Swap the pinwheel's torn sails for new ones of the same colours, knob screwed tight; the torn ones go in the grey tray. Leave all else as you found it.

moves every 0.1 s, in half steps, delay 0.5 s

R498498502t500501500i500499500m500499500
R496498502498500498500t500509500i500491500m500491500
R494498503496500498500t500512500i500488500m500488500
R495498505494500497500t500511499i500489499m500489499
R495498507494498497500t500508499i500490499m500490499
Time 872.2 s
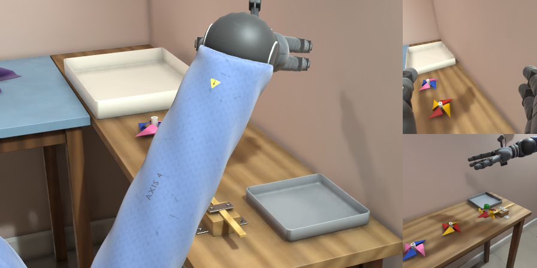C523 R522579533508525596599510489152t500408677i515590678m485590678e464630390

R493500509490498497500t500506500i500489500m500489500
R489502509485498496500t500506500i500488500m500488500
R487502510483498492500t500506500i500488500m500488500
R487502510481496492500t500507500i500488500m500488500e524450495
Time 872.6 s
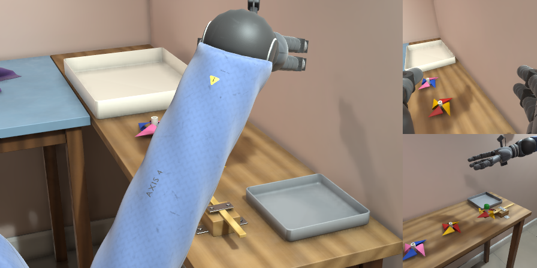C523 R522579534508527596599509489135t500420677i515578678m485578678e465629390

R485502512479494490500t500508500i500488500m500488500e526428483
R483504510475494491500t500509500i500488500m500488500e530410478
R481506508471494489500t500509500i500488500m500488500e532400484
R481506506469492490500t500509500i500488500m500488500e534398494
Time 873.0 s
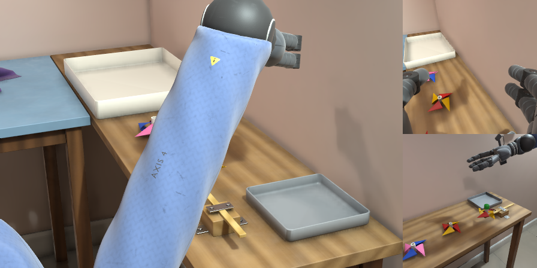C523 R520580535508536593599504490113t500428677i515564678m485564678e469623391

R479508507469490490500t500509500i500489500m500489500e532396500
R478508503469490490500t500510500i500495500m500495500e529400503
R478506499467490490500t500511500i500496500m500496500e527398507
R477508495465488490500t500512500e526402515
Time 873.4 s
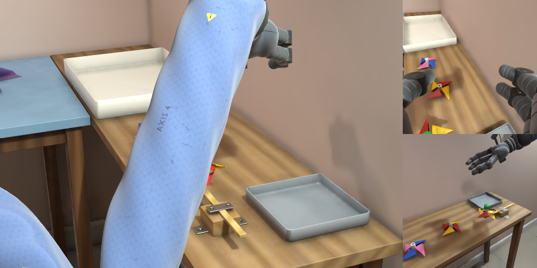C523 R518582537507551586600496494088t500439677i515549678m485549678e475606388

R477510495465488490500t500501500e525402521
R479510492467488492500t500507499i500492499m500492499e518402518
R479510490467488494500t500502500i500499500m500499500
R478512488469486494500t500511498i500494499m500494499e505388511
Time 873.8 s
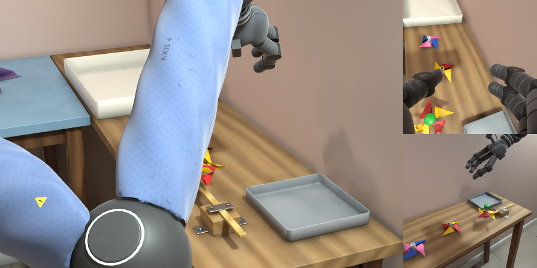C523 R513585537506568573599489503067t500451677i515540678m485540678e482585389

R478514487469486496500t500503500i500503500m500503500e499380508
R478516483469486496500e496382515
R478522485469486496500t500498501e497394525
R478526485469486498500e498404531
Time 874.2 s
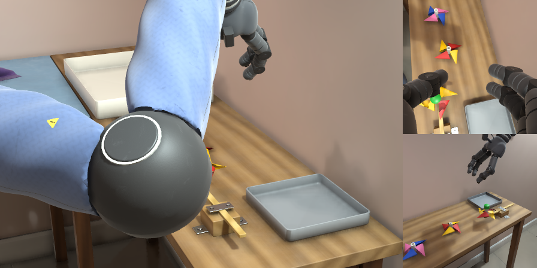C523 R509588535505583555598485515054t500458676i515535678m485535678e486564394

R480530480469486498500e498416536
R480532480471486497500e497422539
R482530482474488499500e497430539
R482528486478490501500e496438537
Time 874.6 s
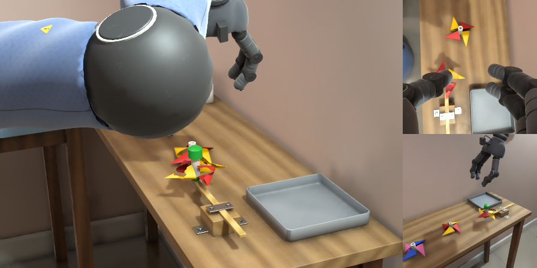C523 R505593531503593537595486528053t500461676i515537678m485537678e486540397

R484526488480490500500e496446533
R487526490482490500500e494448533
R489524489486492500500e492452531
R491516493490496499500e493464523
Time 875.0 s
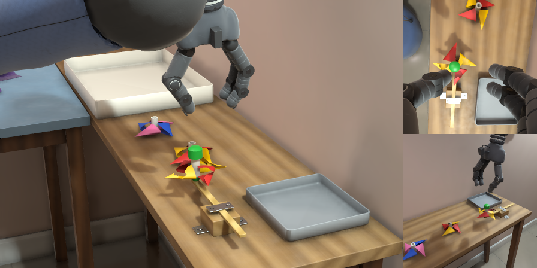C523 R501600526501598518592492539054t500461677i515538678m485538678e485523405

R493508495492498501500e496476515
R494508497494496501500e498482514
R494506499e495482511
R494502501498498500500e497490504
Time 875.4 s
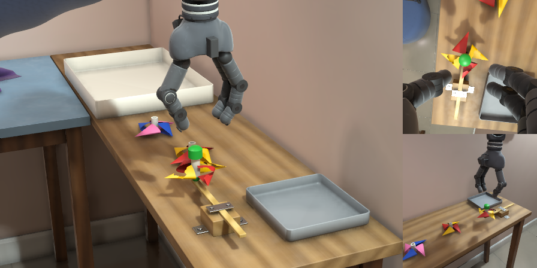C523 R499607523500600505589498546054t500461677i515538678m485538678e484511412

R496498500498500500500e500500502
hold
hold
hold
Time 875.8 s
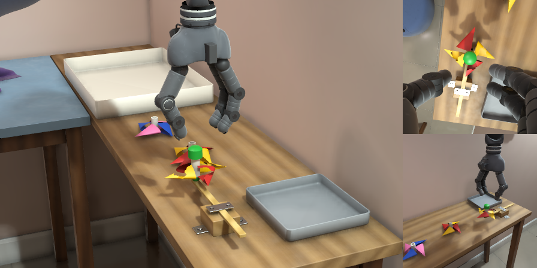C523 R498609522500600501588500548054t500461677i515538678m485538678e483505415

hold
R496496502
R497496504
hold
hold
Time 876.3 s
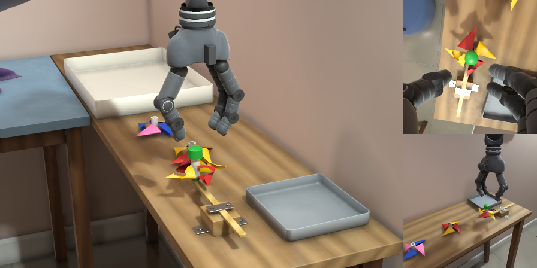C523 R498609522500600500588500548054t500461677i515538678m485538678e483505416

hold
R495502505500506500500t500505500i500496500m500496500e500498500
R489512511500512498500e499492508
R486524518500520498500t500505500i500496500m500496500e500486518
R483534522500524500500t500505500i500496500m500496500e501486524
R488538516500518500500t500505500i500496500m500496500e498484520
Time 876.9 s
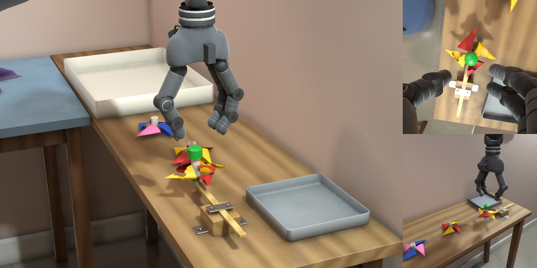C523 R498609522500600500588500548054t500461677i515538678m485538678e483505416

R493536507500510500500t500505500i500496500m500496500e501496512
R496526500t500505500i500496500m500496500
R496520500t500505500i500496500m500496500
R498510500t500505500i500496501m500496501
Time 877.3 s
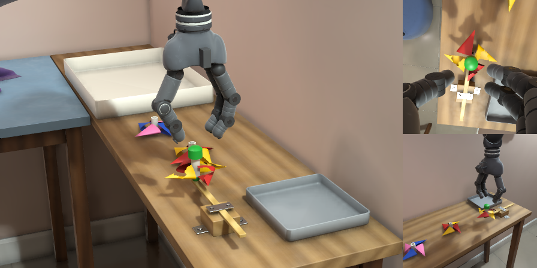C523 R496613524500600500592500538045t500466677i515534678m485534678e483501421

Rt500505500i500496501m500496501
Rt500505500i500496500m500496500
Rt500505500i500494500m500494500
Rt500505500i500494500m500494500
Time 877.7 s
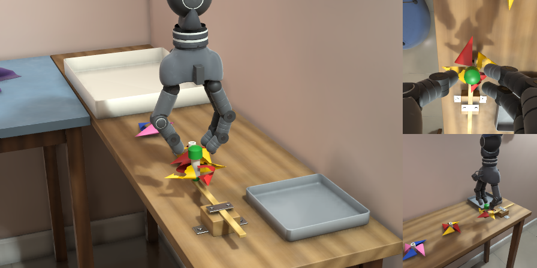C523 R495620526500600500595500532034t500473677i515529678m485529678e483501423

Rt500505500i500495500m500495500
Rt500499500i500498500m500498500
Rt500510496i500492497m500492497
R498498502500496500500t500520491i500485494m500485494
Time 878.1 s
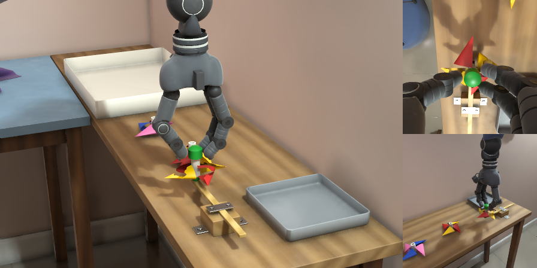C523 R495621526500600500595500532023t500479677i515524678m485524678e484502423

R498498502500482500500t500527486i500479491m500480491
R498496500500462498500t500526487m500481492
R500496500500434498500e494488499
R500496500500412500500m500481493
R500494502500400500500e492484501
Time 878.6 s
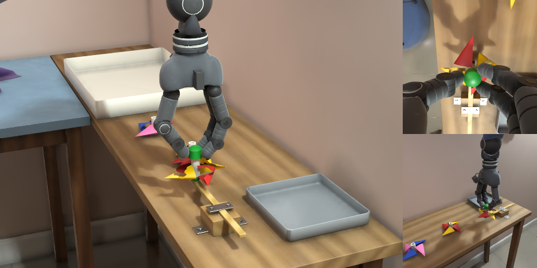C523 R495621526500600500595500532015t500482677i515520678m485519678e484502423

R502496502500398500500
R500496502500400500500e493484505
R500496504500400500500
R500496504500400498500e493484507
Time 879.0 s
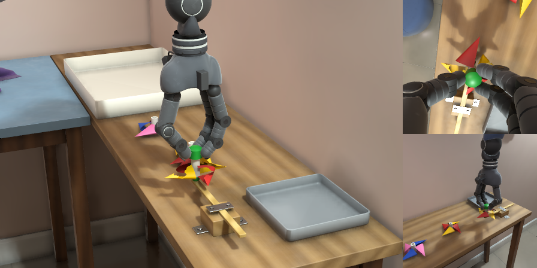C523 R495621525500600500578500563013t500483676i515518677m485518677e483500423

R500496504500400498500
R500496504500398500500e493482507
R499496506500398500500
R499496506500400500500e493484511
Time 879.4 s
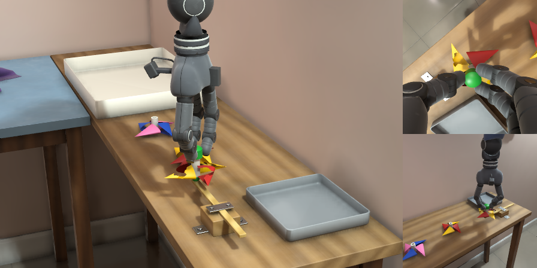C523 R496621525500600500516500599012t500483676i515518677m485518677e481496424

R499496506500398500500
R497496506500400498500e491482511
R497496506500400498500
R495496507500400500500e492480513
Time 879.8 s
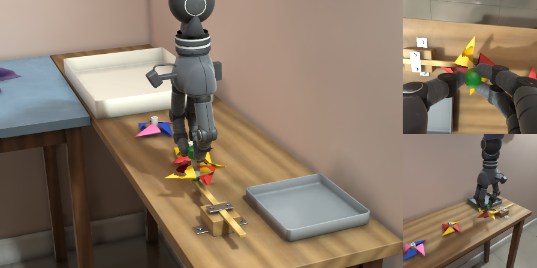C523 R497621525500600500447500585012t500483676i515518677m485518677e479492426

R495496505500400500500
R495496505500400500500
R495496505500398498500e490480513
R493496505500400498500
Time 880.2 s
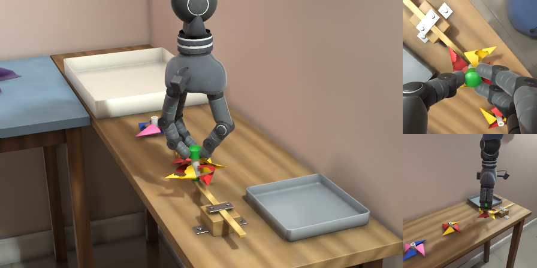C523 R497621526500600500404500528012t500483676i515518677m485518677e477488428

R492496503500402498500e488480514
R494496503500400500500e487482512
R492496503500400500500
R492496501500400500500
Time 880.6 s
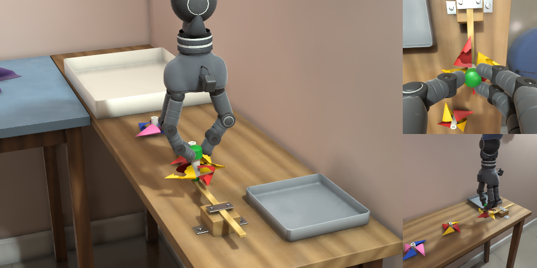C523 R497621527500600500410500457012t500483676i515518677m485518677e475484431

R494496501500400500500e488480514
R494496501500402500500
R494496499500402498500
R494496499500400498500e487480512
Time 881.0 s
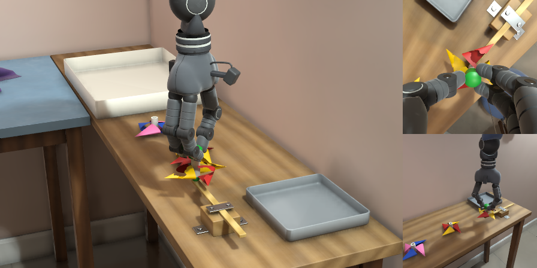C523 R496621527500600500461500408012t500483676i515518677m485518677e473479434

R496496498500400500500
R496496498500410500500
R496496498500432500500e512520482
R498496500500456500500e525536471
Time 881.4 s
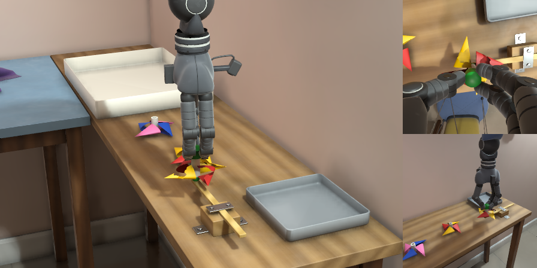C523 R496621527500600500532500405012t500483676i515518677m485518677e470475437

R498496500500480500500
hold
R498496502500500500500
hold
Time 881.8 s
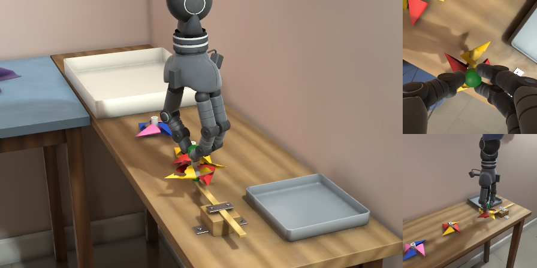C523 R495621527500600500584500446012t500483676i515518677m485518678e468473438

hold
R498496502500502500500t500514494i500489496m500489496e509516491
R498496502500504500500t500501500i500499500m500499500e514524484
R498496502500506500500t500499500i500501500m500501500e518528482
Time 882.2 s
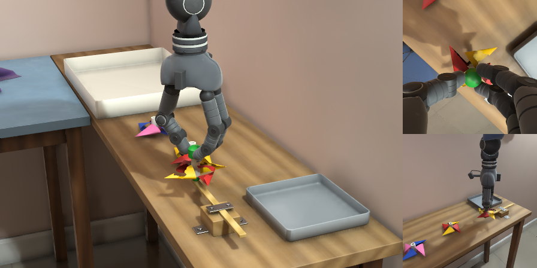C523 R495621527500600500591500458012t500483676i515518677m485518678e470476436

R498496500500510500500t500498500i500502500m500502500e516526484
R498498502500522500500t500497499i500503499m500503499e512522486
R498498502500540500500i500503499m500503499
R498498504500566500500i500503500m500503500
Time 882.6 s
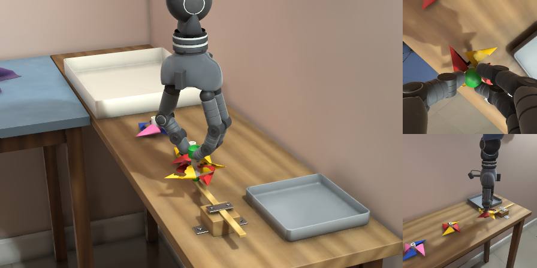C523 R495621527500600500590500457013t500483676i515518678m485518678e472478434

R498498502500586500500t500499500e513520490
R500498502500596500500t500498500i500500501
R500496502500600500500
R502498502500600500500t500498500i500500501e513524492
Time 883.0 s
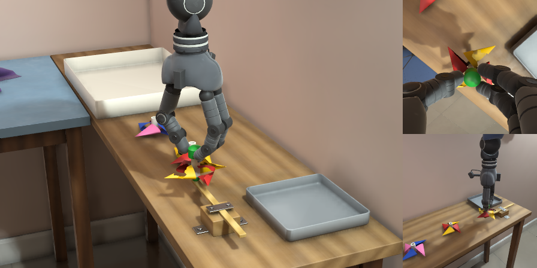C523 R495621527500600500585500447020t500479676i515521677m485521678e474482432

R502498504500598500500t500498501
R500498502498598500500
R500498500500598500500e511524491
R500496500500600500500i500500499
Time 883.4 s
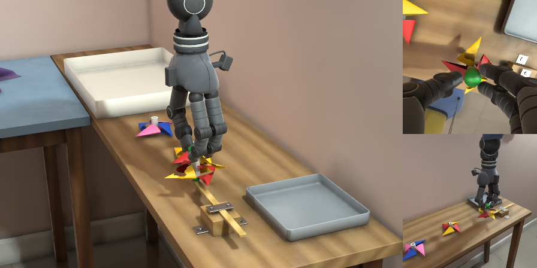C523 R495621527500600500537500407024t500477676i515523678m485523678e477486429

R498496500500600500500
R500498500500598500500e511522493
R500500498500598500500
R498498498500598500500e509520491
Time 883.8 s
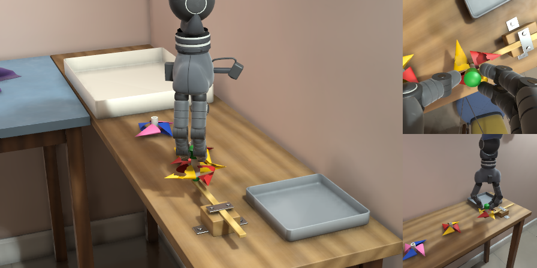C523 R496621527500600500468500405026t500475677i515524679m485523678e479490428

R498498498500596500500
R498498498500594500500e507516493
R498498498500592500500e500502500
R498496498498594500500
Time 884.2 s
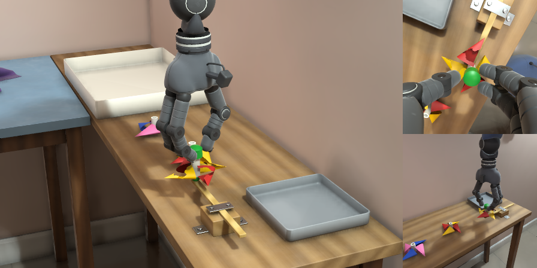C523 R497621527500600500413500451026t500475677i515523678m485523678e480494426

R496496500500598500500e505514493
R496498498500600500500
R496498498500598500500e509522489
R496498500500598502500e507520491
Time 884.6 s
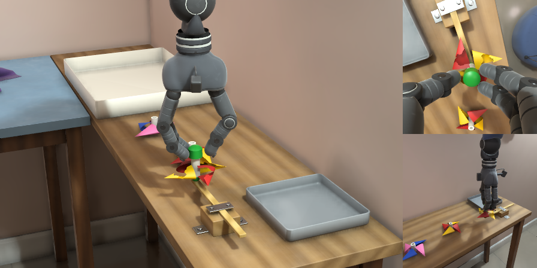C523 R497621526500600501402500518026t500475677i515523678m485523678e481496424

R496498500500598500500
R494498501500600500500e509522491
R494496501500598500500
R496498500500598500500e507518493
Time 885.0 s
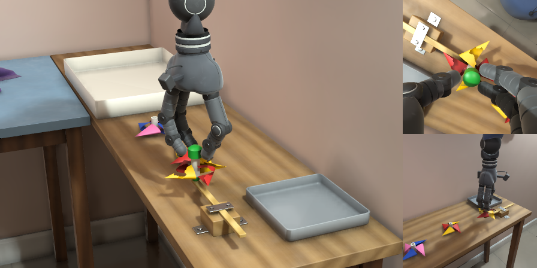C523 R496621525501600500438500578026t500475677i515524678m485523678e483500423

R496498502500600500500
R495496505500600500500e507518495
R494498503500600500500e505516495
R496498502500590500500e502506498
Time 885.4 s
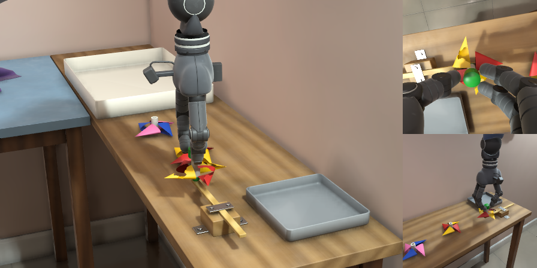C523 R496621525500600500504500600026t500475677i515524678m485523678e484503422

R496498502500572500500e498496498
R497496504500550500500
R496498502500524500500
hold
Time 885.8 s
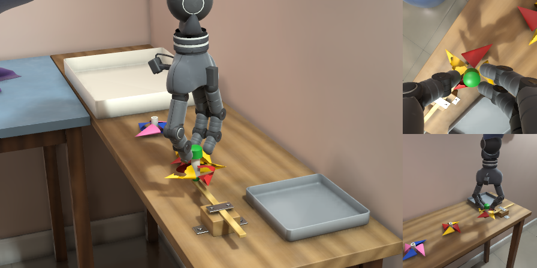C523 R495621526500600500569500572026t500475677i515524678m485523678e485506422

hold
R498498500500500500500
Rt500505500i500496500m500496500
R498496502500498500500
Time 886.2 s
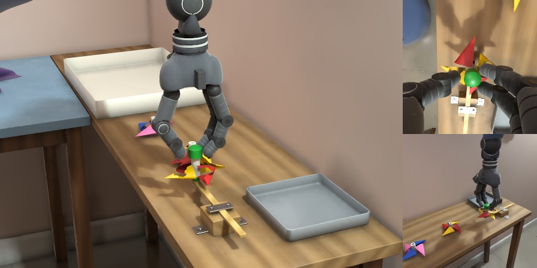C523 R495621526500600500594500533026t500475677i515524678m485523678e485505422

R498496502500490500500t500505500i500496500m500496500
R498498500500474498500t500505500i500496500m500496500
R498498500500454498500t500505500i500496500m500501500e498492498
R498498500500430500500t500504498i500498499m500498499
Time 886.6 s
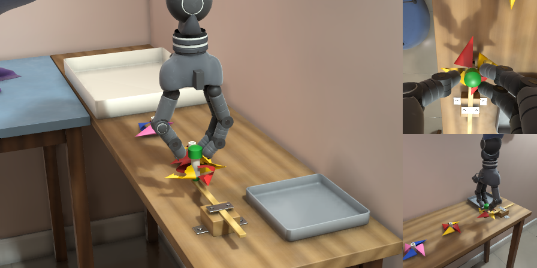C523 R495621526500600500595500532025t500476677i515523678m485523678e485505422

R500498500500412500500t500508496i500494498m500493498e494488501
R502498500500404500500t500513494i500490496m500488496
R500496500500400500500e492486501
R500496500500400500500t500514495i500491497
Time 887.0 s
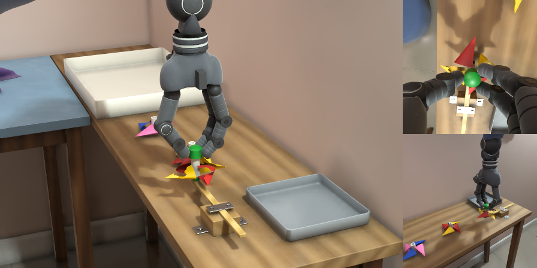C523 R495621526501600500587500549016t500481677i515519678m485520678e485504422

R500496502500400498500i500491497e494486503
R500496502500402498500
R500496504500402500500e493484507
R500496504500400500500
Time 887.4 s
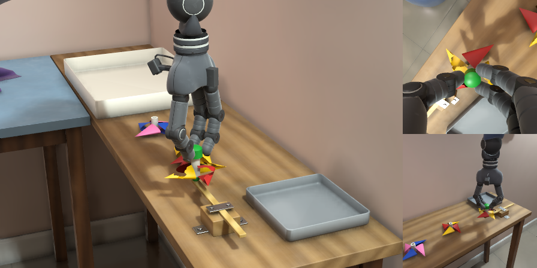C523 R495621525500600500537500593014t500482676i515518677m485518677e483501422

R500496504500400498500
R498496504500400498500e495484509
R499496506500400500500
R499496506500400500500e493482511
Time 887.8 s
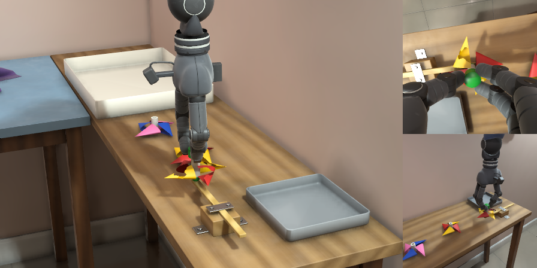C523 R496621525500600500467500594013t500482676i515518677m485518677e482498423

R499496506500400500500
R497496506500400498500e491482511
R497496504500402498500
R495496505500400500500e491482509
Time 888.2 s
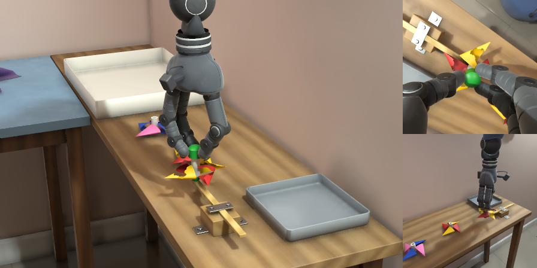C523 R497621526500600500413500549013t500482676i515517677m485518677e480494425

R495496505500402500500
R495496505500400500500e491482509
R493496505500400500500
R492496503500400500500e489482511
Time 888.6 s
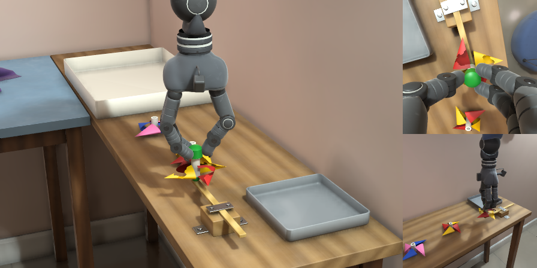C523 R497621526501600500402501478013t500482676i515517677m485518677e478490428

R492496503500402500500e489482509
R492496503500400498500e489482509
R492496501500400500500e491482509
R494496501500400500500e489482509
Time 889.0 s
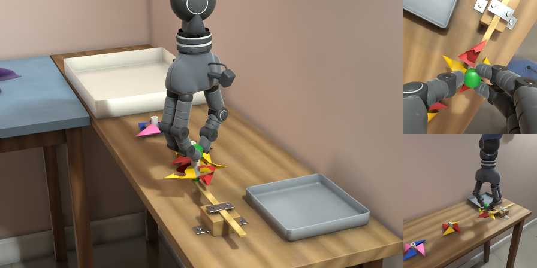C523 R496621527500600500441500419013t500482676i515518677m485518677e476486430

R494496501500400500500
R494496499500402500500
R494496499500402500500e489482509
R496496498500416500500e498496500
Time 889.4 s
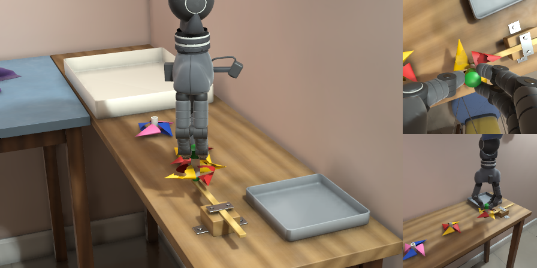C523 R496621527500600500509500400013t500482676i515518678m485518677e474481433

R496496498500436498500e518528482
R496496500500462500500e523538475
R498496500500484500500
hold
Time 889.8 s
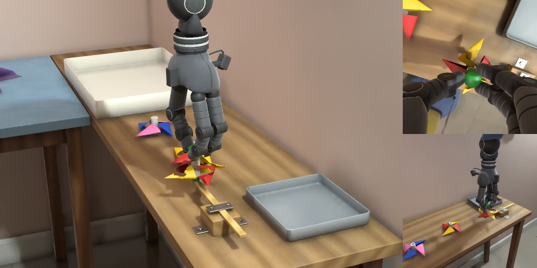C523 R495621527500600500573500432013t500482676i515518678m485518678e471477435

hold
hold
hold
hold
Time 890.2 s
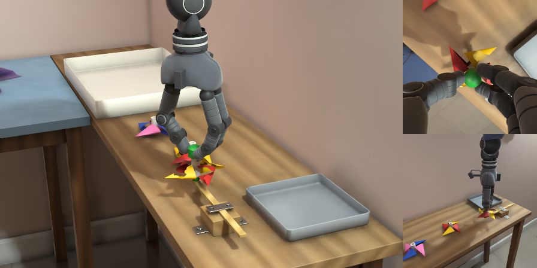C523 R495621527500600500591500458013t500482676i515518678m485518678e473481432

R498496500
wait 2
R498496500500502500500t500509496i500493497m500493497
R498496500500504500500t500503499i500498499m500498499
R498496500500506500500t500499500i500501500m500501500
R498496500500508500500t500498500i500502500m500502500
R498496500500522500500t500497500i500503500m500503500
R498496502500540500500t500496500i500504500m500504500
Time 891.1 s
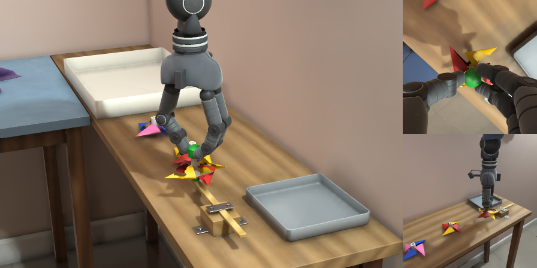C523 R495621527500600500591500457013t500482676i515518678m485518678e473481432

R498498502500566500500i500504500
R500498502498586500500m500501500e513522494
R500498504500596500500t500498500i500501500
R500498504500598500500e513522492
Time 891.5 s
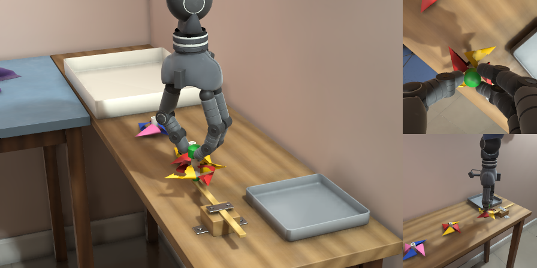C523 R495620527500600500587500450019t500479677i515520678m485521678e474482431

R500498502500598500500
R500496502500598500500
R500498500500600500500e511522493
R502498500500598500500
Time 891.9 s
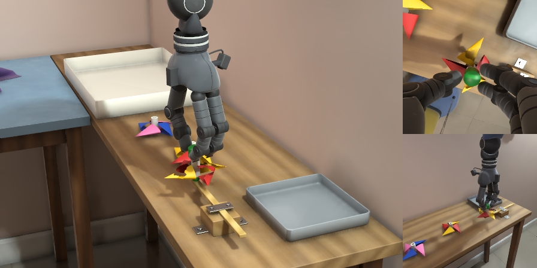C523 R495620527500600500546500411025t500476677i515524678m485524678e476486430

R500496500498598500500
R500498500500600500500e511524493
R500498500500600500500
R500498500500598500500
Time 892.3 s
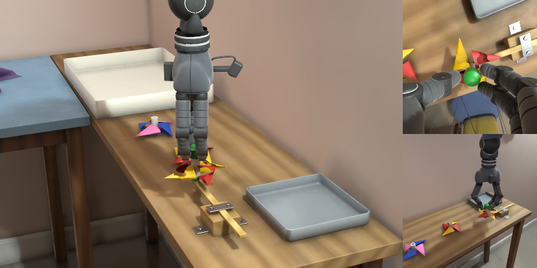C523 R496621527500600501476501403026t500475677i515524678m485523678e478490428

R500496500500600500500e509522491
R498498498500600500500
R496498498500598500500e507518491
R498498498500598500500
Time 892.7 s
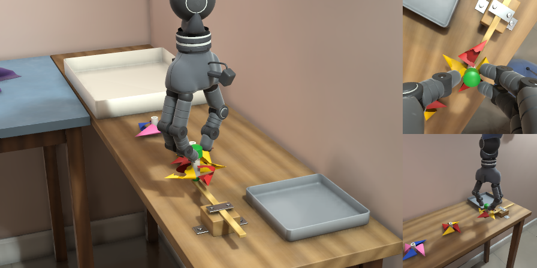C523 R497621527500600500418500443026t500475677i515524678m485523678e480494426

R498498498500598500500
R496498498500598502500e507520491
R496498498500598502500
R496496500500598500500
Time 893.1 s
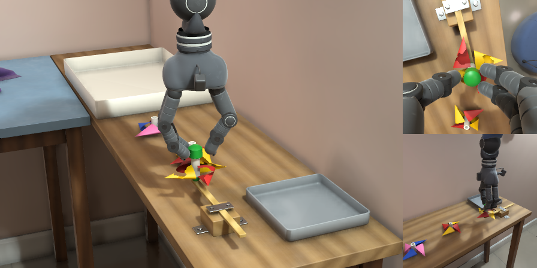C523 R497620526500600500401500512026t500475677i515524678m485523678e482498424

R494498501500598500500e507518493
R496498498500600500500
R496498500500598500500
R494498501500600500500e507518495
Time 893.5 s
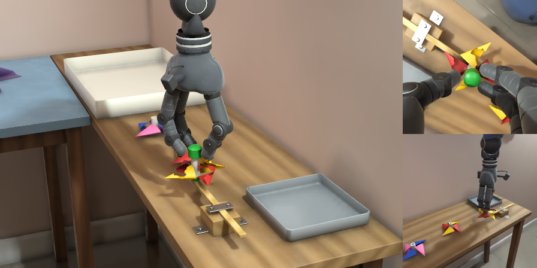C523 R496620525500600500433500574026t500475677i515524678m485523678e483501422

R494498501500600500500
R494496503500598500500e506516497
R495498505500598502500
R497498504500600502500e506516497
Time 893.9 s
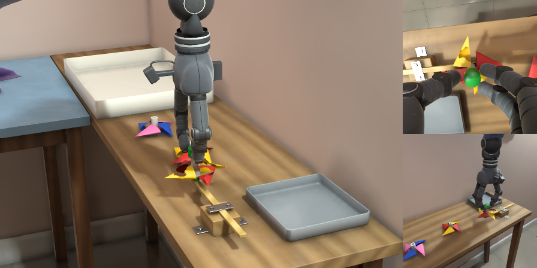C523 R496620525500600500498500600026t500475677i515524678m485523678e485505421

R496498502500590500500e500500500
R496496502500568500500e491476505
R496496502500544500500
hold
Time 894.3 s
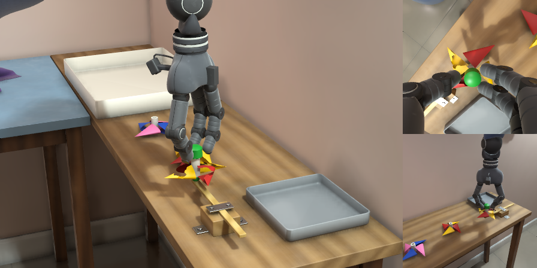C523 R495620525500600500565500576026t500475677i515524678m485523678e486508421

hold
R498498500500500500500
hold
hold
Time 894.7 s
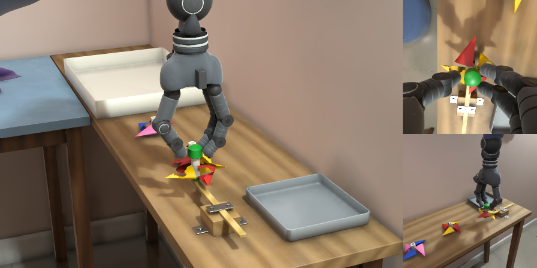C523 R495620526500600500594500534026t500475677i515524678m485523678e485505422

R498498502500498498500t500506500i500495500m500496500
R498498502500492498500
R498498500500478500500t500506500i500495500m500496500e498496498
R498496500500460500500t500506500i500495500m500496500
R500496500500434500500t500503498i500498499m500498499
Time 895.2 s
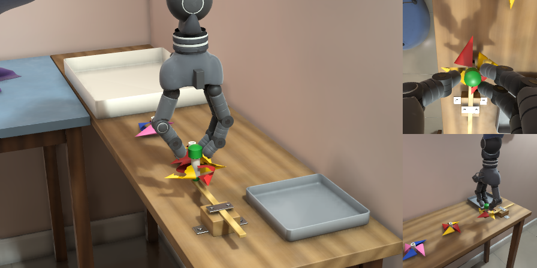C523 R495620526500600500595500532026t500475677i515524678m485523678e485505421

R500498498500414500500t500508496i500494497m500495498e494490501
R500498500500404500500t500513494i500490496m500491496
R500496500500400498500t500514494i500489496m500490496e492484503
R500496500500400498500m500490497
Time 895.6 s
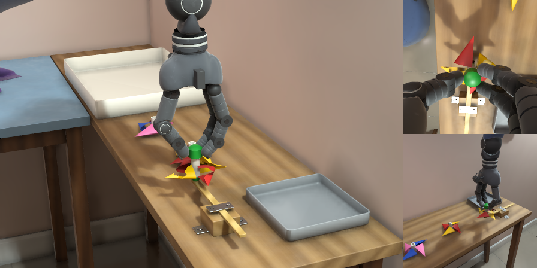C523 R495621526500600500591500542017t500481677i515520678m485520678e484504422

R500494502500400500500e495486505
R500496502498402500500
R500496502500400500500e493484507
R500494504500400500500
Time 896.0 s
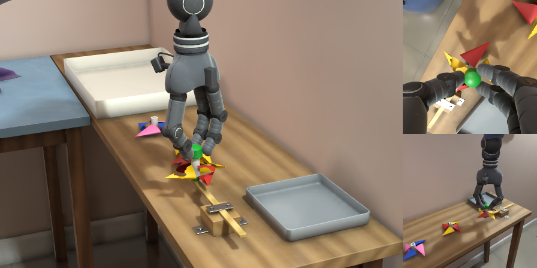C523 R495621525500600500549500587014t500482676i515519677m485519677e483501422

R500494504500400498500
R498496504500402498500e493484507
R498496504500402500500
R498496504500400500500e493484509
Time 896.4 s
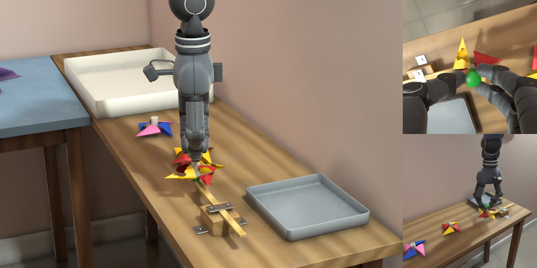C523 R496621525500600500479500598014t500482676i515519677m485519677e482498423

R498496504500400498500
R497494504500402498500e491482509
R497496504500400500500
R497496504500400500500e491482511
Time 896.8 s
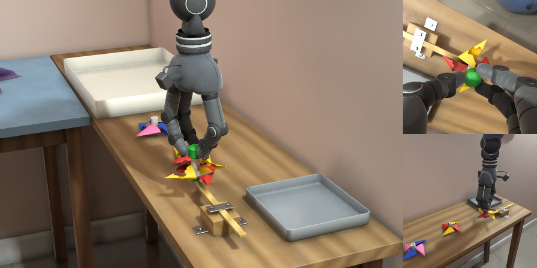C523 R497621526500600500419500559014t500482676i515518677m485518677e480494425

R494494503500400500500
R494494503500402498500
R494496503500400498500e491482509
R494496503500402500500
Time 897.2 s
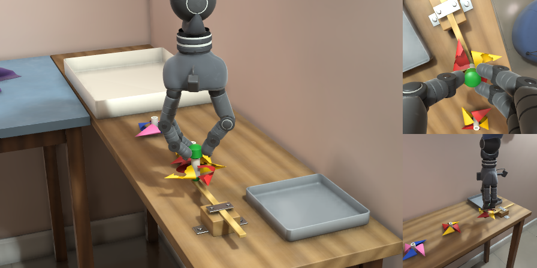C523 R497621526500600500400500492014t500482676i515518677m485518677e478490427

R494496503500400500500e489480511
R494496501500400500500
R494494501500400498500
R494496501500402500500e489482509
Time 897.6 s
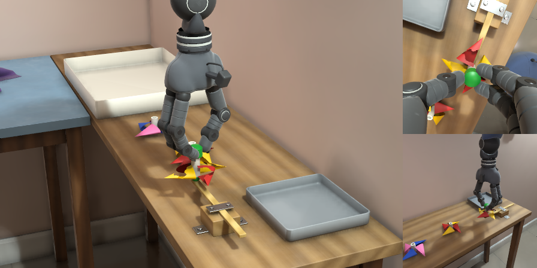C523 R497621527500600500431500427014t500482676i515518677m485518677e476485430

R494496501500400500500
R494496499500402500500
R496496498500402500500e487482508
R496496498500412500500e494492503
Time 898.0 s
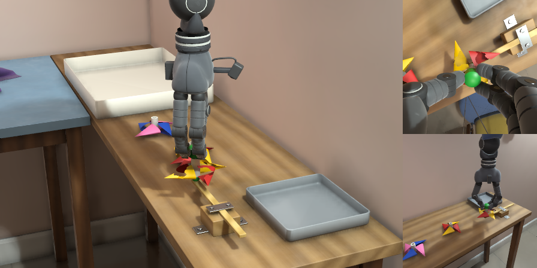C523 R496621527500600500497500400014t500482676i515518677m485518677e474481432

R496496498500430498500e514522482
R496496500500456500500e523538473
R498496500500480500500
hold
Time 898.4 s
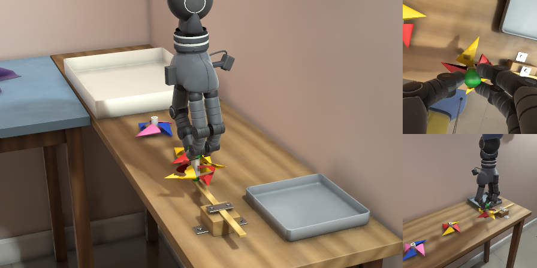C523 R495621527500600500564500423014t500482676i515518677m485518677e471477435

hold
R498496500500504500500t500511496i500492497m500492497
R498494500500506500500t500504499i500497499m500497499
R498494500500506500500t500499500i500501500m500501500
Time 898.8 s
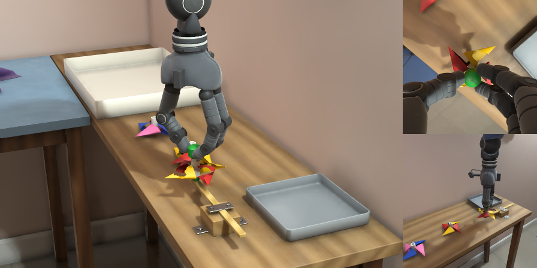C523 R495621526500600500590500457014t500482676i515518677m485518678e473480432

R496494500500508500500t500498500i500502500m500502500
R496496502500522500500t500497500i500503500m500503500
R498496502500540500500i500503500m500503500
R500496502500566500500
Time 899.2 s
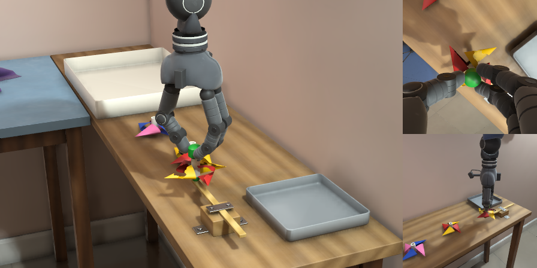C523 R495620526500600500590500457014t500482676i515519677m485518678e473480432

R500496502500586500500
R500496504500596500500t500498500e515522492
R500498504500598500500t500497500
R500498504500600500500m500501500e513522492
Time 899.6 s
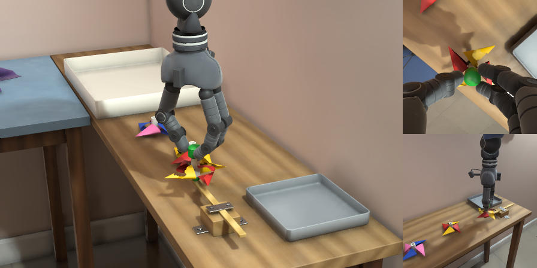C523 R495620527500600500584500447020t500479677i515522678m485522678e473482431

R500498502500598500500
R502496500500598500500
R500496500500600500500e511522491
R500498500500598500500
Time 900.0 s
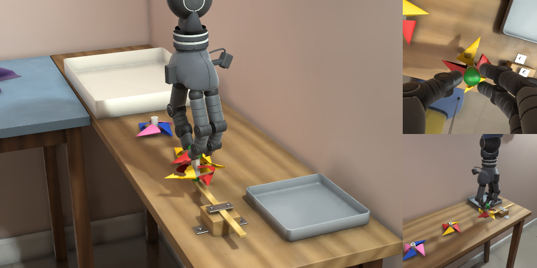C523 R495620527500600500537500407024t500477677i515523678m485523678e476486429

R500496502500598500500e509520493
R500498498500598500500
R500498498500600500500e511522491
R498498498500598500500
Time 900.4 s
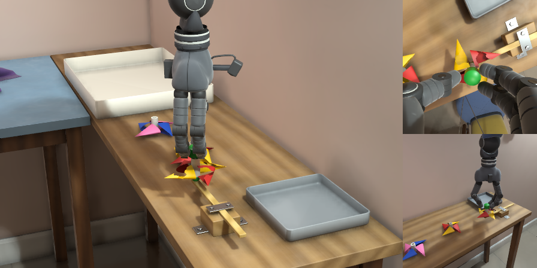C523 R496620527500600500467500406026t500475677i515523678m485524678e478490427

R498498498500598500500e509520493
R498498498500598502500
R498496498500600500500e507520491
R498498498500598500500
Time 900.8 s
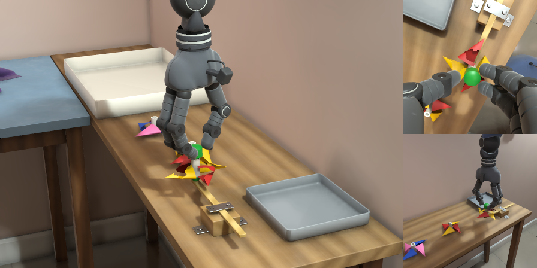C523 R497620526500600500413501451026t500475677i515523678m485524678e480494425

R496498500500598500500e507518493
R496498498500598502500
R496498498500598500500
R496498500500600500500e507518493
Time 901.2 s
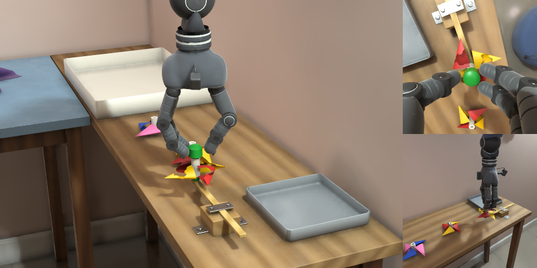C523 R497620526500600500402500521026t500475677i515523678m485524678e482498423

R494498501500600500500
R494496501500598500500
R494498501500596500500e507518495
R496498500500598500500
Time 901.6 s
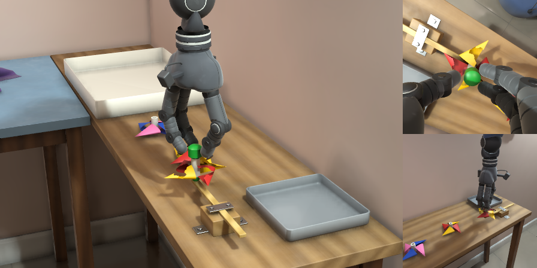C523 R496620525500600500440500580026t500475677i515523678m485524678e483502422

R495498505500598500500e506514497
R495498505500598502500
R496496502500598502500
R496498502500590500500e502502498
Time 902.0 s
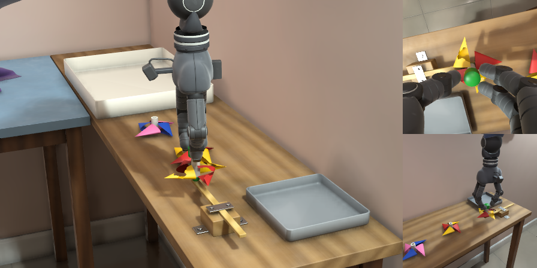C523 R496620525501600500508500600026t500475677i515523678m485524678e484505421

R496498502500570500500e491474505
R497496504500544500500
R498496502500520500500
hold
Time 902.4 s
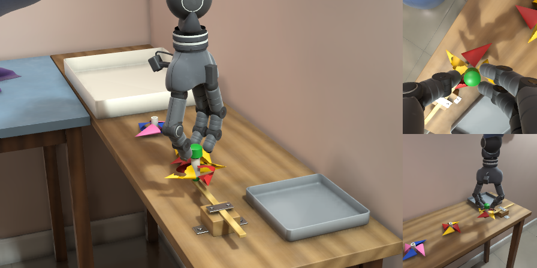C523 R495620526500600500571500570026t500475677i515523678m485524678e486508421

hold
hold
R496498502500498498500t500505500i500496500m500495500
R496498502500494498500e498496498
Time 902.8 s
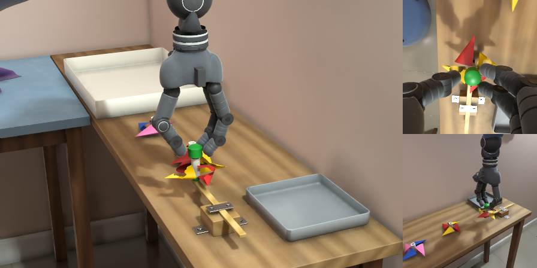C523 R495619526500600500595500533026t500475677i515523678m485524678e485505422

R498498500500480500500t500505500i500496500m500495500e496494498
R500496498500460500500t500505500i500495500m500499500
R500496498500434500500t500502500i500500501
R498496500500414500500t500505498i500496499m500496499e496490500
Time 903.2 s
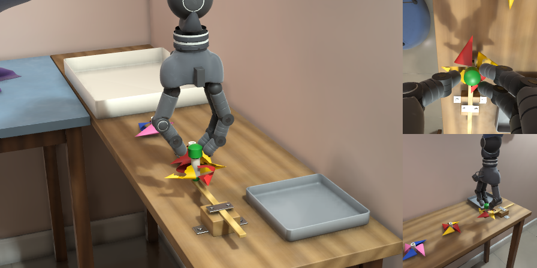C523 R495620526500600500595500532026t500475677i515523678m485524678e485505422

R500498500500402500500t500510495i500491496m500491497
R500498500500400498500t500514494i500488495m500488496e492484503
R500496500500400498500
R500496502500400500500i500489496
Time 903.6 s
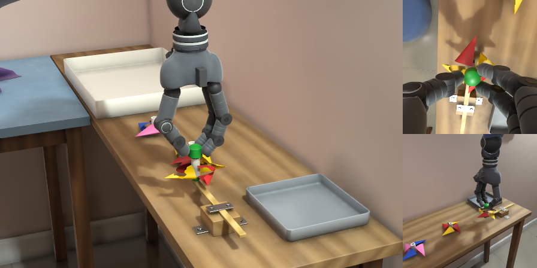C523 R495620525500600500586500551017t500480677i515520679m485520678e484503422

R500496502498400500500e495486505
R500496502498400500500
R498496504500400498500e493484507
R498496502500398500500
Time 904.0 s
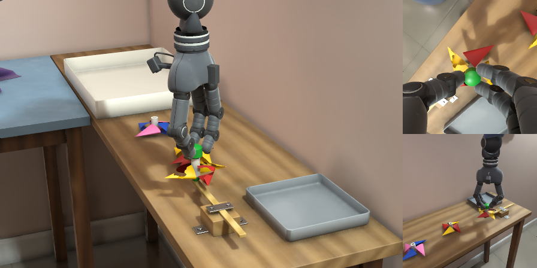C523 R496620525500600500533500594014t500482676i515519678m485518678e482499422

R498496502500400500500e493484507
R498494504500400500500
R498494504500400498500e491482507
R497494504500400498500
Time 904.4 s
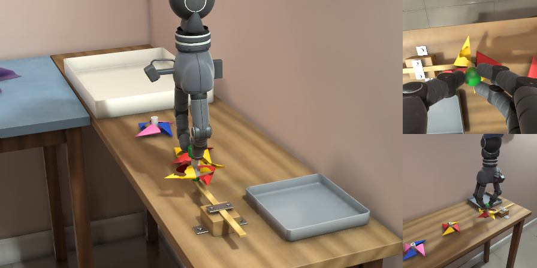C523 R496620525500600500462500592014t500482676i515519678m485518678e481496424

R497492504500400500500e491480509
R497492504500400500500e491478509
R497492504500406498500e491480509
R496494502500428498500e495490507
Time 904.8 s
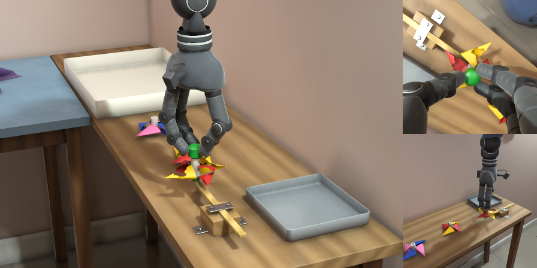C523 R497620526500600500410500544014t500482676i515518678m485517678e479492426

R498496502500452500500
R498496502500476500500
R498498500
hold
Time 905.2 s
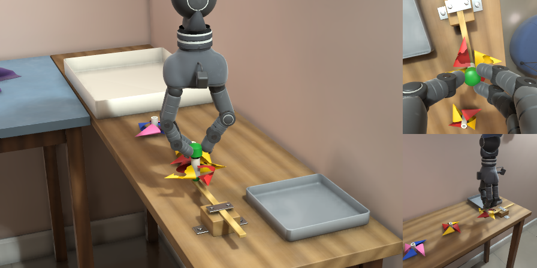C523 R497619527500600500404500473013t500482676i515518678m485517678e477487428

hold
R498484502
R503474506
R515476520
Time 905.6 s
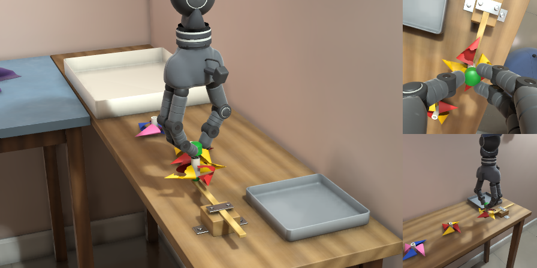C523 R496619527500600500416500445013t500482676i515518678m485517678e476486428

R531486537
R551496558e516504563
R565504573e522510580
R568512580e526520585
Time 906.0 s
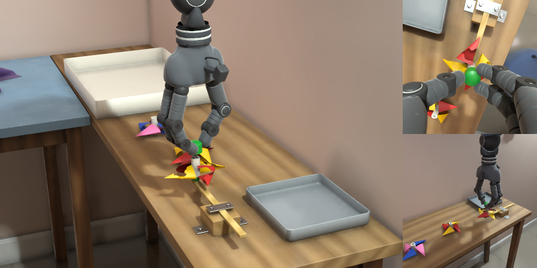C523 R497616527500600500416500446013t500482676i515518678m485517678e475485428

R565524575e528530583
R551544558
R537564540
R519576520
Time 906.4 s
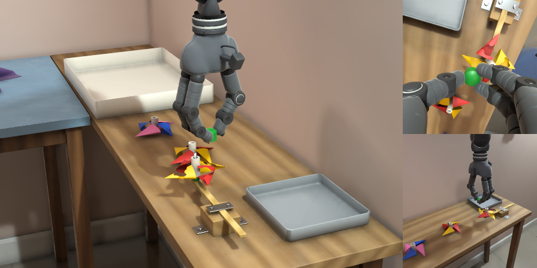C523 R507615538500600500416500446013t500482676i515518678m485517678e478485440

R507576507
R498562502
R496544502e515528508
R496528500
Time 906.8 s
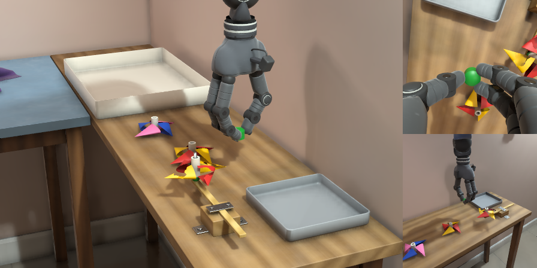C523 R519624550499600500416499446013t500482676i515518678m485517678e484493455

R498520500
R498510500
hold
hold
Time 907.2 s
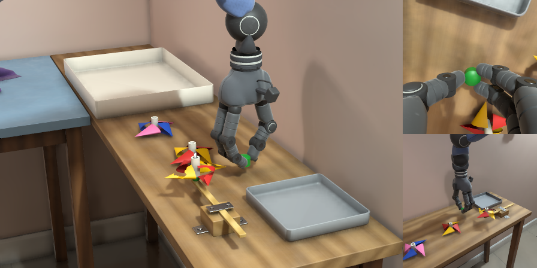C523 R520638551500600500416500446013t500482676i515518678m485517678e489501458

Rt500511496i500492497m500493498
R498496500t500504499i500497499m500498499
R498494500t500499500i500501500m500501500
Rt500498500i500502500m500502500
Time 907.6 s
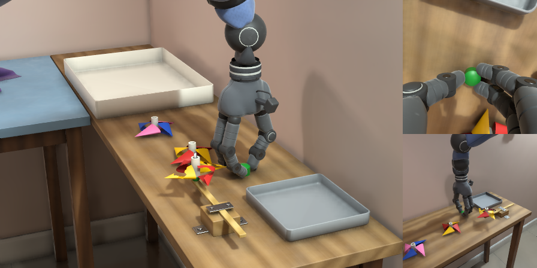C523 R520641551500600500416500446013t500482676i515518678m485517678e489502458

R498494502t500497500i500503500m500503500
R498492502t500496500i500504500m500504500
R498484502t500491500i500509500m500509500
R496472500i500507500
R496450500i500504500m500505500
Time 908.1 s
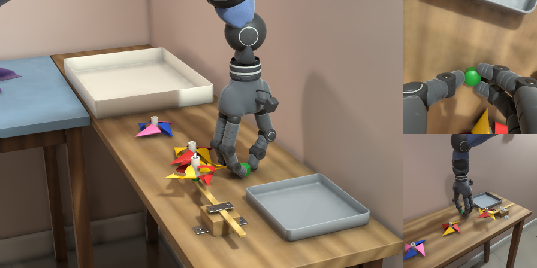C523 R520641551500600500416500446017t500480677i515520678m485519678e489502458

R498428500
R496414497500504500500e474454489
R489412491500512500500
R475422479498526500500
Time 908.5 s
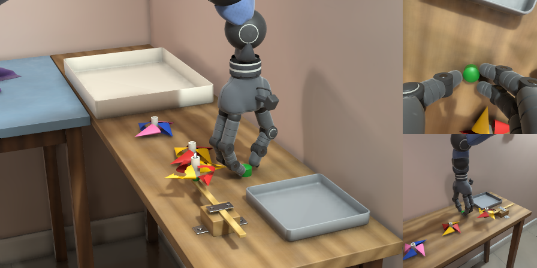C523 R520639551500600500416500446030t500473677i515526678m485525678e489501457

R463436464498542500500
R450460452500558502500
R443476442500568502500e493502426
R438490437500572502500e493508426
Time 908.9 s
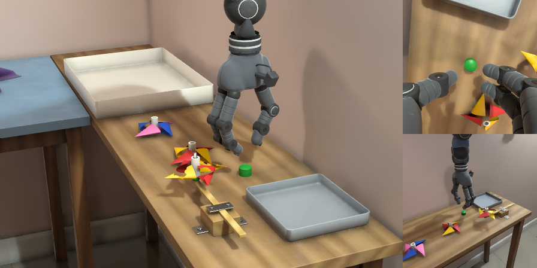C523 R519624551500600501415501447036t500470677i515528678m485528678e483491454

R438498441498570500500e494512432
R445504448498562502500e497520442
R457508461498550502500e501518456
R471516475500532502500
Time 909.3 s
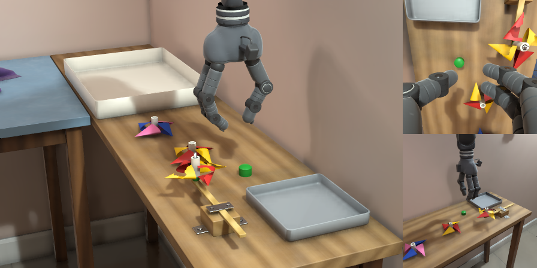C523 R511613542501600501402501479036t500470677i515528678m485528678e480488440

R484518488500516500500
R494512497498506500500
hold
hold
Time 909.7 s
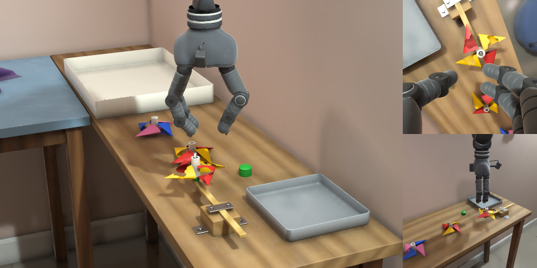C523 R500613530501600500403501526036t500470677i515528678m485528678e479491427

R496496500500500500500
R498498500t500504500i500496500m500496500
R498508500t500505500i500495500m500495500
R498518500t500505500m500495500
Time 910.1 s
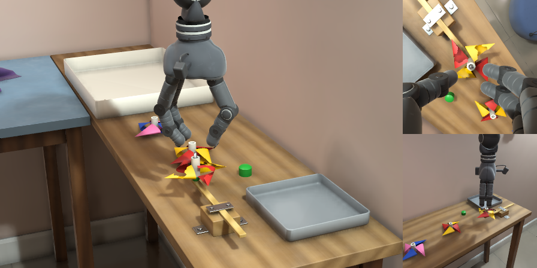C523 R497616528501600500407501537036t500470677i515528678m485528678e479492426

R498528500500500502500t500505500i500495500m500495500
R498532500t500505500i500495500m500495500
R498530502t500505500i500495500m500495500
R498520502t500505500i500495500m500495500e506512503
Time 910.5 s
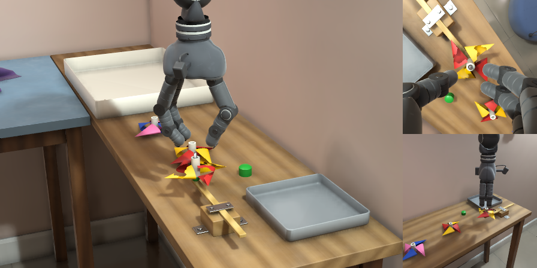C523 R497616527500600500407500537032t500472677i515527678m485527678e480493426

R496510502t500505500i500495500m500495500
R496502500t500505500i500495500m500495500
Rt500505500i500495500m500495500
Rt500500499i500500499m500495500
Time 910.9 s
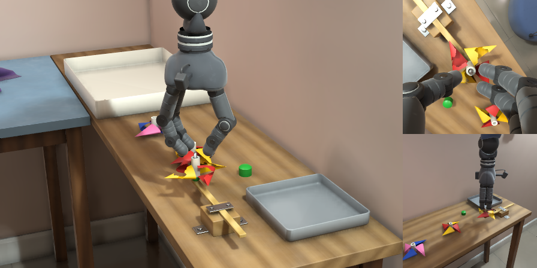C523 R497622527499600500407499537019t500479677i515521678m485520678e482497427

Rt500499500i500500499m500495500
Rm500495500
Rt500502499i500498500m500499499
Rt500506498i500496499m500498498
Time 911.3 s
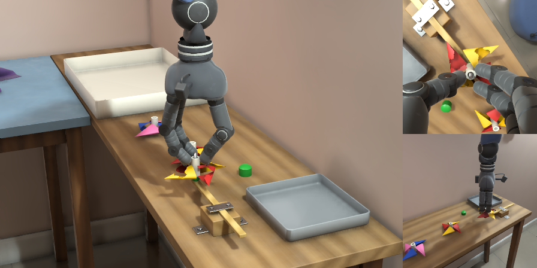C523 R497625527500600500407499537009t500484677i515516678m485515678e482497427

R498490500t500509497i500493498m500496498
R498480500t500508497m500496498
R498466502i500492497
R498458502
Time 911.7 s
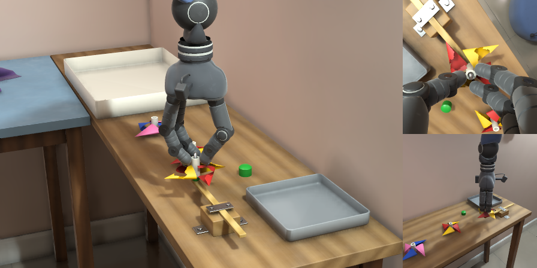C523 R497625527499600500407499537007t500483677i515516678m485509678e482497427

R498448502m500499500
R496440502e481470492
R498432502e477464493
R500424500e475464493
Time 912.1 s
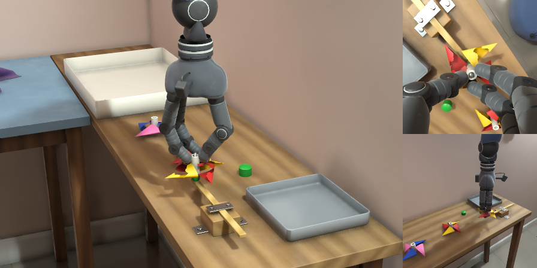C523 R497623527499600500407499537002t500486676i515516678m485505676e481496426

R512434497e479474490
R527456493e487486492
R554482483e499502494
R580502476e509514495
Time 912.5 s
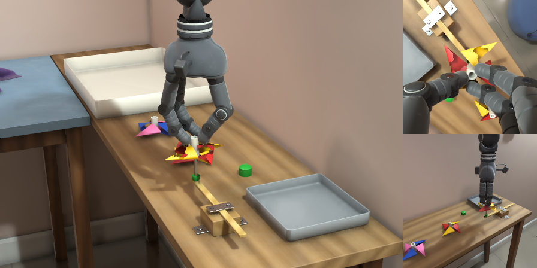C523 R497611527500600500407500537001t500487676i515516678m485505676e477489425

R597514470e514522498
R605518467e516524502
R605518467e517522506
R605518467e517522510
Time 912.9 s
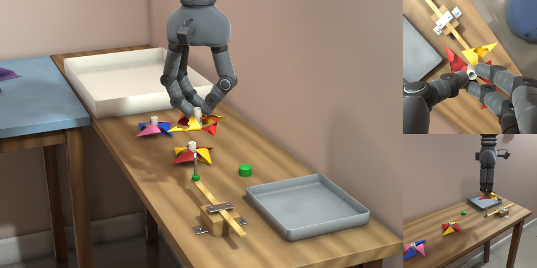C523 R501600526500600500407499537001t500487676i515516678m485504676e474485423

R595528470
R584544476
R564562482
R539576489t500506498i500491497
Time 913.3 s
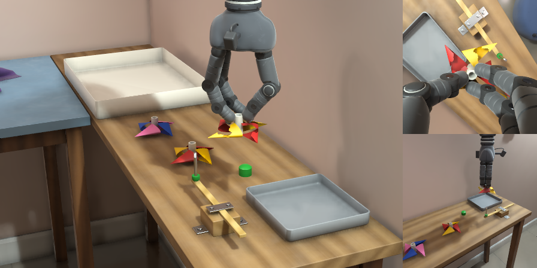C523 R522603519498600500407498537001t500487676i515516678m485504676e477489423

R517570494e523540505
R504550500
R496526502
hold
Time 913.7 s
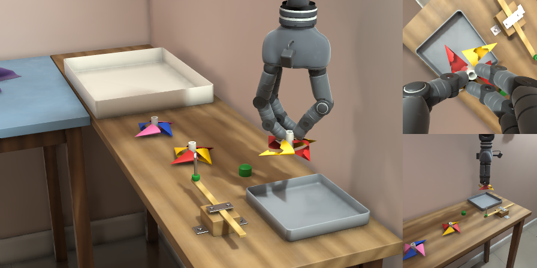C523 R541611513498600500407498537001t500487676i515516678m485504676e482496426

hold
R498498502
R498498502
hold
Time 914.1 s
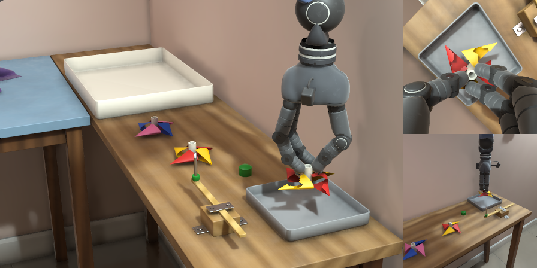C523 R545624512499600500407499537001t500487676i515516678m485504676e485502427

R498498502
R496508502
R497520504
R497532504i500490496
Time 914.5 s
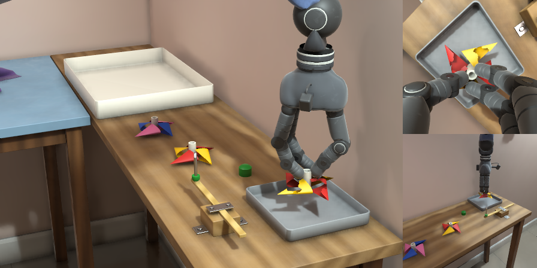C523 R545625512499600500407499537001t500487676i515516678m485504676e485502427

R498536502
R498530502
R496524500e512530497
R496512500e509524495
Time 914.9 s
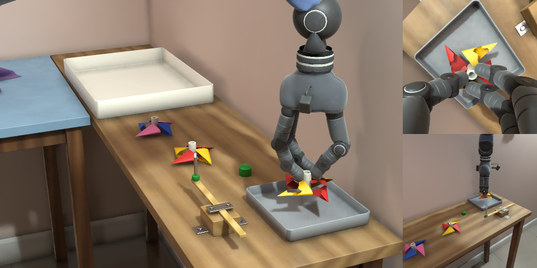C523 R545627512499600500407499537001t500487676i515516678m485504676e486504427

R498502500e506514497
hold
hold
Rt500504499i500492498
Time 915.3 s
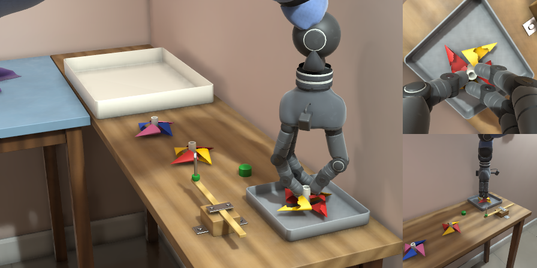C523 R545635512499600500407499537001t500487676i515515678m485504676e488508427

R498494500t500501499i500497499
Rt500499500i500501500m500501500
R498492502t500498500i500502500m500503500
R498484502t500497500i500503500m500504500
R498470502t500496500i500504500m500505501
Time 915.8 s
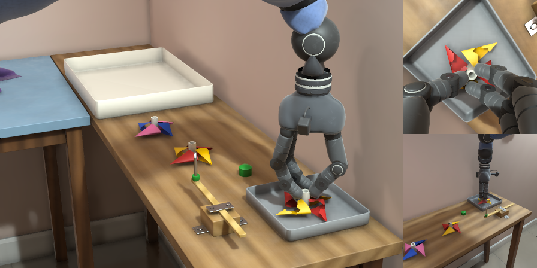C523 R545635512499600500407499537001t500487676i515515678m485504676e488509427

R498446500500500498500t500489500i500512500m500517502
R494426503t500488500m500519502
R485416512503498492500i500507500m500516501
R477416525508496485500i500502500e472460471
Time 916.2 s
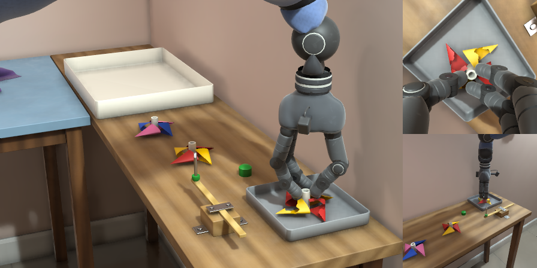C523 R545634512499600500407499537005t500484676i515517678m485506675e488509427

R459432541515494472500t500498500e468468451
R441452560519490459500
R428474571522488449500
R423488580524488447500
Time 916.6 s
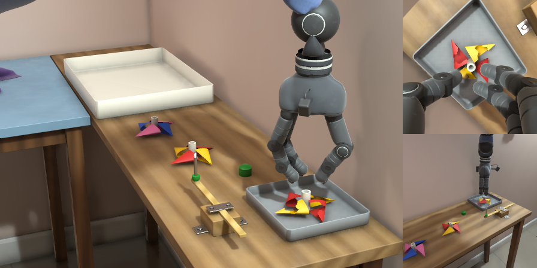C523 R545623513501600500407501537030t500473677i515528678m485522677e484502424

R421496584522486451500e499502494
R421496584517486460500e507494527
R423496584505488477500e514484565
R428500585494488499500e515478591
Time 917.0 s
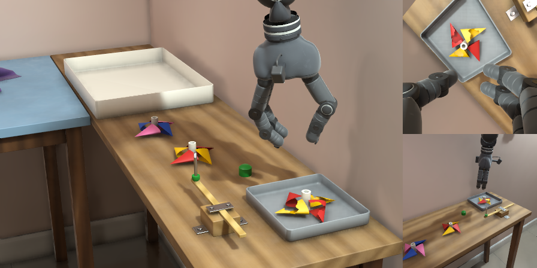C523 R536611522524596512407519533036t500470677i515529678m485528678e478497414

R432500587482488520500e511472607
R434500585472488538500e510474616
R435504582470488548500e511486622
R439512582470486550500e513502627
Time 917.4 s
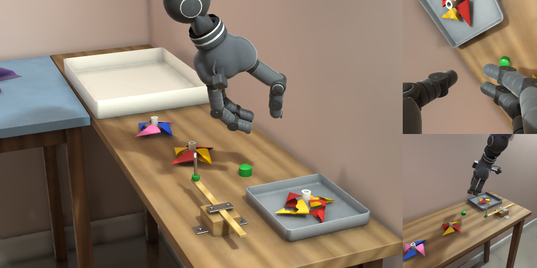C523 R521609540551581527415544529036t500470677i515529678m485528678e479494421

R446528571473488546500
R455542558478490537500
R469558540485494526500
R481562524492496515500
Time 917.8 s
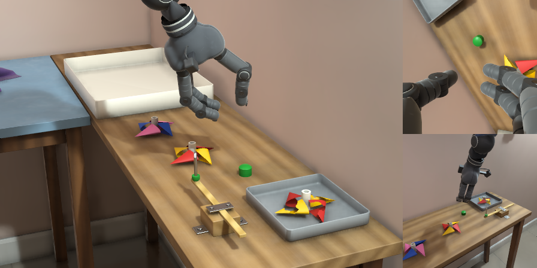C523 R507610557535592518407532516036t500470677i515529678m485528678e481488445

R489552511497498508500
R495532505
R498514500
hold
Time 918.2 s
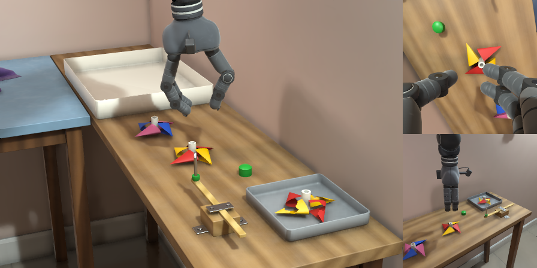C523 R496617571505600503400505505036t500470677i515529678m485528678e484493467

hold
hold
R498506502t500505500i500495500m500496501e501502506
R498518500
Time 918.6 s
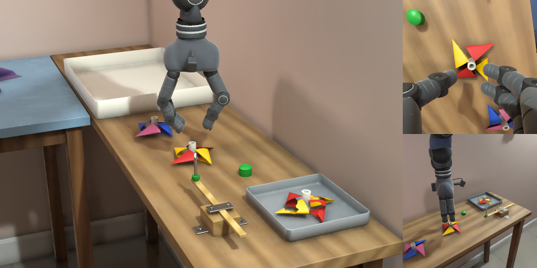C523 R494627573500600500400500503036t500470677i515529678m485528678e487499471

R496528500t500505500i500495500m500496500
R496532500500502500500t500505500i500495500m500494500
R496528502t500505500i500495500m500494500
R496520502t500505500i500495500m500495500
R496510502t500505500i500495500m500494500
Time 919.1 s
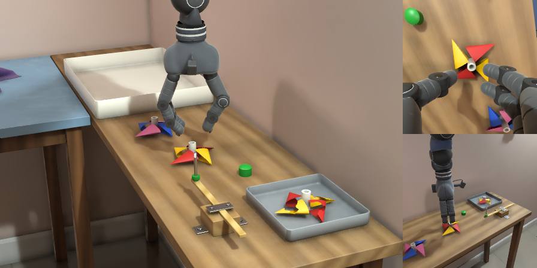C523 R494629573500600500400500503031t500472677i515526678m485526678e488500472

Rt500505500i500495500m500494500
Rt500505500i500495500m500494500
Rt500505500i500494500m500494500
Rt500499500i500499500m500494500
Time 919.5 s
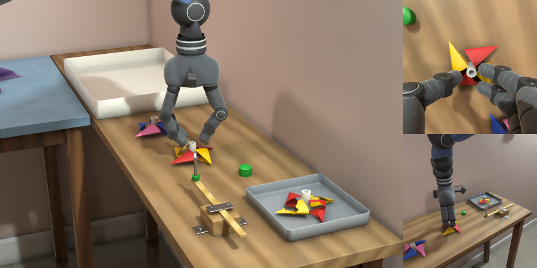C523 R494635572500600500400500504019t500479676i515520678m485520678e489504473

Rt500499500m500494500
Rt500504498i500496498m500498498
Rt500509497i500493498m500498498
R498498500t500511496i500491497m500497497
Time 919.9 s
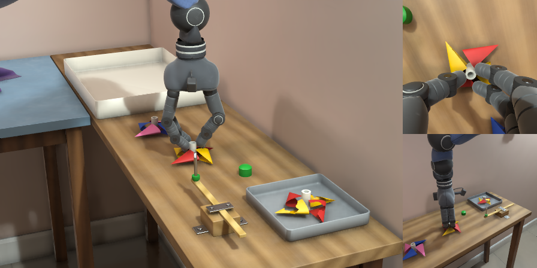C523 R494636573500600500400500504008t500484677i515516679m485513678e490504473

R498500500t500509497
Ri500490496
Rt500507497m500499500
hold
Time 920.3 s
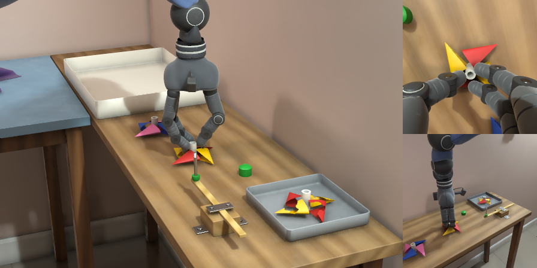C523 R494636573500600500400500504004t500484676i515515679m485508677e490504473

hold
R498486502
R498470500
R498446500
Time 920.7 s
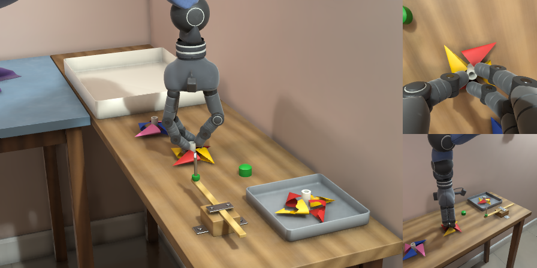C523 R494636572500600500400500504001t500487676i515515679m485505675e490504473

R498426496e480458486
R499412488e475448477
R499410474e473448463
R500420452
R502432431
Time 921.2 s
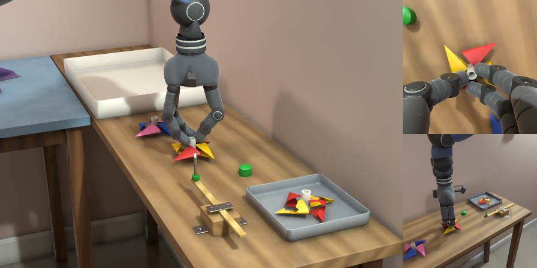C523 R494631572500600500400500504001t500487676i515515679m485505676e488501471

R504454413
R504474401e487486407
R505490395e486494403
R504498397e487502405
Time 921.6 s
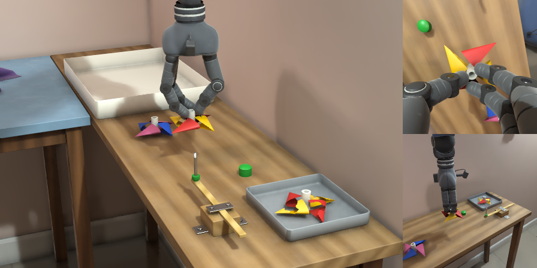C523 R494613567500600500400500504001t500487676i515515679m485505676e483490463

R502504403
R502506417
R501514445
R499518474
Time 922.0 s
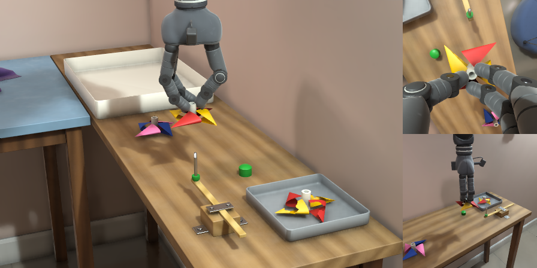C523 R496607546500600501400500504001t500487676i515515679m485505676e479486442

R497512494
R498502500
hold
hold
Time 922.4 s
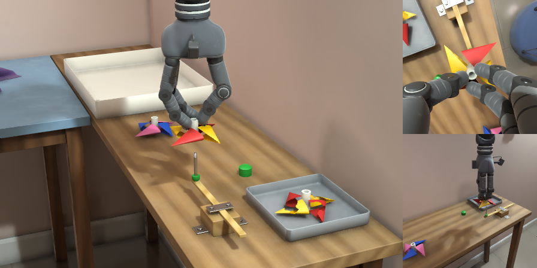C523 R496609529500600501400500504001t500487676i515515679m485505676e477488426

R500504502496500500500
R500512502494500499500
R498516504
R496516502
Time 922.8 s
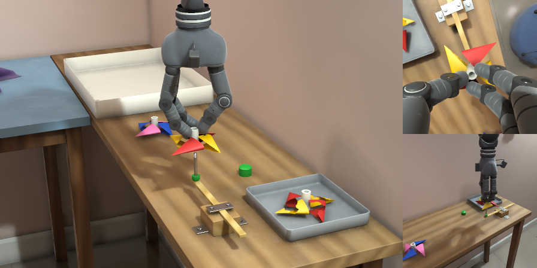C523 R496611528500600500400500504001t500487676i515515679m485505676e477489425

R498520500e508512501
R498526500e510514501
R498534500e514520502
R498538500e516526502
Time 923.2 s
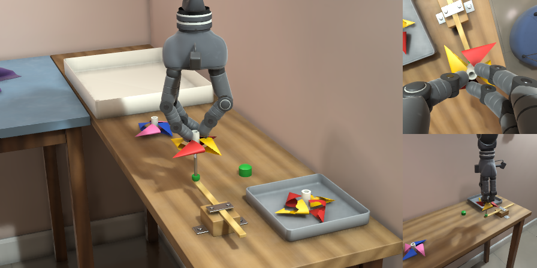C523 R497613528500600497400500504001t500487676i515515679m485505676e478490428

R498532502e514524502
R496524502e510518503
R496512502
R498502500
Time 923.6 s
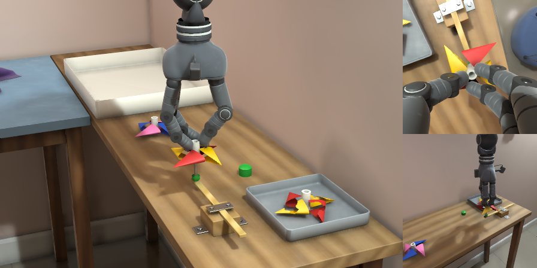C523 R497619528500600498400500504001t500487676i515515679m485505676e480492429

R498498500t500506498i500489496
hold
Rt500505498i500492497
Rt500502499i500497499
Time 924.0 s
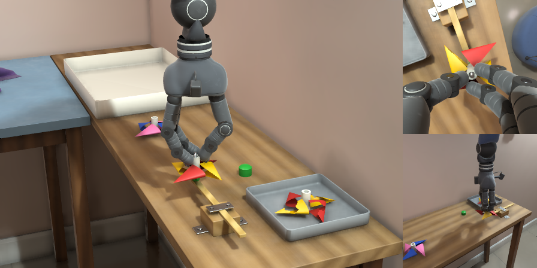C523 R497625528500600498400500504001t500487676i515515679m485505676e482495431

R498496502t500499500i500501500m500501500
R498494502t500498500i500502500m500503500
R498492502t500497500i500503500m500504500
R498482500t500496500i500504500m500505501
R498470500t500488500i500511500m500516502
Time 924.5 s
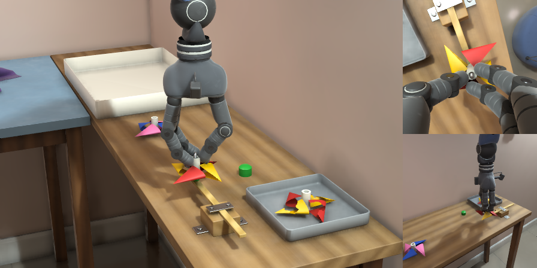C523 R497625528500600498400500504001t500487676i515515679m485505676e482495430

R498454502500498500500t500481500i500517499m500524502
R501450506500492500500i500513499m500521501
R508460513500478500500m500513501
R517476520500462502500m500506500e494484519
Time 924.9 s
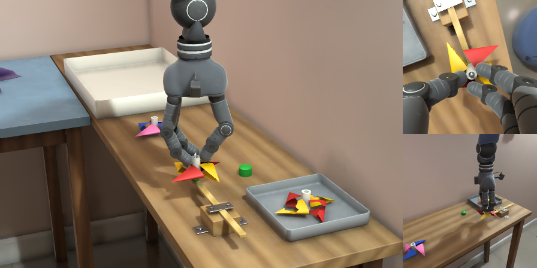C523 R497624528500600498400500504007t500484676i515518679m485508675e482495430

R526492529500444502500e500488532
R533500536500432500500e503490540
R533502540502424500500m500501500e503492544
R533502540502420500500
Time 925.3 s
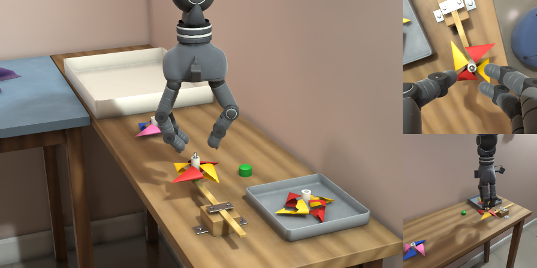C523 R497615528500600498400500500044t500466677i515533678m485530678e479490429

R535500540502418500500
R535502540502420500500
R535506542502420500500e500492552
R535512540502420500500e501492556
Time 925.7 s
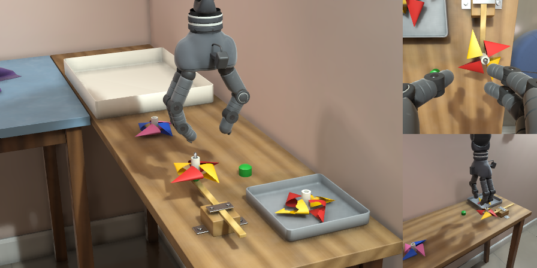C523 R503614535500600498409499458048t500464676i515535678m485534678e479487438

R533522538502426498500
R528536533502434498500e521530538
R521554524502452498500e535558520
R512568513502470500500e536562514
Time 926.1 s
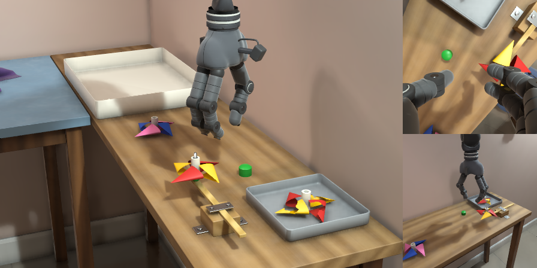C523 R511615543499600499448499415048t500464676i515535678m485534678e479485448

R505558505e526544511
R497538504500496498500e517528508
R494516503
hold
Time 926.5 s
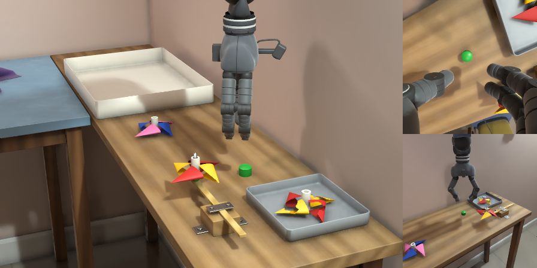C523 R518621550500600499496499400048t500464676i515535678m485534678e482490457

hold
hold
R500506500t500505500i500495500m500496500
R502516500
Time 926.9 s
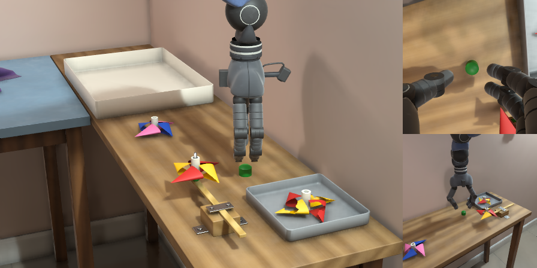C523 R519633551500600500506500400048t500464676i515535678m485534678e486496459

R504528500t500505500i500495500m500496500
R502532500t500505500i500495500m500496500
R500528500t500505500i500495500m500496500
R498520500t500505500i500495500m500496500
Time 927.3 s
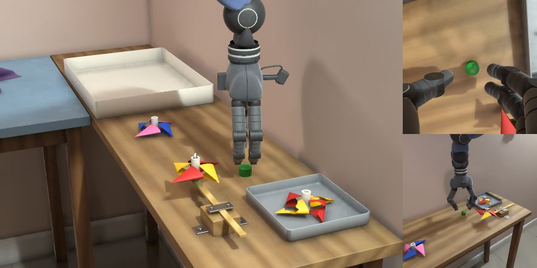C523 R519633551500600500505500400048t500464676i515535678m485534678e486496459

Rt500505500i500495500m500496500
Rt500504500i500495500m500496500
R498498502t500504500i500495500m500496500
Rt500504500i500495500m500496500
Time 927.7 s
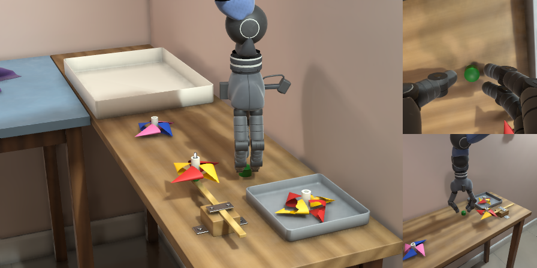C523 R520639551500600500505500400035t500471676i515528678m485529678e488500459

Rt500504500i500495500m500496500
Rt500504500i500495500m500496500
R498494500t500499500i500500499m500496500
R498484500t500501499i500499499m500501500
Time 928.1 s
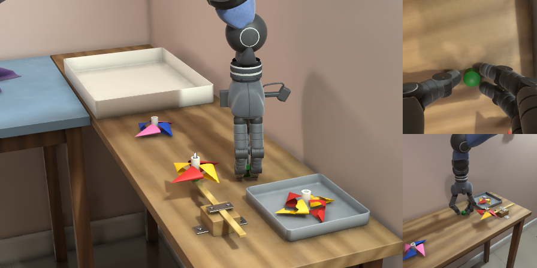C523 R520641551500600500505500400024t500477676i515522678m485524678e489501460

R498468500t500507498i500495498m500497499
R498442500t500513496i500491498m500494498
R496420500t500511496e477456491
R494406501500496500500i500490497m500492497e471446489
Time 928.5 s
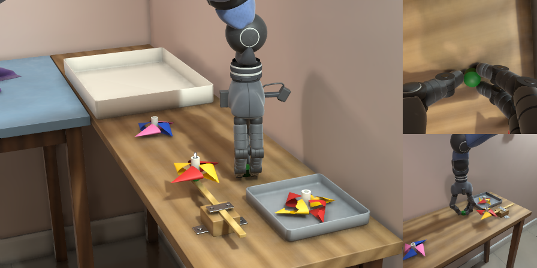C523 R520641551500600500505500400017t500480677i515518679m485521678e489501460

R489406495500488500500e468446488
R480422484500472500500t500510496i500489496m500492497
R470444471500454500500
R459466461498438500500t500512495i500488495m500491497
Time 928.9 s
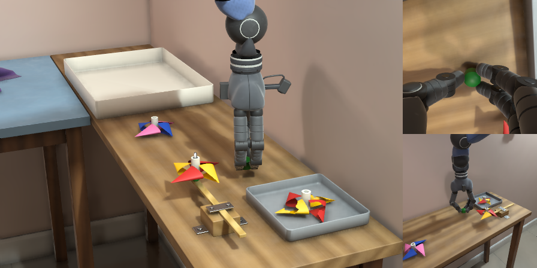C523 R520633551500600500505500400015t500482676i515518678m485520678e486495457

R452482453498426502500t500513495i500487495m500490497e488490449
R448492452498420502500e493500442
R448500450500420502500e488492447
R446500450500418500500
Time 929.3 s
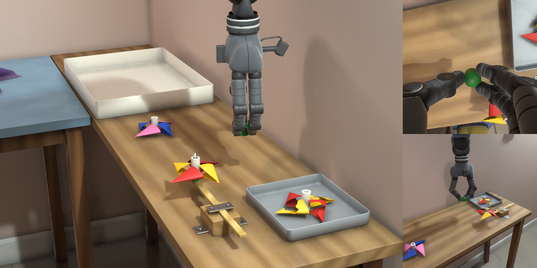C523 R517616549501600500520500402014t500482676i515518678m485519677e478483452

R448498452500422500500
R455502457498430500500
R464506466498444500500
R475512479498462502500
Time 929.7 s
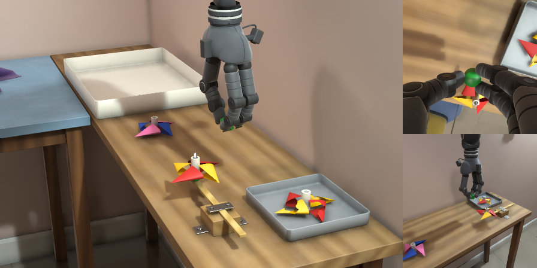C523 R508613539500600500567500426014t500482676i515518678m485519677e474480441

R486514488500480502500e501504494
R493510495
R496502500500498500500
hold
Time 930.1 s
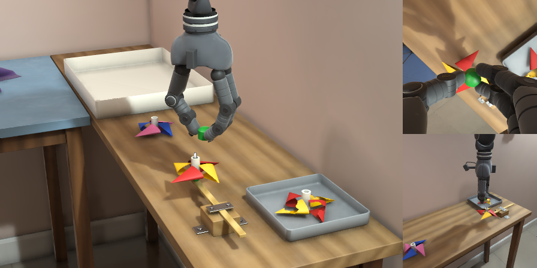C523 R498614529501600500596499471014t500482676i515518678m485519677e470476434

hold
R498498502500496500500
R496502502500490500500
R496504500500484500500
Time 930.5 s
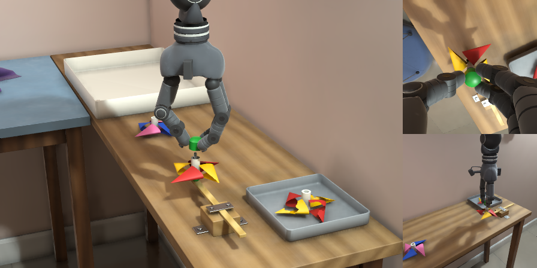C523 R495616526500600500599500484014t500482676i515518678m485519677e470476433

R496506500500480498500
R498508500500484498500
R498510502500490500500
R498510502
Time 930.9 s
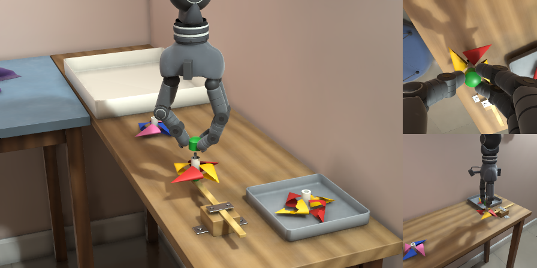C523 R495617526500600500599500487014t500482676i515518678m485519677e470476433

R498508500500502500500
R498504500500520500500
R498500502500540500500
R498502504500566500500e510516497
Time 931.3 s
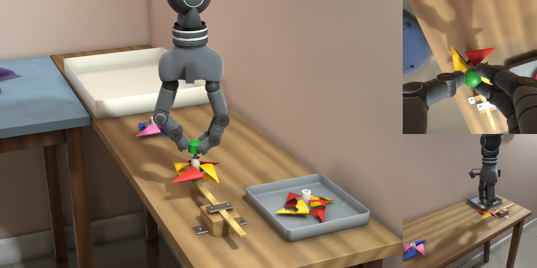C523 R495619526500600500600500499014t500482676i515518678m485519677e470476434

R498500504500586500500
R498500504500598500500
R500502504500600500500
R500500504500600500500e515524494
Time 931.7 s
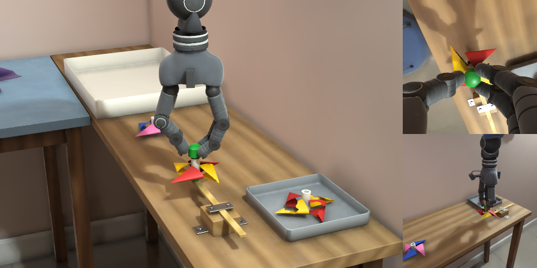C523 R495620526500600500600500490013t500482676i515517678m485519677e472478433

R500500504500600500500
R500502504500602500500
R500500502500600502500e515526490
R500500502500600502500
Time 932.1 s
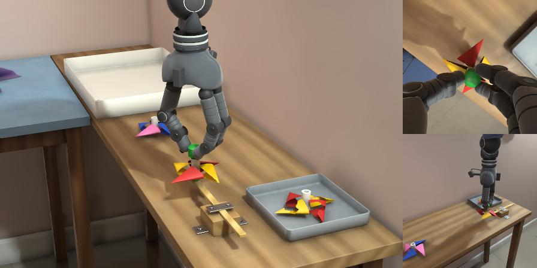C523 R495620527500600500576500435013t500482676i515517678m485519677e474482431

R500502502500600500500
R500500502500600500500e513526490
R500500500500600500500
R500500500500600500500
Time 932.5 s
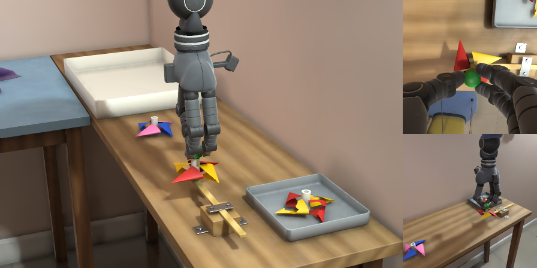C523 R496620527500600500513500401013t500482676i515517678m485519677e477486430

R500500500500600500500e511524491
R498502500500600500500
R498500500500600500500
R498500500500600500500e511524491
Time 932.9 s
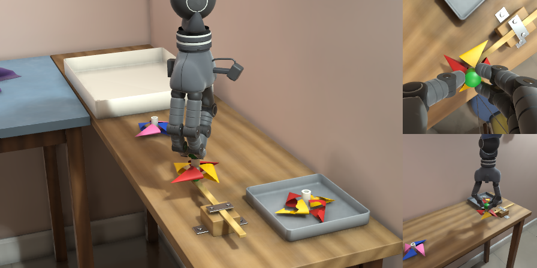C523 R497620527500600500445500417013t500482676i515517678m485519677e479491428

R498502500500600500500
R498500500500602500500e507518491
R498500500500600500500
R496500500500598500500
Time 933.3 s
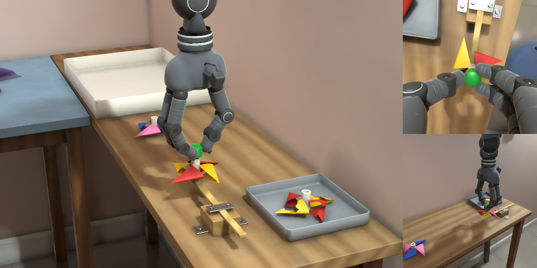C523 R497620526500600500404500473013t500482676i515517678m485519677e481495425

R496500500500600500500e509524491
R496500500500602500500
R496500502500600500500e507520495
R496500502500600500500i500489497
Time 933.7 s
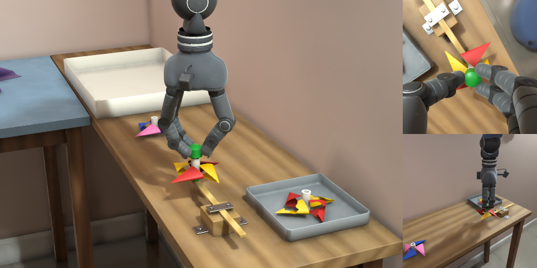C523 R497620526500600500410500544013t500482676i515517678m485519677e482498424

R496500502498600500500
R496500502498602500500e510520497
R496502502500600500500
R496502502500600498500e505516495
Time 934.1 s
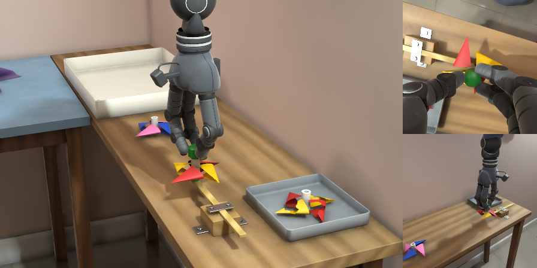C523 R496620525500600500461500592013t500482676i515517678m485519677e483502422

R496500502500600500500
R497500504500594500500e504508502
R498502502500576500500e493480507
R498500502498550500500
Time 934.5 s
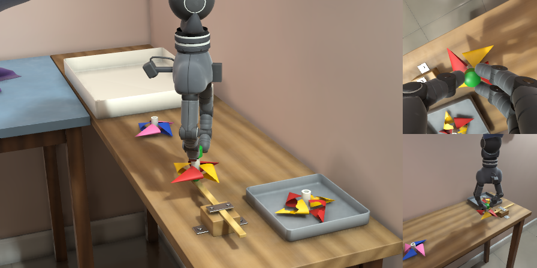C523 R496620525500600500532500595013t500482676i515517678m485518677e485506421

R498500502500526500500
hold
hold
R498500500498498500500t500512495i500491496m500492497
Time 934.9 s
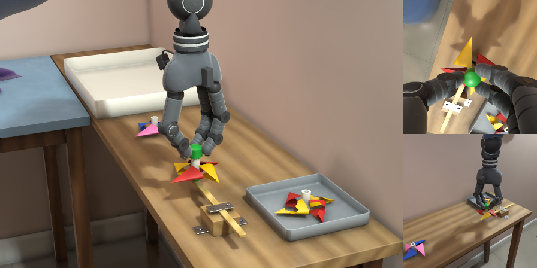C523 R495620526500600500584500554013t500481676i515517678m485518677e485505422

R498500500498496500500t500506498i500496499m500496499
R498502500500494500500t500499500i500501500m500501500e498498500
R498500500500492500500t500498500i500502500m500502500
R498500500500478500500t500497500i500503500m500503500
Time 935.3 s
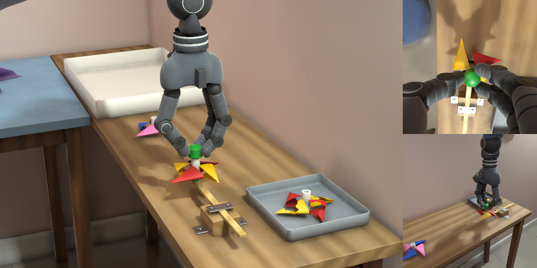C523 R495620526500600501592500539013t500481676i515517678m485518677e485504422

R500500500500460500500t500496500i500503500m500504500
R500500498500434498500i500503500m500504500e498494498
R498496498500414498500m500502500
R498496500500402500500m500499500e494486503
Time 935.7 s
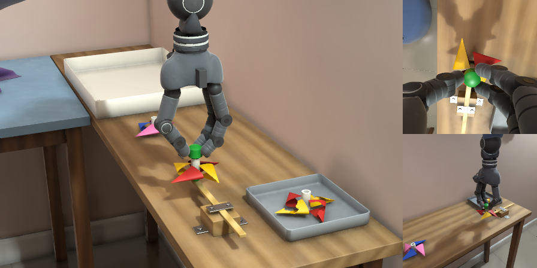C523 R495620526500600500591500541016t500480677i515518678m485519677e484503422

R500498500500402500500i500502500m500499500
R502498500500402500500t500499500e492486503
R502498500500402500500m500501501
R502496502500402500500e493484507
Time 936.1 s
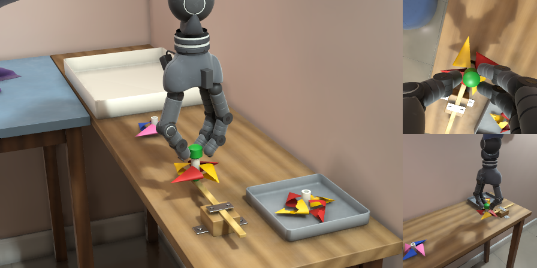C523 R495621525500600500570500571024t500476677i515521678m485523677e483502422

R500496504500402498500
R500496504500400498500
R500498502500402500500e495486507
R500498502500402500500
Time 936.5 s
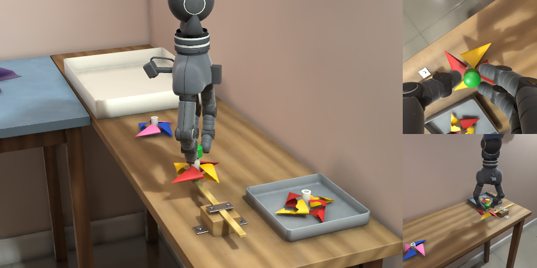C523 R496621525500600500507500600025t500475677i515523678m485523677e482498423

R498498504500402498500e493482509
R498498504500402498500
R498496504500402500500e491484511
R498498504500402500500
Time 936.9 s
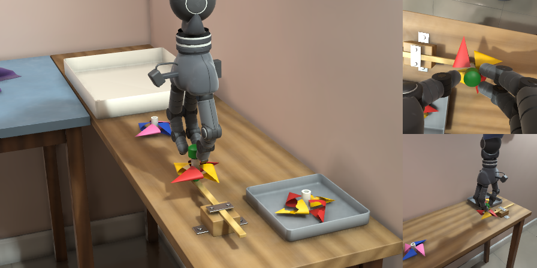C523 R497621526500600500439500579026t500475677i515524678m485524678e480495425

R497498504500402500500e491484511
R497498504500402500500
R497496504500402500500e491482511
R497498504500400498500
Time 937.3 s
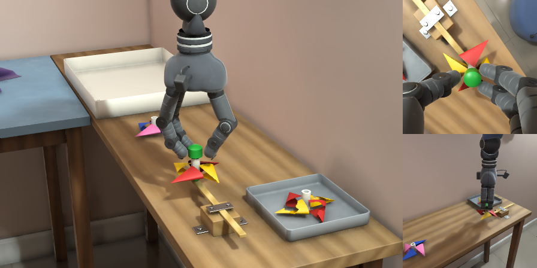C523 R497621526500600500402500520026t500475677i515524678m485524678e479490427

R495496505500398498500e490478513
R494496503500398500500
R496496500500398500500e489482509
R494498501500398500500
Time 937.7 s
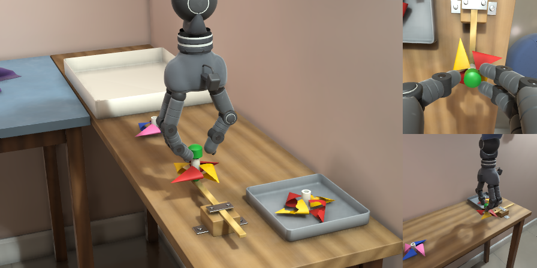C523 R497621527500600500413500450026t500475677i515524678m485524678e476486430

R494498501500402500500
R494498503500422500500e509514491
R498498500500446500500
R498498500500474500500
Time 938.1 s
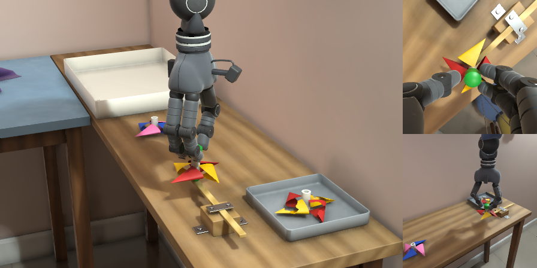C523 R496621527500600500469500405026t500475677i515524678m485524678e474482433

R498496502500492500500
hold
hold
R498498500500502500500t500505500i500495500m500495500
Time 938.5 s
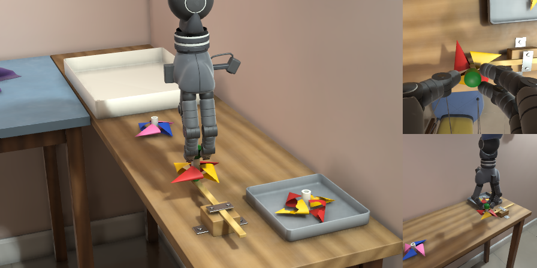C523 R496621527500600500532500405026t500475677i515524678m485524678e474482433

R498498500500504500500
R498498500500506500500t500505500i500495500m500494500
R498498502500510500500t500505500i500494500m500499500
R498498502500522500500t500501500i500499500m500499500
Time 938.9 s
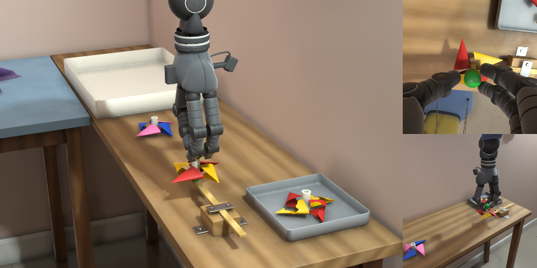C523 R496621527500600500538500408026t500475677i515524678m485524678e474481433

R498498502500540500500t500505498i500496498m500495498
R500498502500566500500t500509496i500493497m500490497
R500498502500590500500t500510495i500492496m500490496
R500498500500600500500t500511495i500491496m500490496e513524490
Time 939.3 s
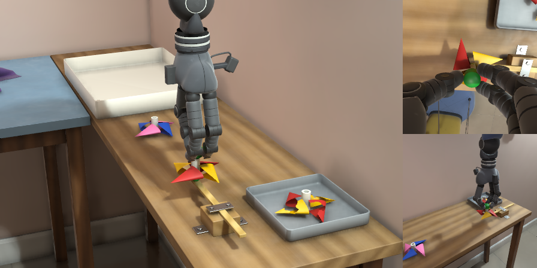C523 R496621527500600500534500406017t500480677i515519679m485520679e474482432

R500496500500602500500t500513495i500490496m500488496
R500496502498602498500m500489496
R500496500498600500500e513524490
R500496500500600500500
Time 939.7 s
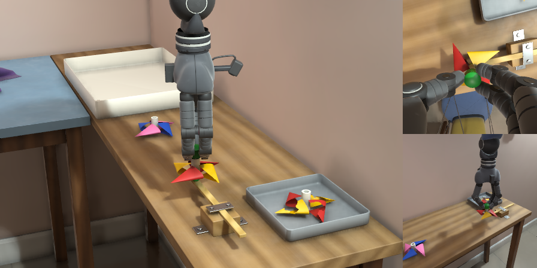C523 R496621527500600500490500401014t500482676i515518678m485519678e476486430

R498496500500600500500e510522487
R498496500500598500500
R498496500500598500500e509520491
R498496500500598500500
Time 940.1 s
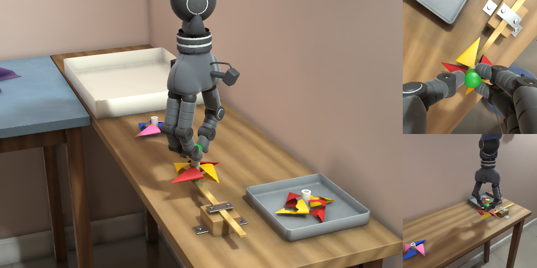C523 R497621527500600500426500433013t500482676i515517677m485518678e479490428

R498496500500598500500
R498496500500598500500e509520491
R496496500500598500500
R496496500500598500500e507518493
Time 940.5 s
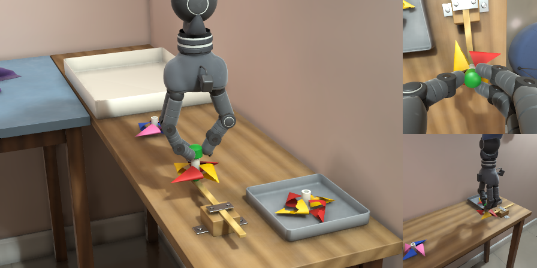C523 R497621526500600500400500499013t500482676i515517677m485518678e480494426

R496496502500600500500
R496496502500600500500e507518493
R496496502500598500500
R496496502500598500500e507518493
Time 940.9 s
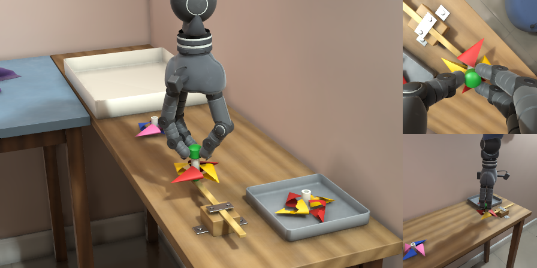C523 R497621525500600500424500564013t500482676i515517677m485518678e482498424

R496496502500598500500
R496496502500598500500e505518493
R497496504500598500500
R498496504500598500500e507518493
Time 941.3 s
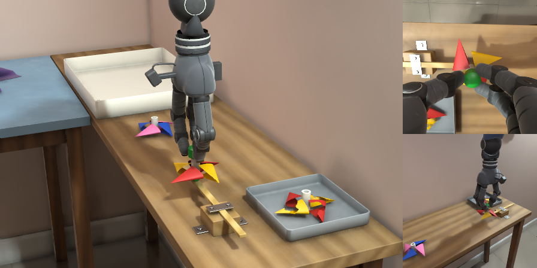C523 R496621525500600500485500599013t500482676i515517677m485518678e483501423

R498496504500596500500e505512493
R498496504500576500500e494486501
R498496502500554500500e490476503
R498496502500528498500
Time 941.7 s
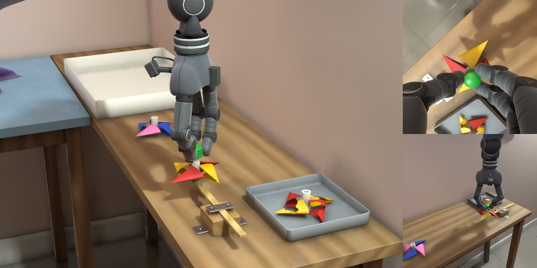C523 R495621525500600500553500585013t500482676i515517677m485518678e485505422

hold
R500496500500502500500t500512495i500493498m500491497
Rt500513494i500492497m500490496
hold
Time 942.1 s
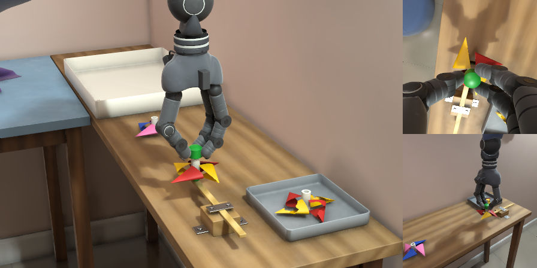C523 R495621526499600500591501542013t500482676i515517677m485518678e484503423

Rt500510496i500494498m500492497
R498496500500496498500t500503499i500498499m500497499
R498496500500494498500t500499500i500501500m500501500
R498496500500494500500t500498500i500502500m500502500
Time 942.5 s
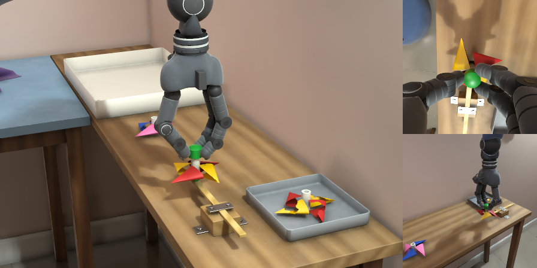C523 R495621526499600500592501538013t500481676i515517677m485518678e484503423

R498496500500492500500t500497500i500503500m500503500
R500496500500478500500t500497500i500504500m500504500
R500496500500460500500e496494498
R498498500500434500500
R498498500500414500500t500499500i500502500e494488501
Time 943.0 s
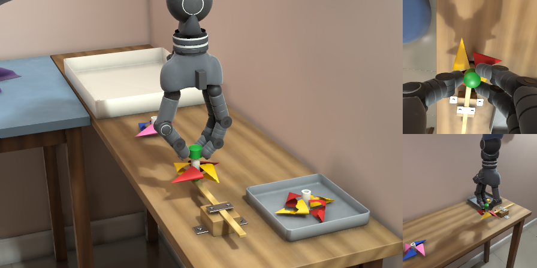C523 R495621526500600500591500541017t500479676i515518678m485519678e484502423

R500496500500404500500t500499500
R500496500500402500500t500499500e494488503
R500498500500402500500
R500498502500402498500t500499500m500501500e493484505
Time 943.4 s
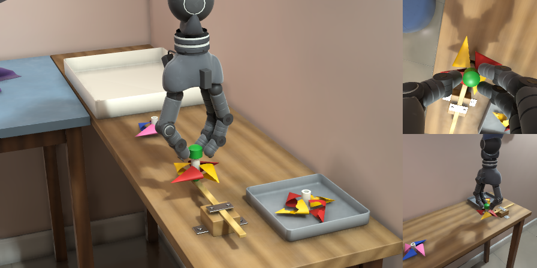C523 R495621526500600500576500565023t500477676i515522678m485523678e483501423

R500498502500402498500
R500496502500400500500e493482507
R502496504500400500500
R502498504500402500500e493484507
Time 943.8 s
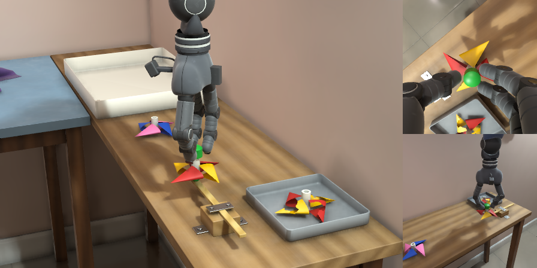C523 R496621525500600500516500599025t500476676i515523678m485523678e482498424

R500498504500402500500
R498496504500402500500e493484507
R497496504500402500500
R497498504500402498500e491482509
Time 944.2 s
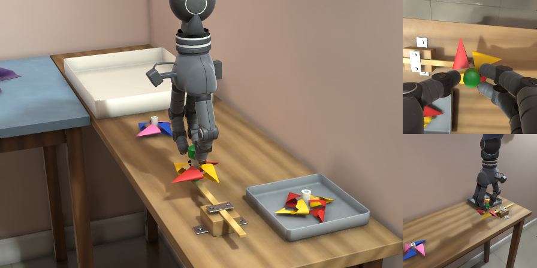C523 R497621526500600500447500585026t500475676i515523678m485524678e480494425

R498498502500402498500
R498496502500402500500e491482509
R497498504500402500500
R497498504500400500500e491482511
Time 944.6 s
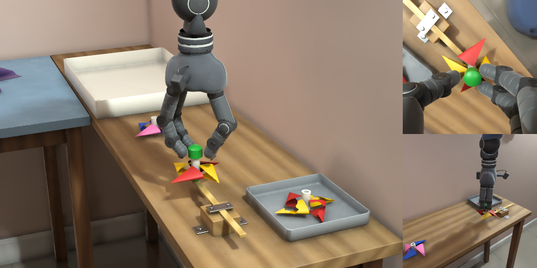C523 R497621526500600500404500528026t500475676i515523678m485524678e478490428

R495498505500400500500
R496496502500400500500e489480511
R494496503500396500500
R494496503500396500500e489480509
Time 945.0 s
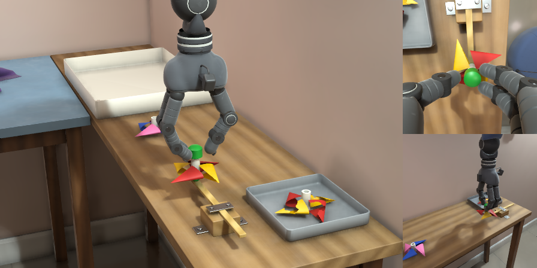C523 R497621527500600500409500459026t500475676i515523678m485524678e476486430

R494498503502396500500
R496498500500404500500
R496498500500424500500e507512491
R496496500500448498500e519534478
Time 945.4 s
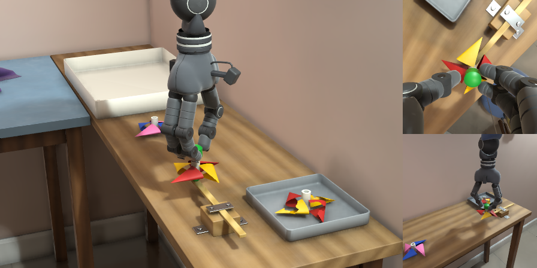C523 R496621527500600500461499408026t500475676i515523678m485524678e474481433

R498498500500474500500
R498498500500492500500
hold
hold
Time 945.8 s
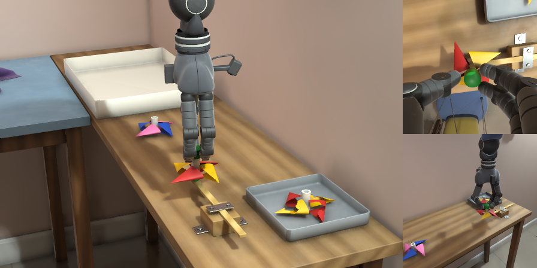C523 R496621527500600500527500404026t500475676i515523678m485524678e472479435

R498498502500502500500t500504500i500496500m500495500
R500498502500504500500
R498498500500506500500t500504500i500496500m500495500
R498496500500510500500t500504500i500496500m500499500
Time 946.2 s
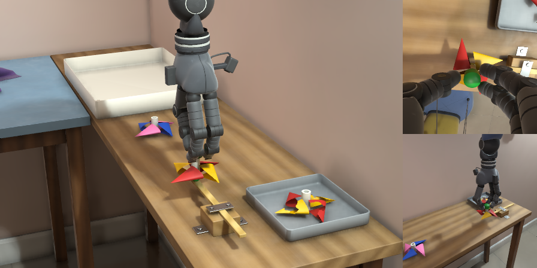C523 R496621527500600500538500408026t500475676i515523678m485524678e474482432

R498496502500522500500t500504500i500496500
R498498502500540500500t500499500i500501500m500499500
R498498502500566500500t500504498i500497498m500494498
R500498502500590500500t500510496i500492497m500490497e513522490
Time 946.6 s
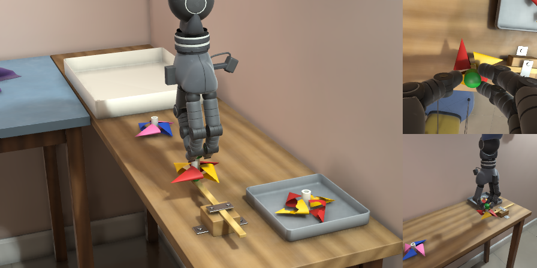C523 R496621527500600500536500407019t500479676i515520678m485520678e474482432

R500498502500602500500t500514494i500489496m500488495
R500496502500602500500t500513495m500489496
R500496500500600500500i500490497e513524490
R500496500498600500500m500489496
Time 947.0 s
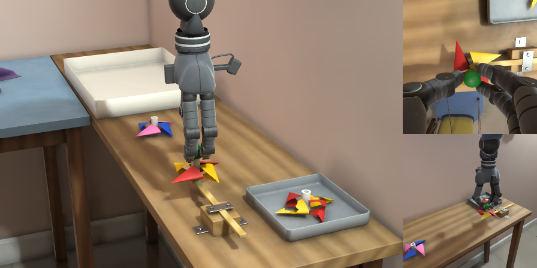C523 R496621527500600500508500400017t500480676i515519678m485520678e476485431

R500496500498600500500
R500496500500600500500e509524489
R498496500500598500500
R498496500500598500500e509520491
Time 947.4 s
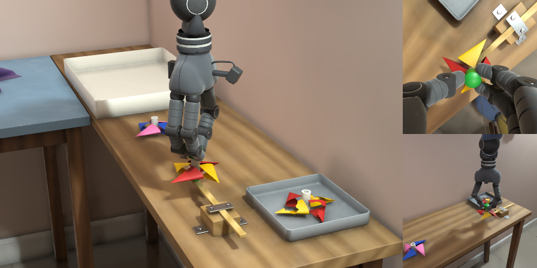C523 R497621527500600500439500421013t500482675i515518677m485518678e478489428

R498496500500598500500
R498496500500598500500e509520491
R498496500500598500500
R496496500500600500500
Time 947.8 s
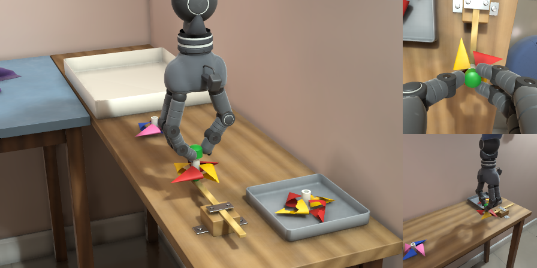C523 R497621526500600500402500481013t500482676i515518678m485518678e480494426

R496496500500598500500e507520491
R496496500500598500500
R496496502500598500500e507518493
R496496502500598500500
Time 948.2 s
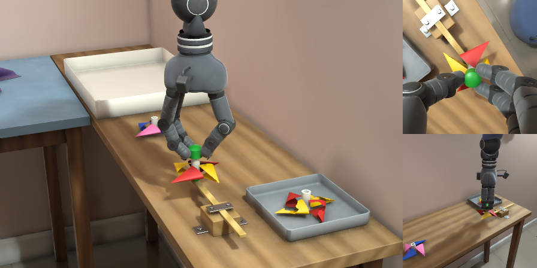C523 R497621526500600500414500550013t500482676i515518678m485518678e482497424

R496496502500600500500e507518495
R496498502500600500500
R496496502500600500500e505516495
R496496502500598500500
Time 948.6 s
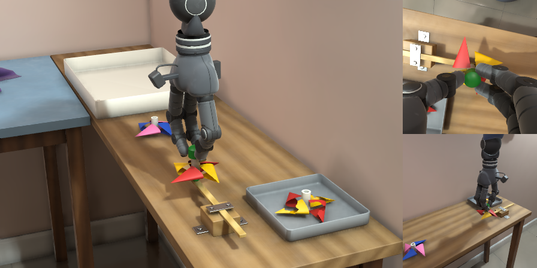C523 R496621525500600500467500594013t500482676i515517678m485518678e483501423

R497496504500598500500
R498496504500594500500e505514495
R498496504500578500500e492482503
R498496502500554498500e489472505
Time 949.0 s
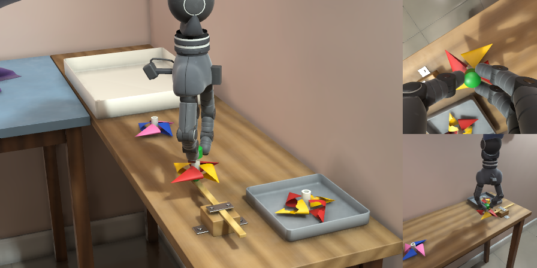C523 R496621525500600500538500593013t500482676i515517678m485518678e484504422

R498496502500528498500
hold
Rt500508497i500494498m500493498
Rt500510496i500493497m500492497
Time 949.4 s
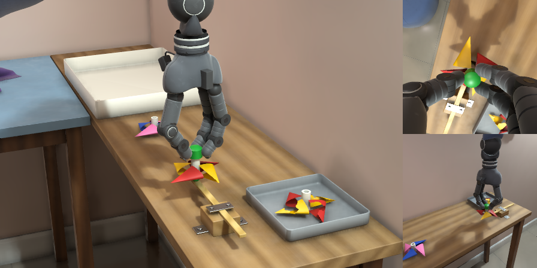C523 R495621526499600500587501550013t500481676i515517678m485518678e485505422

Rt500508497i500494498m500494498
R498496500500498500500t500503499i500498499m500498499
R498496500500496500500t500499500i500501500m500501500
R498498500500494500500t500498500i500502500m500502500
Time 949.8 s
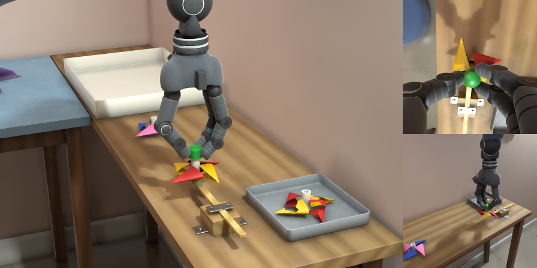C523 R495621526500600500592500539014t500481676i515517678m485518678e484503423

R498498500500492500500t500497500i500503500m500503500
R498498500500478500500t500497500i500503500m500503500
R498496500500460498500i500503500e496492500
R500496500500434498500
R500496500500414500500t500499500i500502500m500501500e494488503
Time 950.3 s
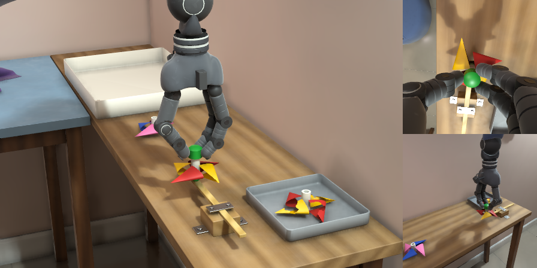C523 R495621526500600500591500541017t500479676i515519678m485520678e484503423

R500498500500404500500t500499500m500501500
R500498500500404500500m500501500e494486503
R500498500500404500500t500499500i500501500
R500496502500404500500e493484507
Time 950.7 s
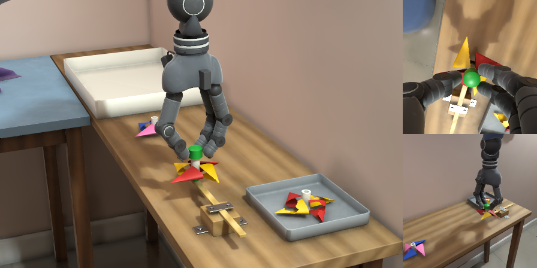C523 R495621526500600500576500565023t500476676i515522678m485522678e483501423

R500498502500402500500
R500496502500402498500e493484507
R500498502500404498500
R500498502500402500500e493484509
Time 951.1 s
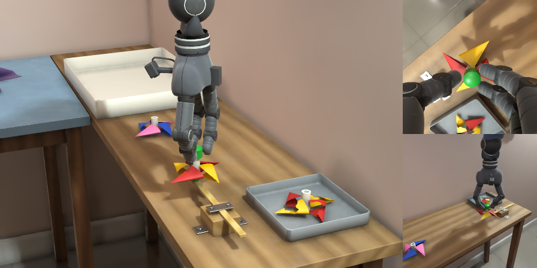C523 R496621525500600500516500599025t500476676i515523678m485523678e482498423

R500498504500400500500
R501496506500400498500
R498498504500398498500e491484511
R497498504500398500500
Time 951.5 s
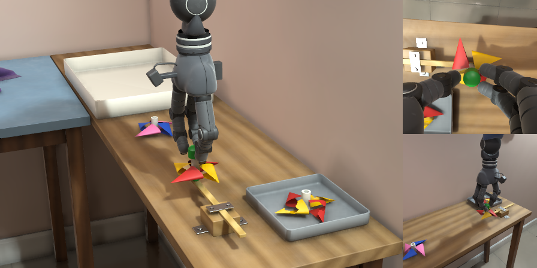C523 R496621526500600500448500585026t500475676i515524678m485523678e480494425

R497496504500400500500e491482511
R498496504500398500500
R497496504500398500500e491480511
R496498502500400500500
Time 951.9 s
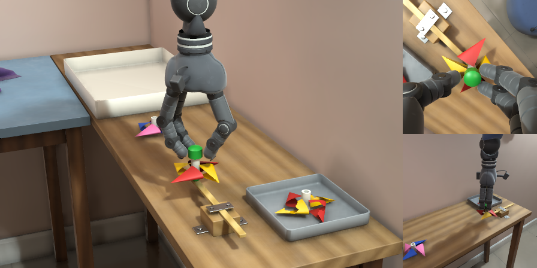C523 R497621526500600500404500528026t500475676i515524678m485523678e478490428

R497496504500400498500e489480511
R496498502500398500500
R494498503500400500500e489480511
R494498501500400500500
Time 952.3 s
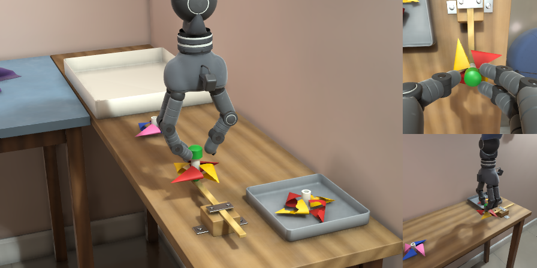C523 R497621527500600500410500456026t500475676i515524678m485523678e476486430

R494496503500400500500e487480512
R494496501500398500500
R496496500502398500500e487480510
R496498498500398500500
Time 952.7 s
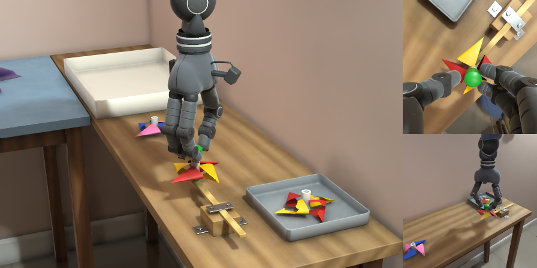C523 R496621527500600500463500407026t500475676i515524678m485523678e474481433

R496498500500406500500
R496498500500426500500e510518487
R498496500500450500500e524540469
R498498498500474500500
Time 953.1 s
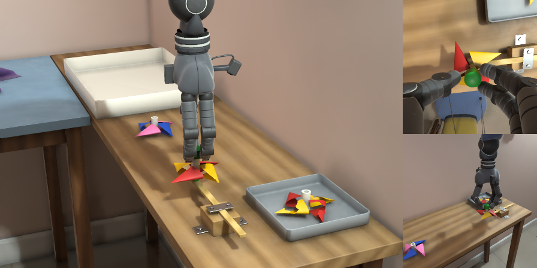C523 R496621527500600500535500406026t500475676i515524678m485523678e471476436

R498498500
hold
hold
hold
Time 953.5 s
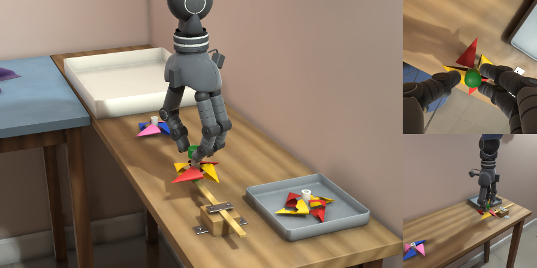C523 R495621527500600500579500438026t500475676i515524678m485523678e472478435

R498498500500504500500t500501500i500499500m500498500e509516489
Rt500504500i500495500m500495500e514524484
R498498500500506500500e516528484
R498498502500508500500t500504500i500495500m500495500e517526488
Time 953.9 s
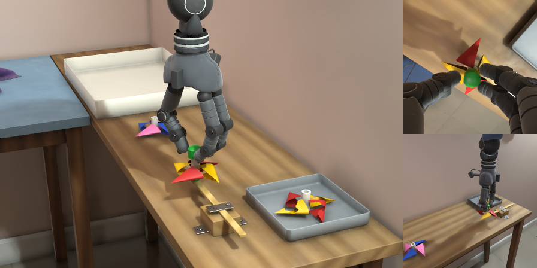C523 R495621527500600500581500441026t500475676i515524678m485523678e472479434

R498498502500522500500t500504500i500499500m500499500
R498498504500540498500t500499500
R498498504500566498500t500507497i500493498m500492497
R500498502500586500500t500516493i500486495m500485494
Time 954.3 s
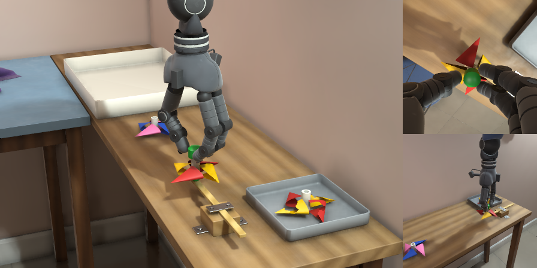C523 R495621527500600500579500439020t500478676i515520678m485520678e474482432

R500498502500594500500t500522490i500482493m500480492e513522490
R500498502500598500500
R498496504500598500500t500522491e511522493
R500496502500600500500t500521491m500481493
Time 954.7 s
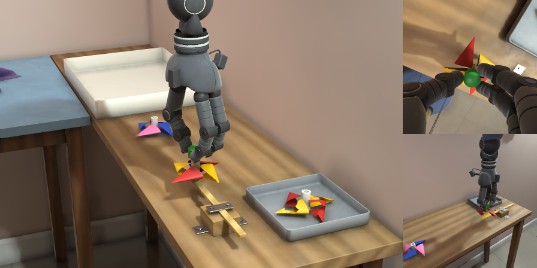C523 R496621527500600500559500419017t500480676i515519678m485520678e476486430

R500498502500600500500e511522491
R500498502500598500500
R500498500500598500500e509522491
R498498500500598500500
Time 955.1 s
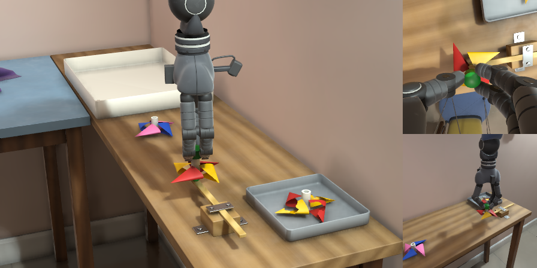C523 R496621527500600500493500400013t500482675i515517677m485518678e479490428

R498496500500598500500
R498498500500598500500e509520493
R498498500500596500500e502502500
R498496500500596500500e500500500
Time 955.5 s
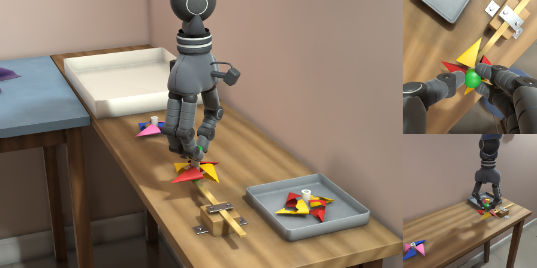C523 R497621527500600500429500430013t500482675i515517677m485519678e480494426

R498496500500598500500
R498498500500598500500e507520491
R498498500500598500500
R496496502500598500500
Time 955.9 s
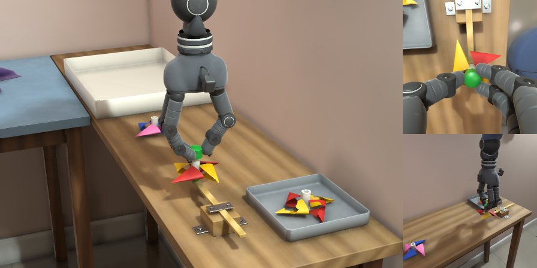C523 R497621526500600500400500493013t500482675i515517677m485518678e482497425

R496498502500598500500e507518493
R498498502500598500500
R496496502500598500500
R496498502500598500500e507520493
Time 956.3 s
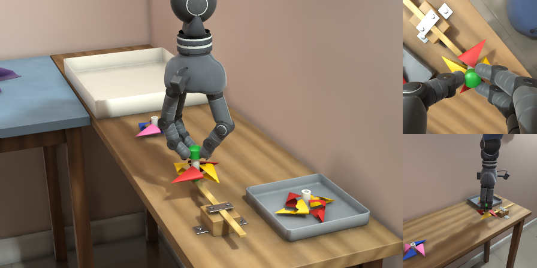C523 R497621525500600500420500560013t500482675i515517677m485518678e482499423

R496498502500598500500
R496496502500598500500e505514495
R498496502500584500500e500500500
R500496502500564500500i500489495m500480492e493480505
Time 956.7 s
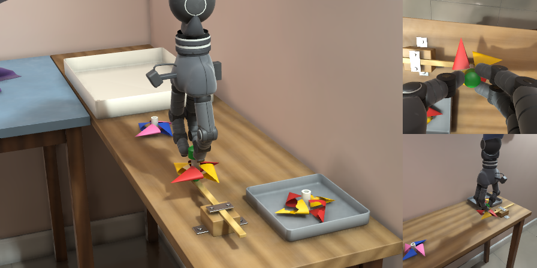C523 R496621525500600500479500598012t500482676i515516677m485517678e484503422

R502496502500538498500
R504494500500518498500t500521490i500493497m500478491e494490499
hold
hold
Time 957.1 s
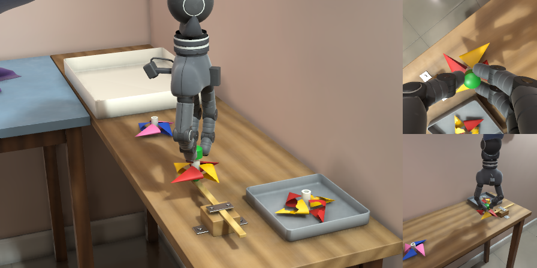C523 R495621526500600500543500590011t500482675i515512676m485519678e485505422

Rt500519492i500495498m500479492
Rt500509497i500498499m500490497
R504492498t500499500i500501500m500500501
R504488498t500498500i500502500m500501500
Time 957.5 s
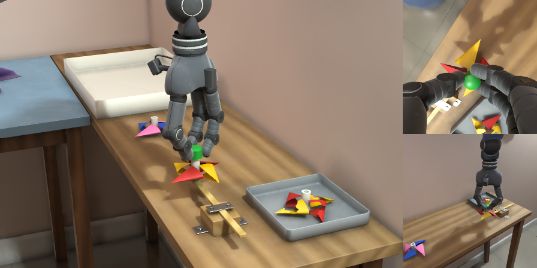C523 R495622526500600500558500582010t500482675i515510676m485520678e484502423

R504478498t500497500i500503500m500502500
R506464499t500497500i500504500m500503499
R504442498502498496500t500491500i500514500m500508499
R498430498505492491500t500482500i500524500m500515499e473464475
R494432501508484481500t500482500i500524501m500516499e467462464
R492442501511476471500e466470456
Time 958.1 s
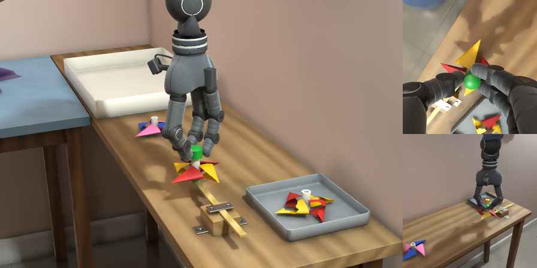C523 R495621526500600500558500582015t500480676i515512677m485523680e483501423

R492454501512472464500e468480452
R494460499512470462500
R494464499509470461500
R494464499507472461500
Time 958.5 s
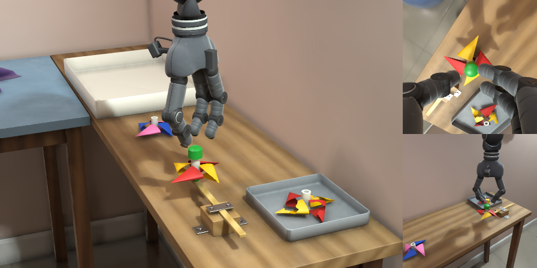C523 R496609525505600503555495583043t500466676i515530677m485533678e478494418

R494464501505474461500
R494466501503476461500e481492472
R494474501502482469500e483492480
R494482501502488480500
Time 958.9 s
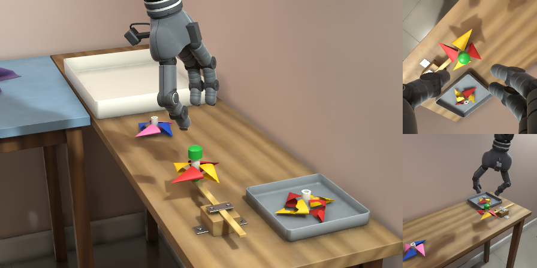C523 R495600525528595514533477591060t500458676i515541678m485541678e471490409

R498490502501494490500
hold
hold
R496498500
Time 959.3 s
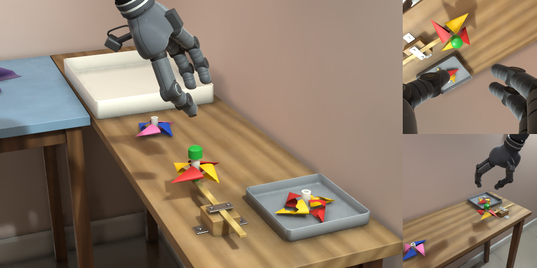C523 R495593525550583524508468594060t500458676i515541678m485541678e467487404

hold
hold
hold
hold
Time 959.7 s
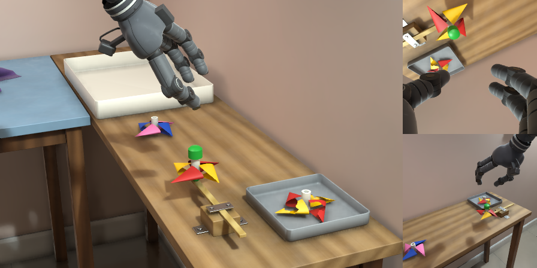C523 R495591525554580527502467594060t500458676i515541678m485541678e467487403

hold
hold
hold
hold
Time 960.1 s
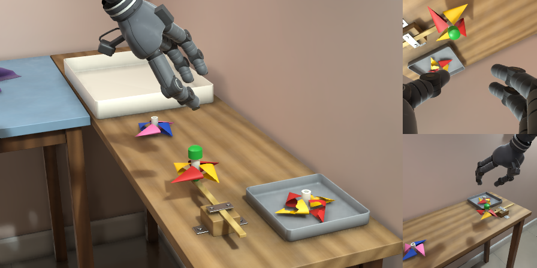C523 R495591525554580527502467594060t500458676i515541678m485541678e466487403

hold
hold
hold
hold
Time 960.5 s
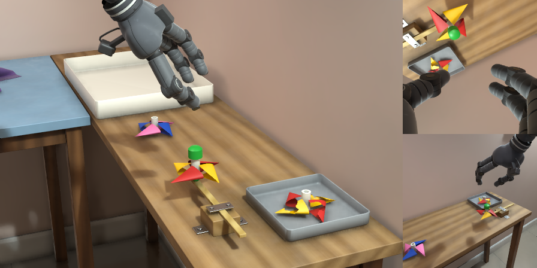C523 R495591525554580527502467594060t500458676i515541678m485541678e466487403

hold
hold
hold
hold
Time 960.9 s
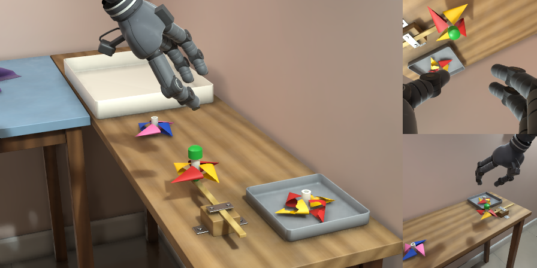C523 R495591525554580527502467594060t500458676i515541678m485541678e466487403

done
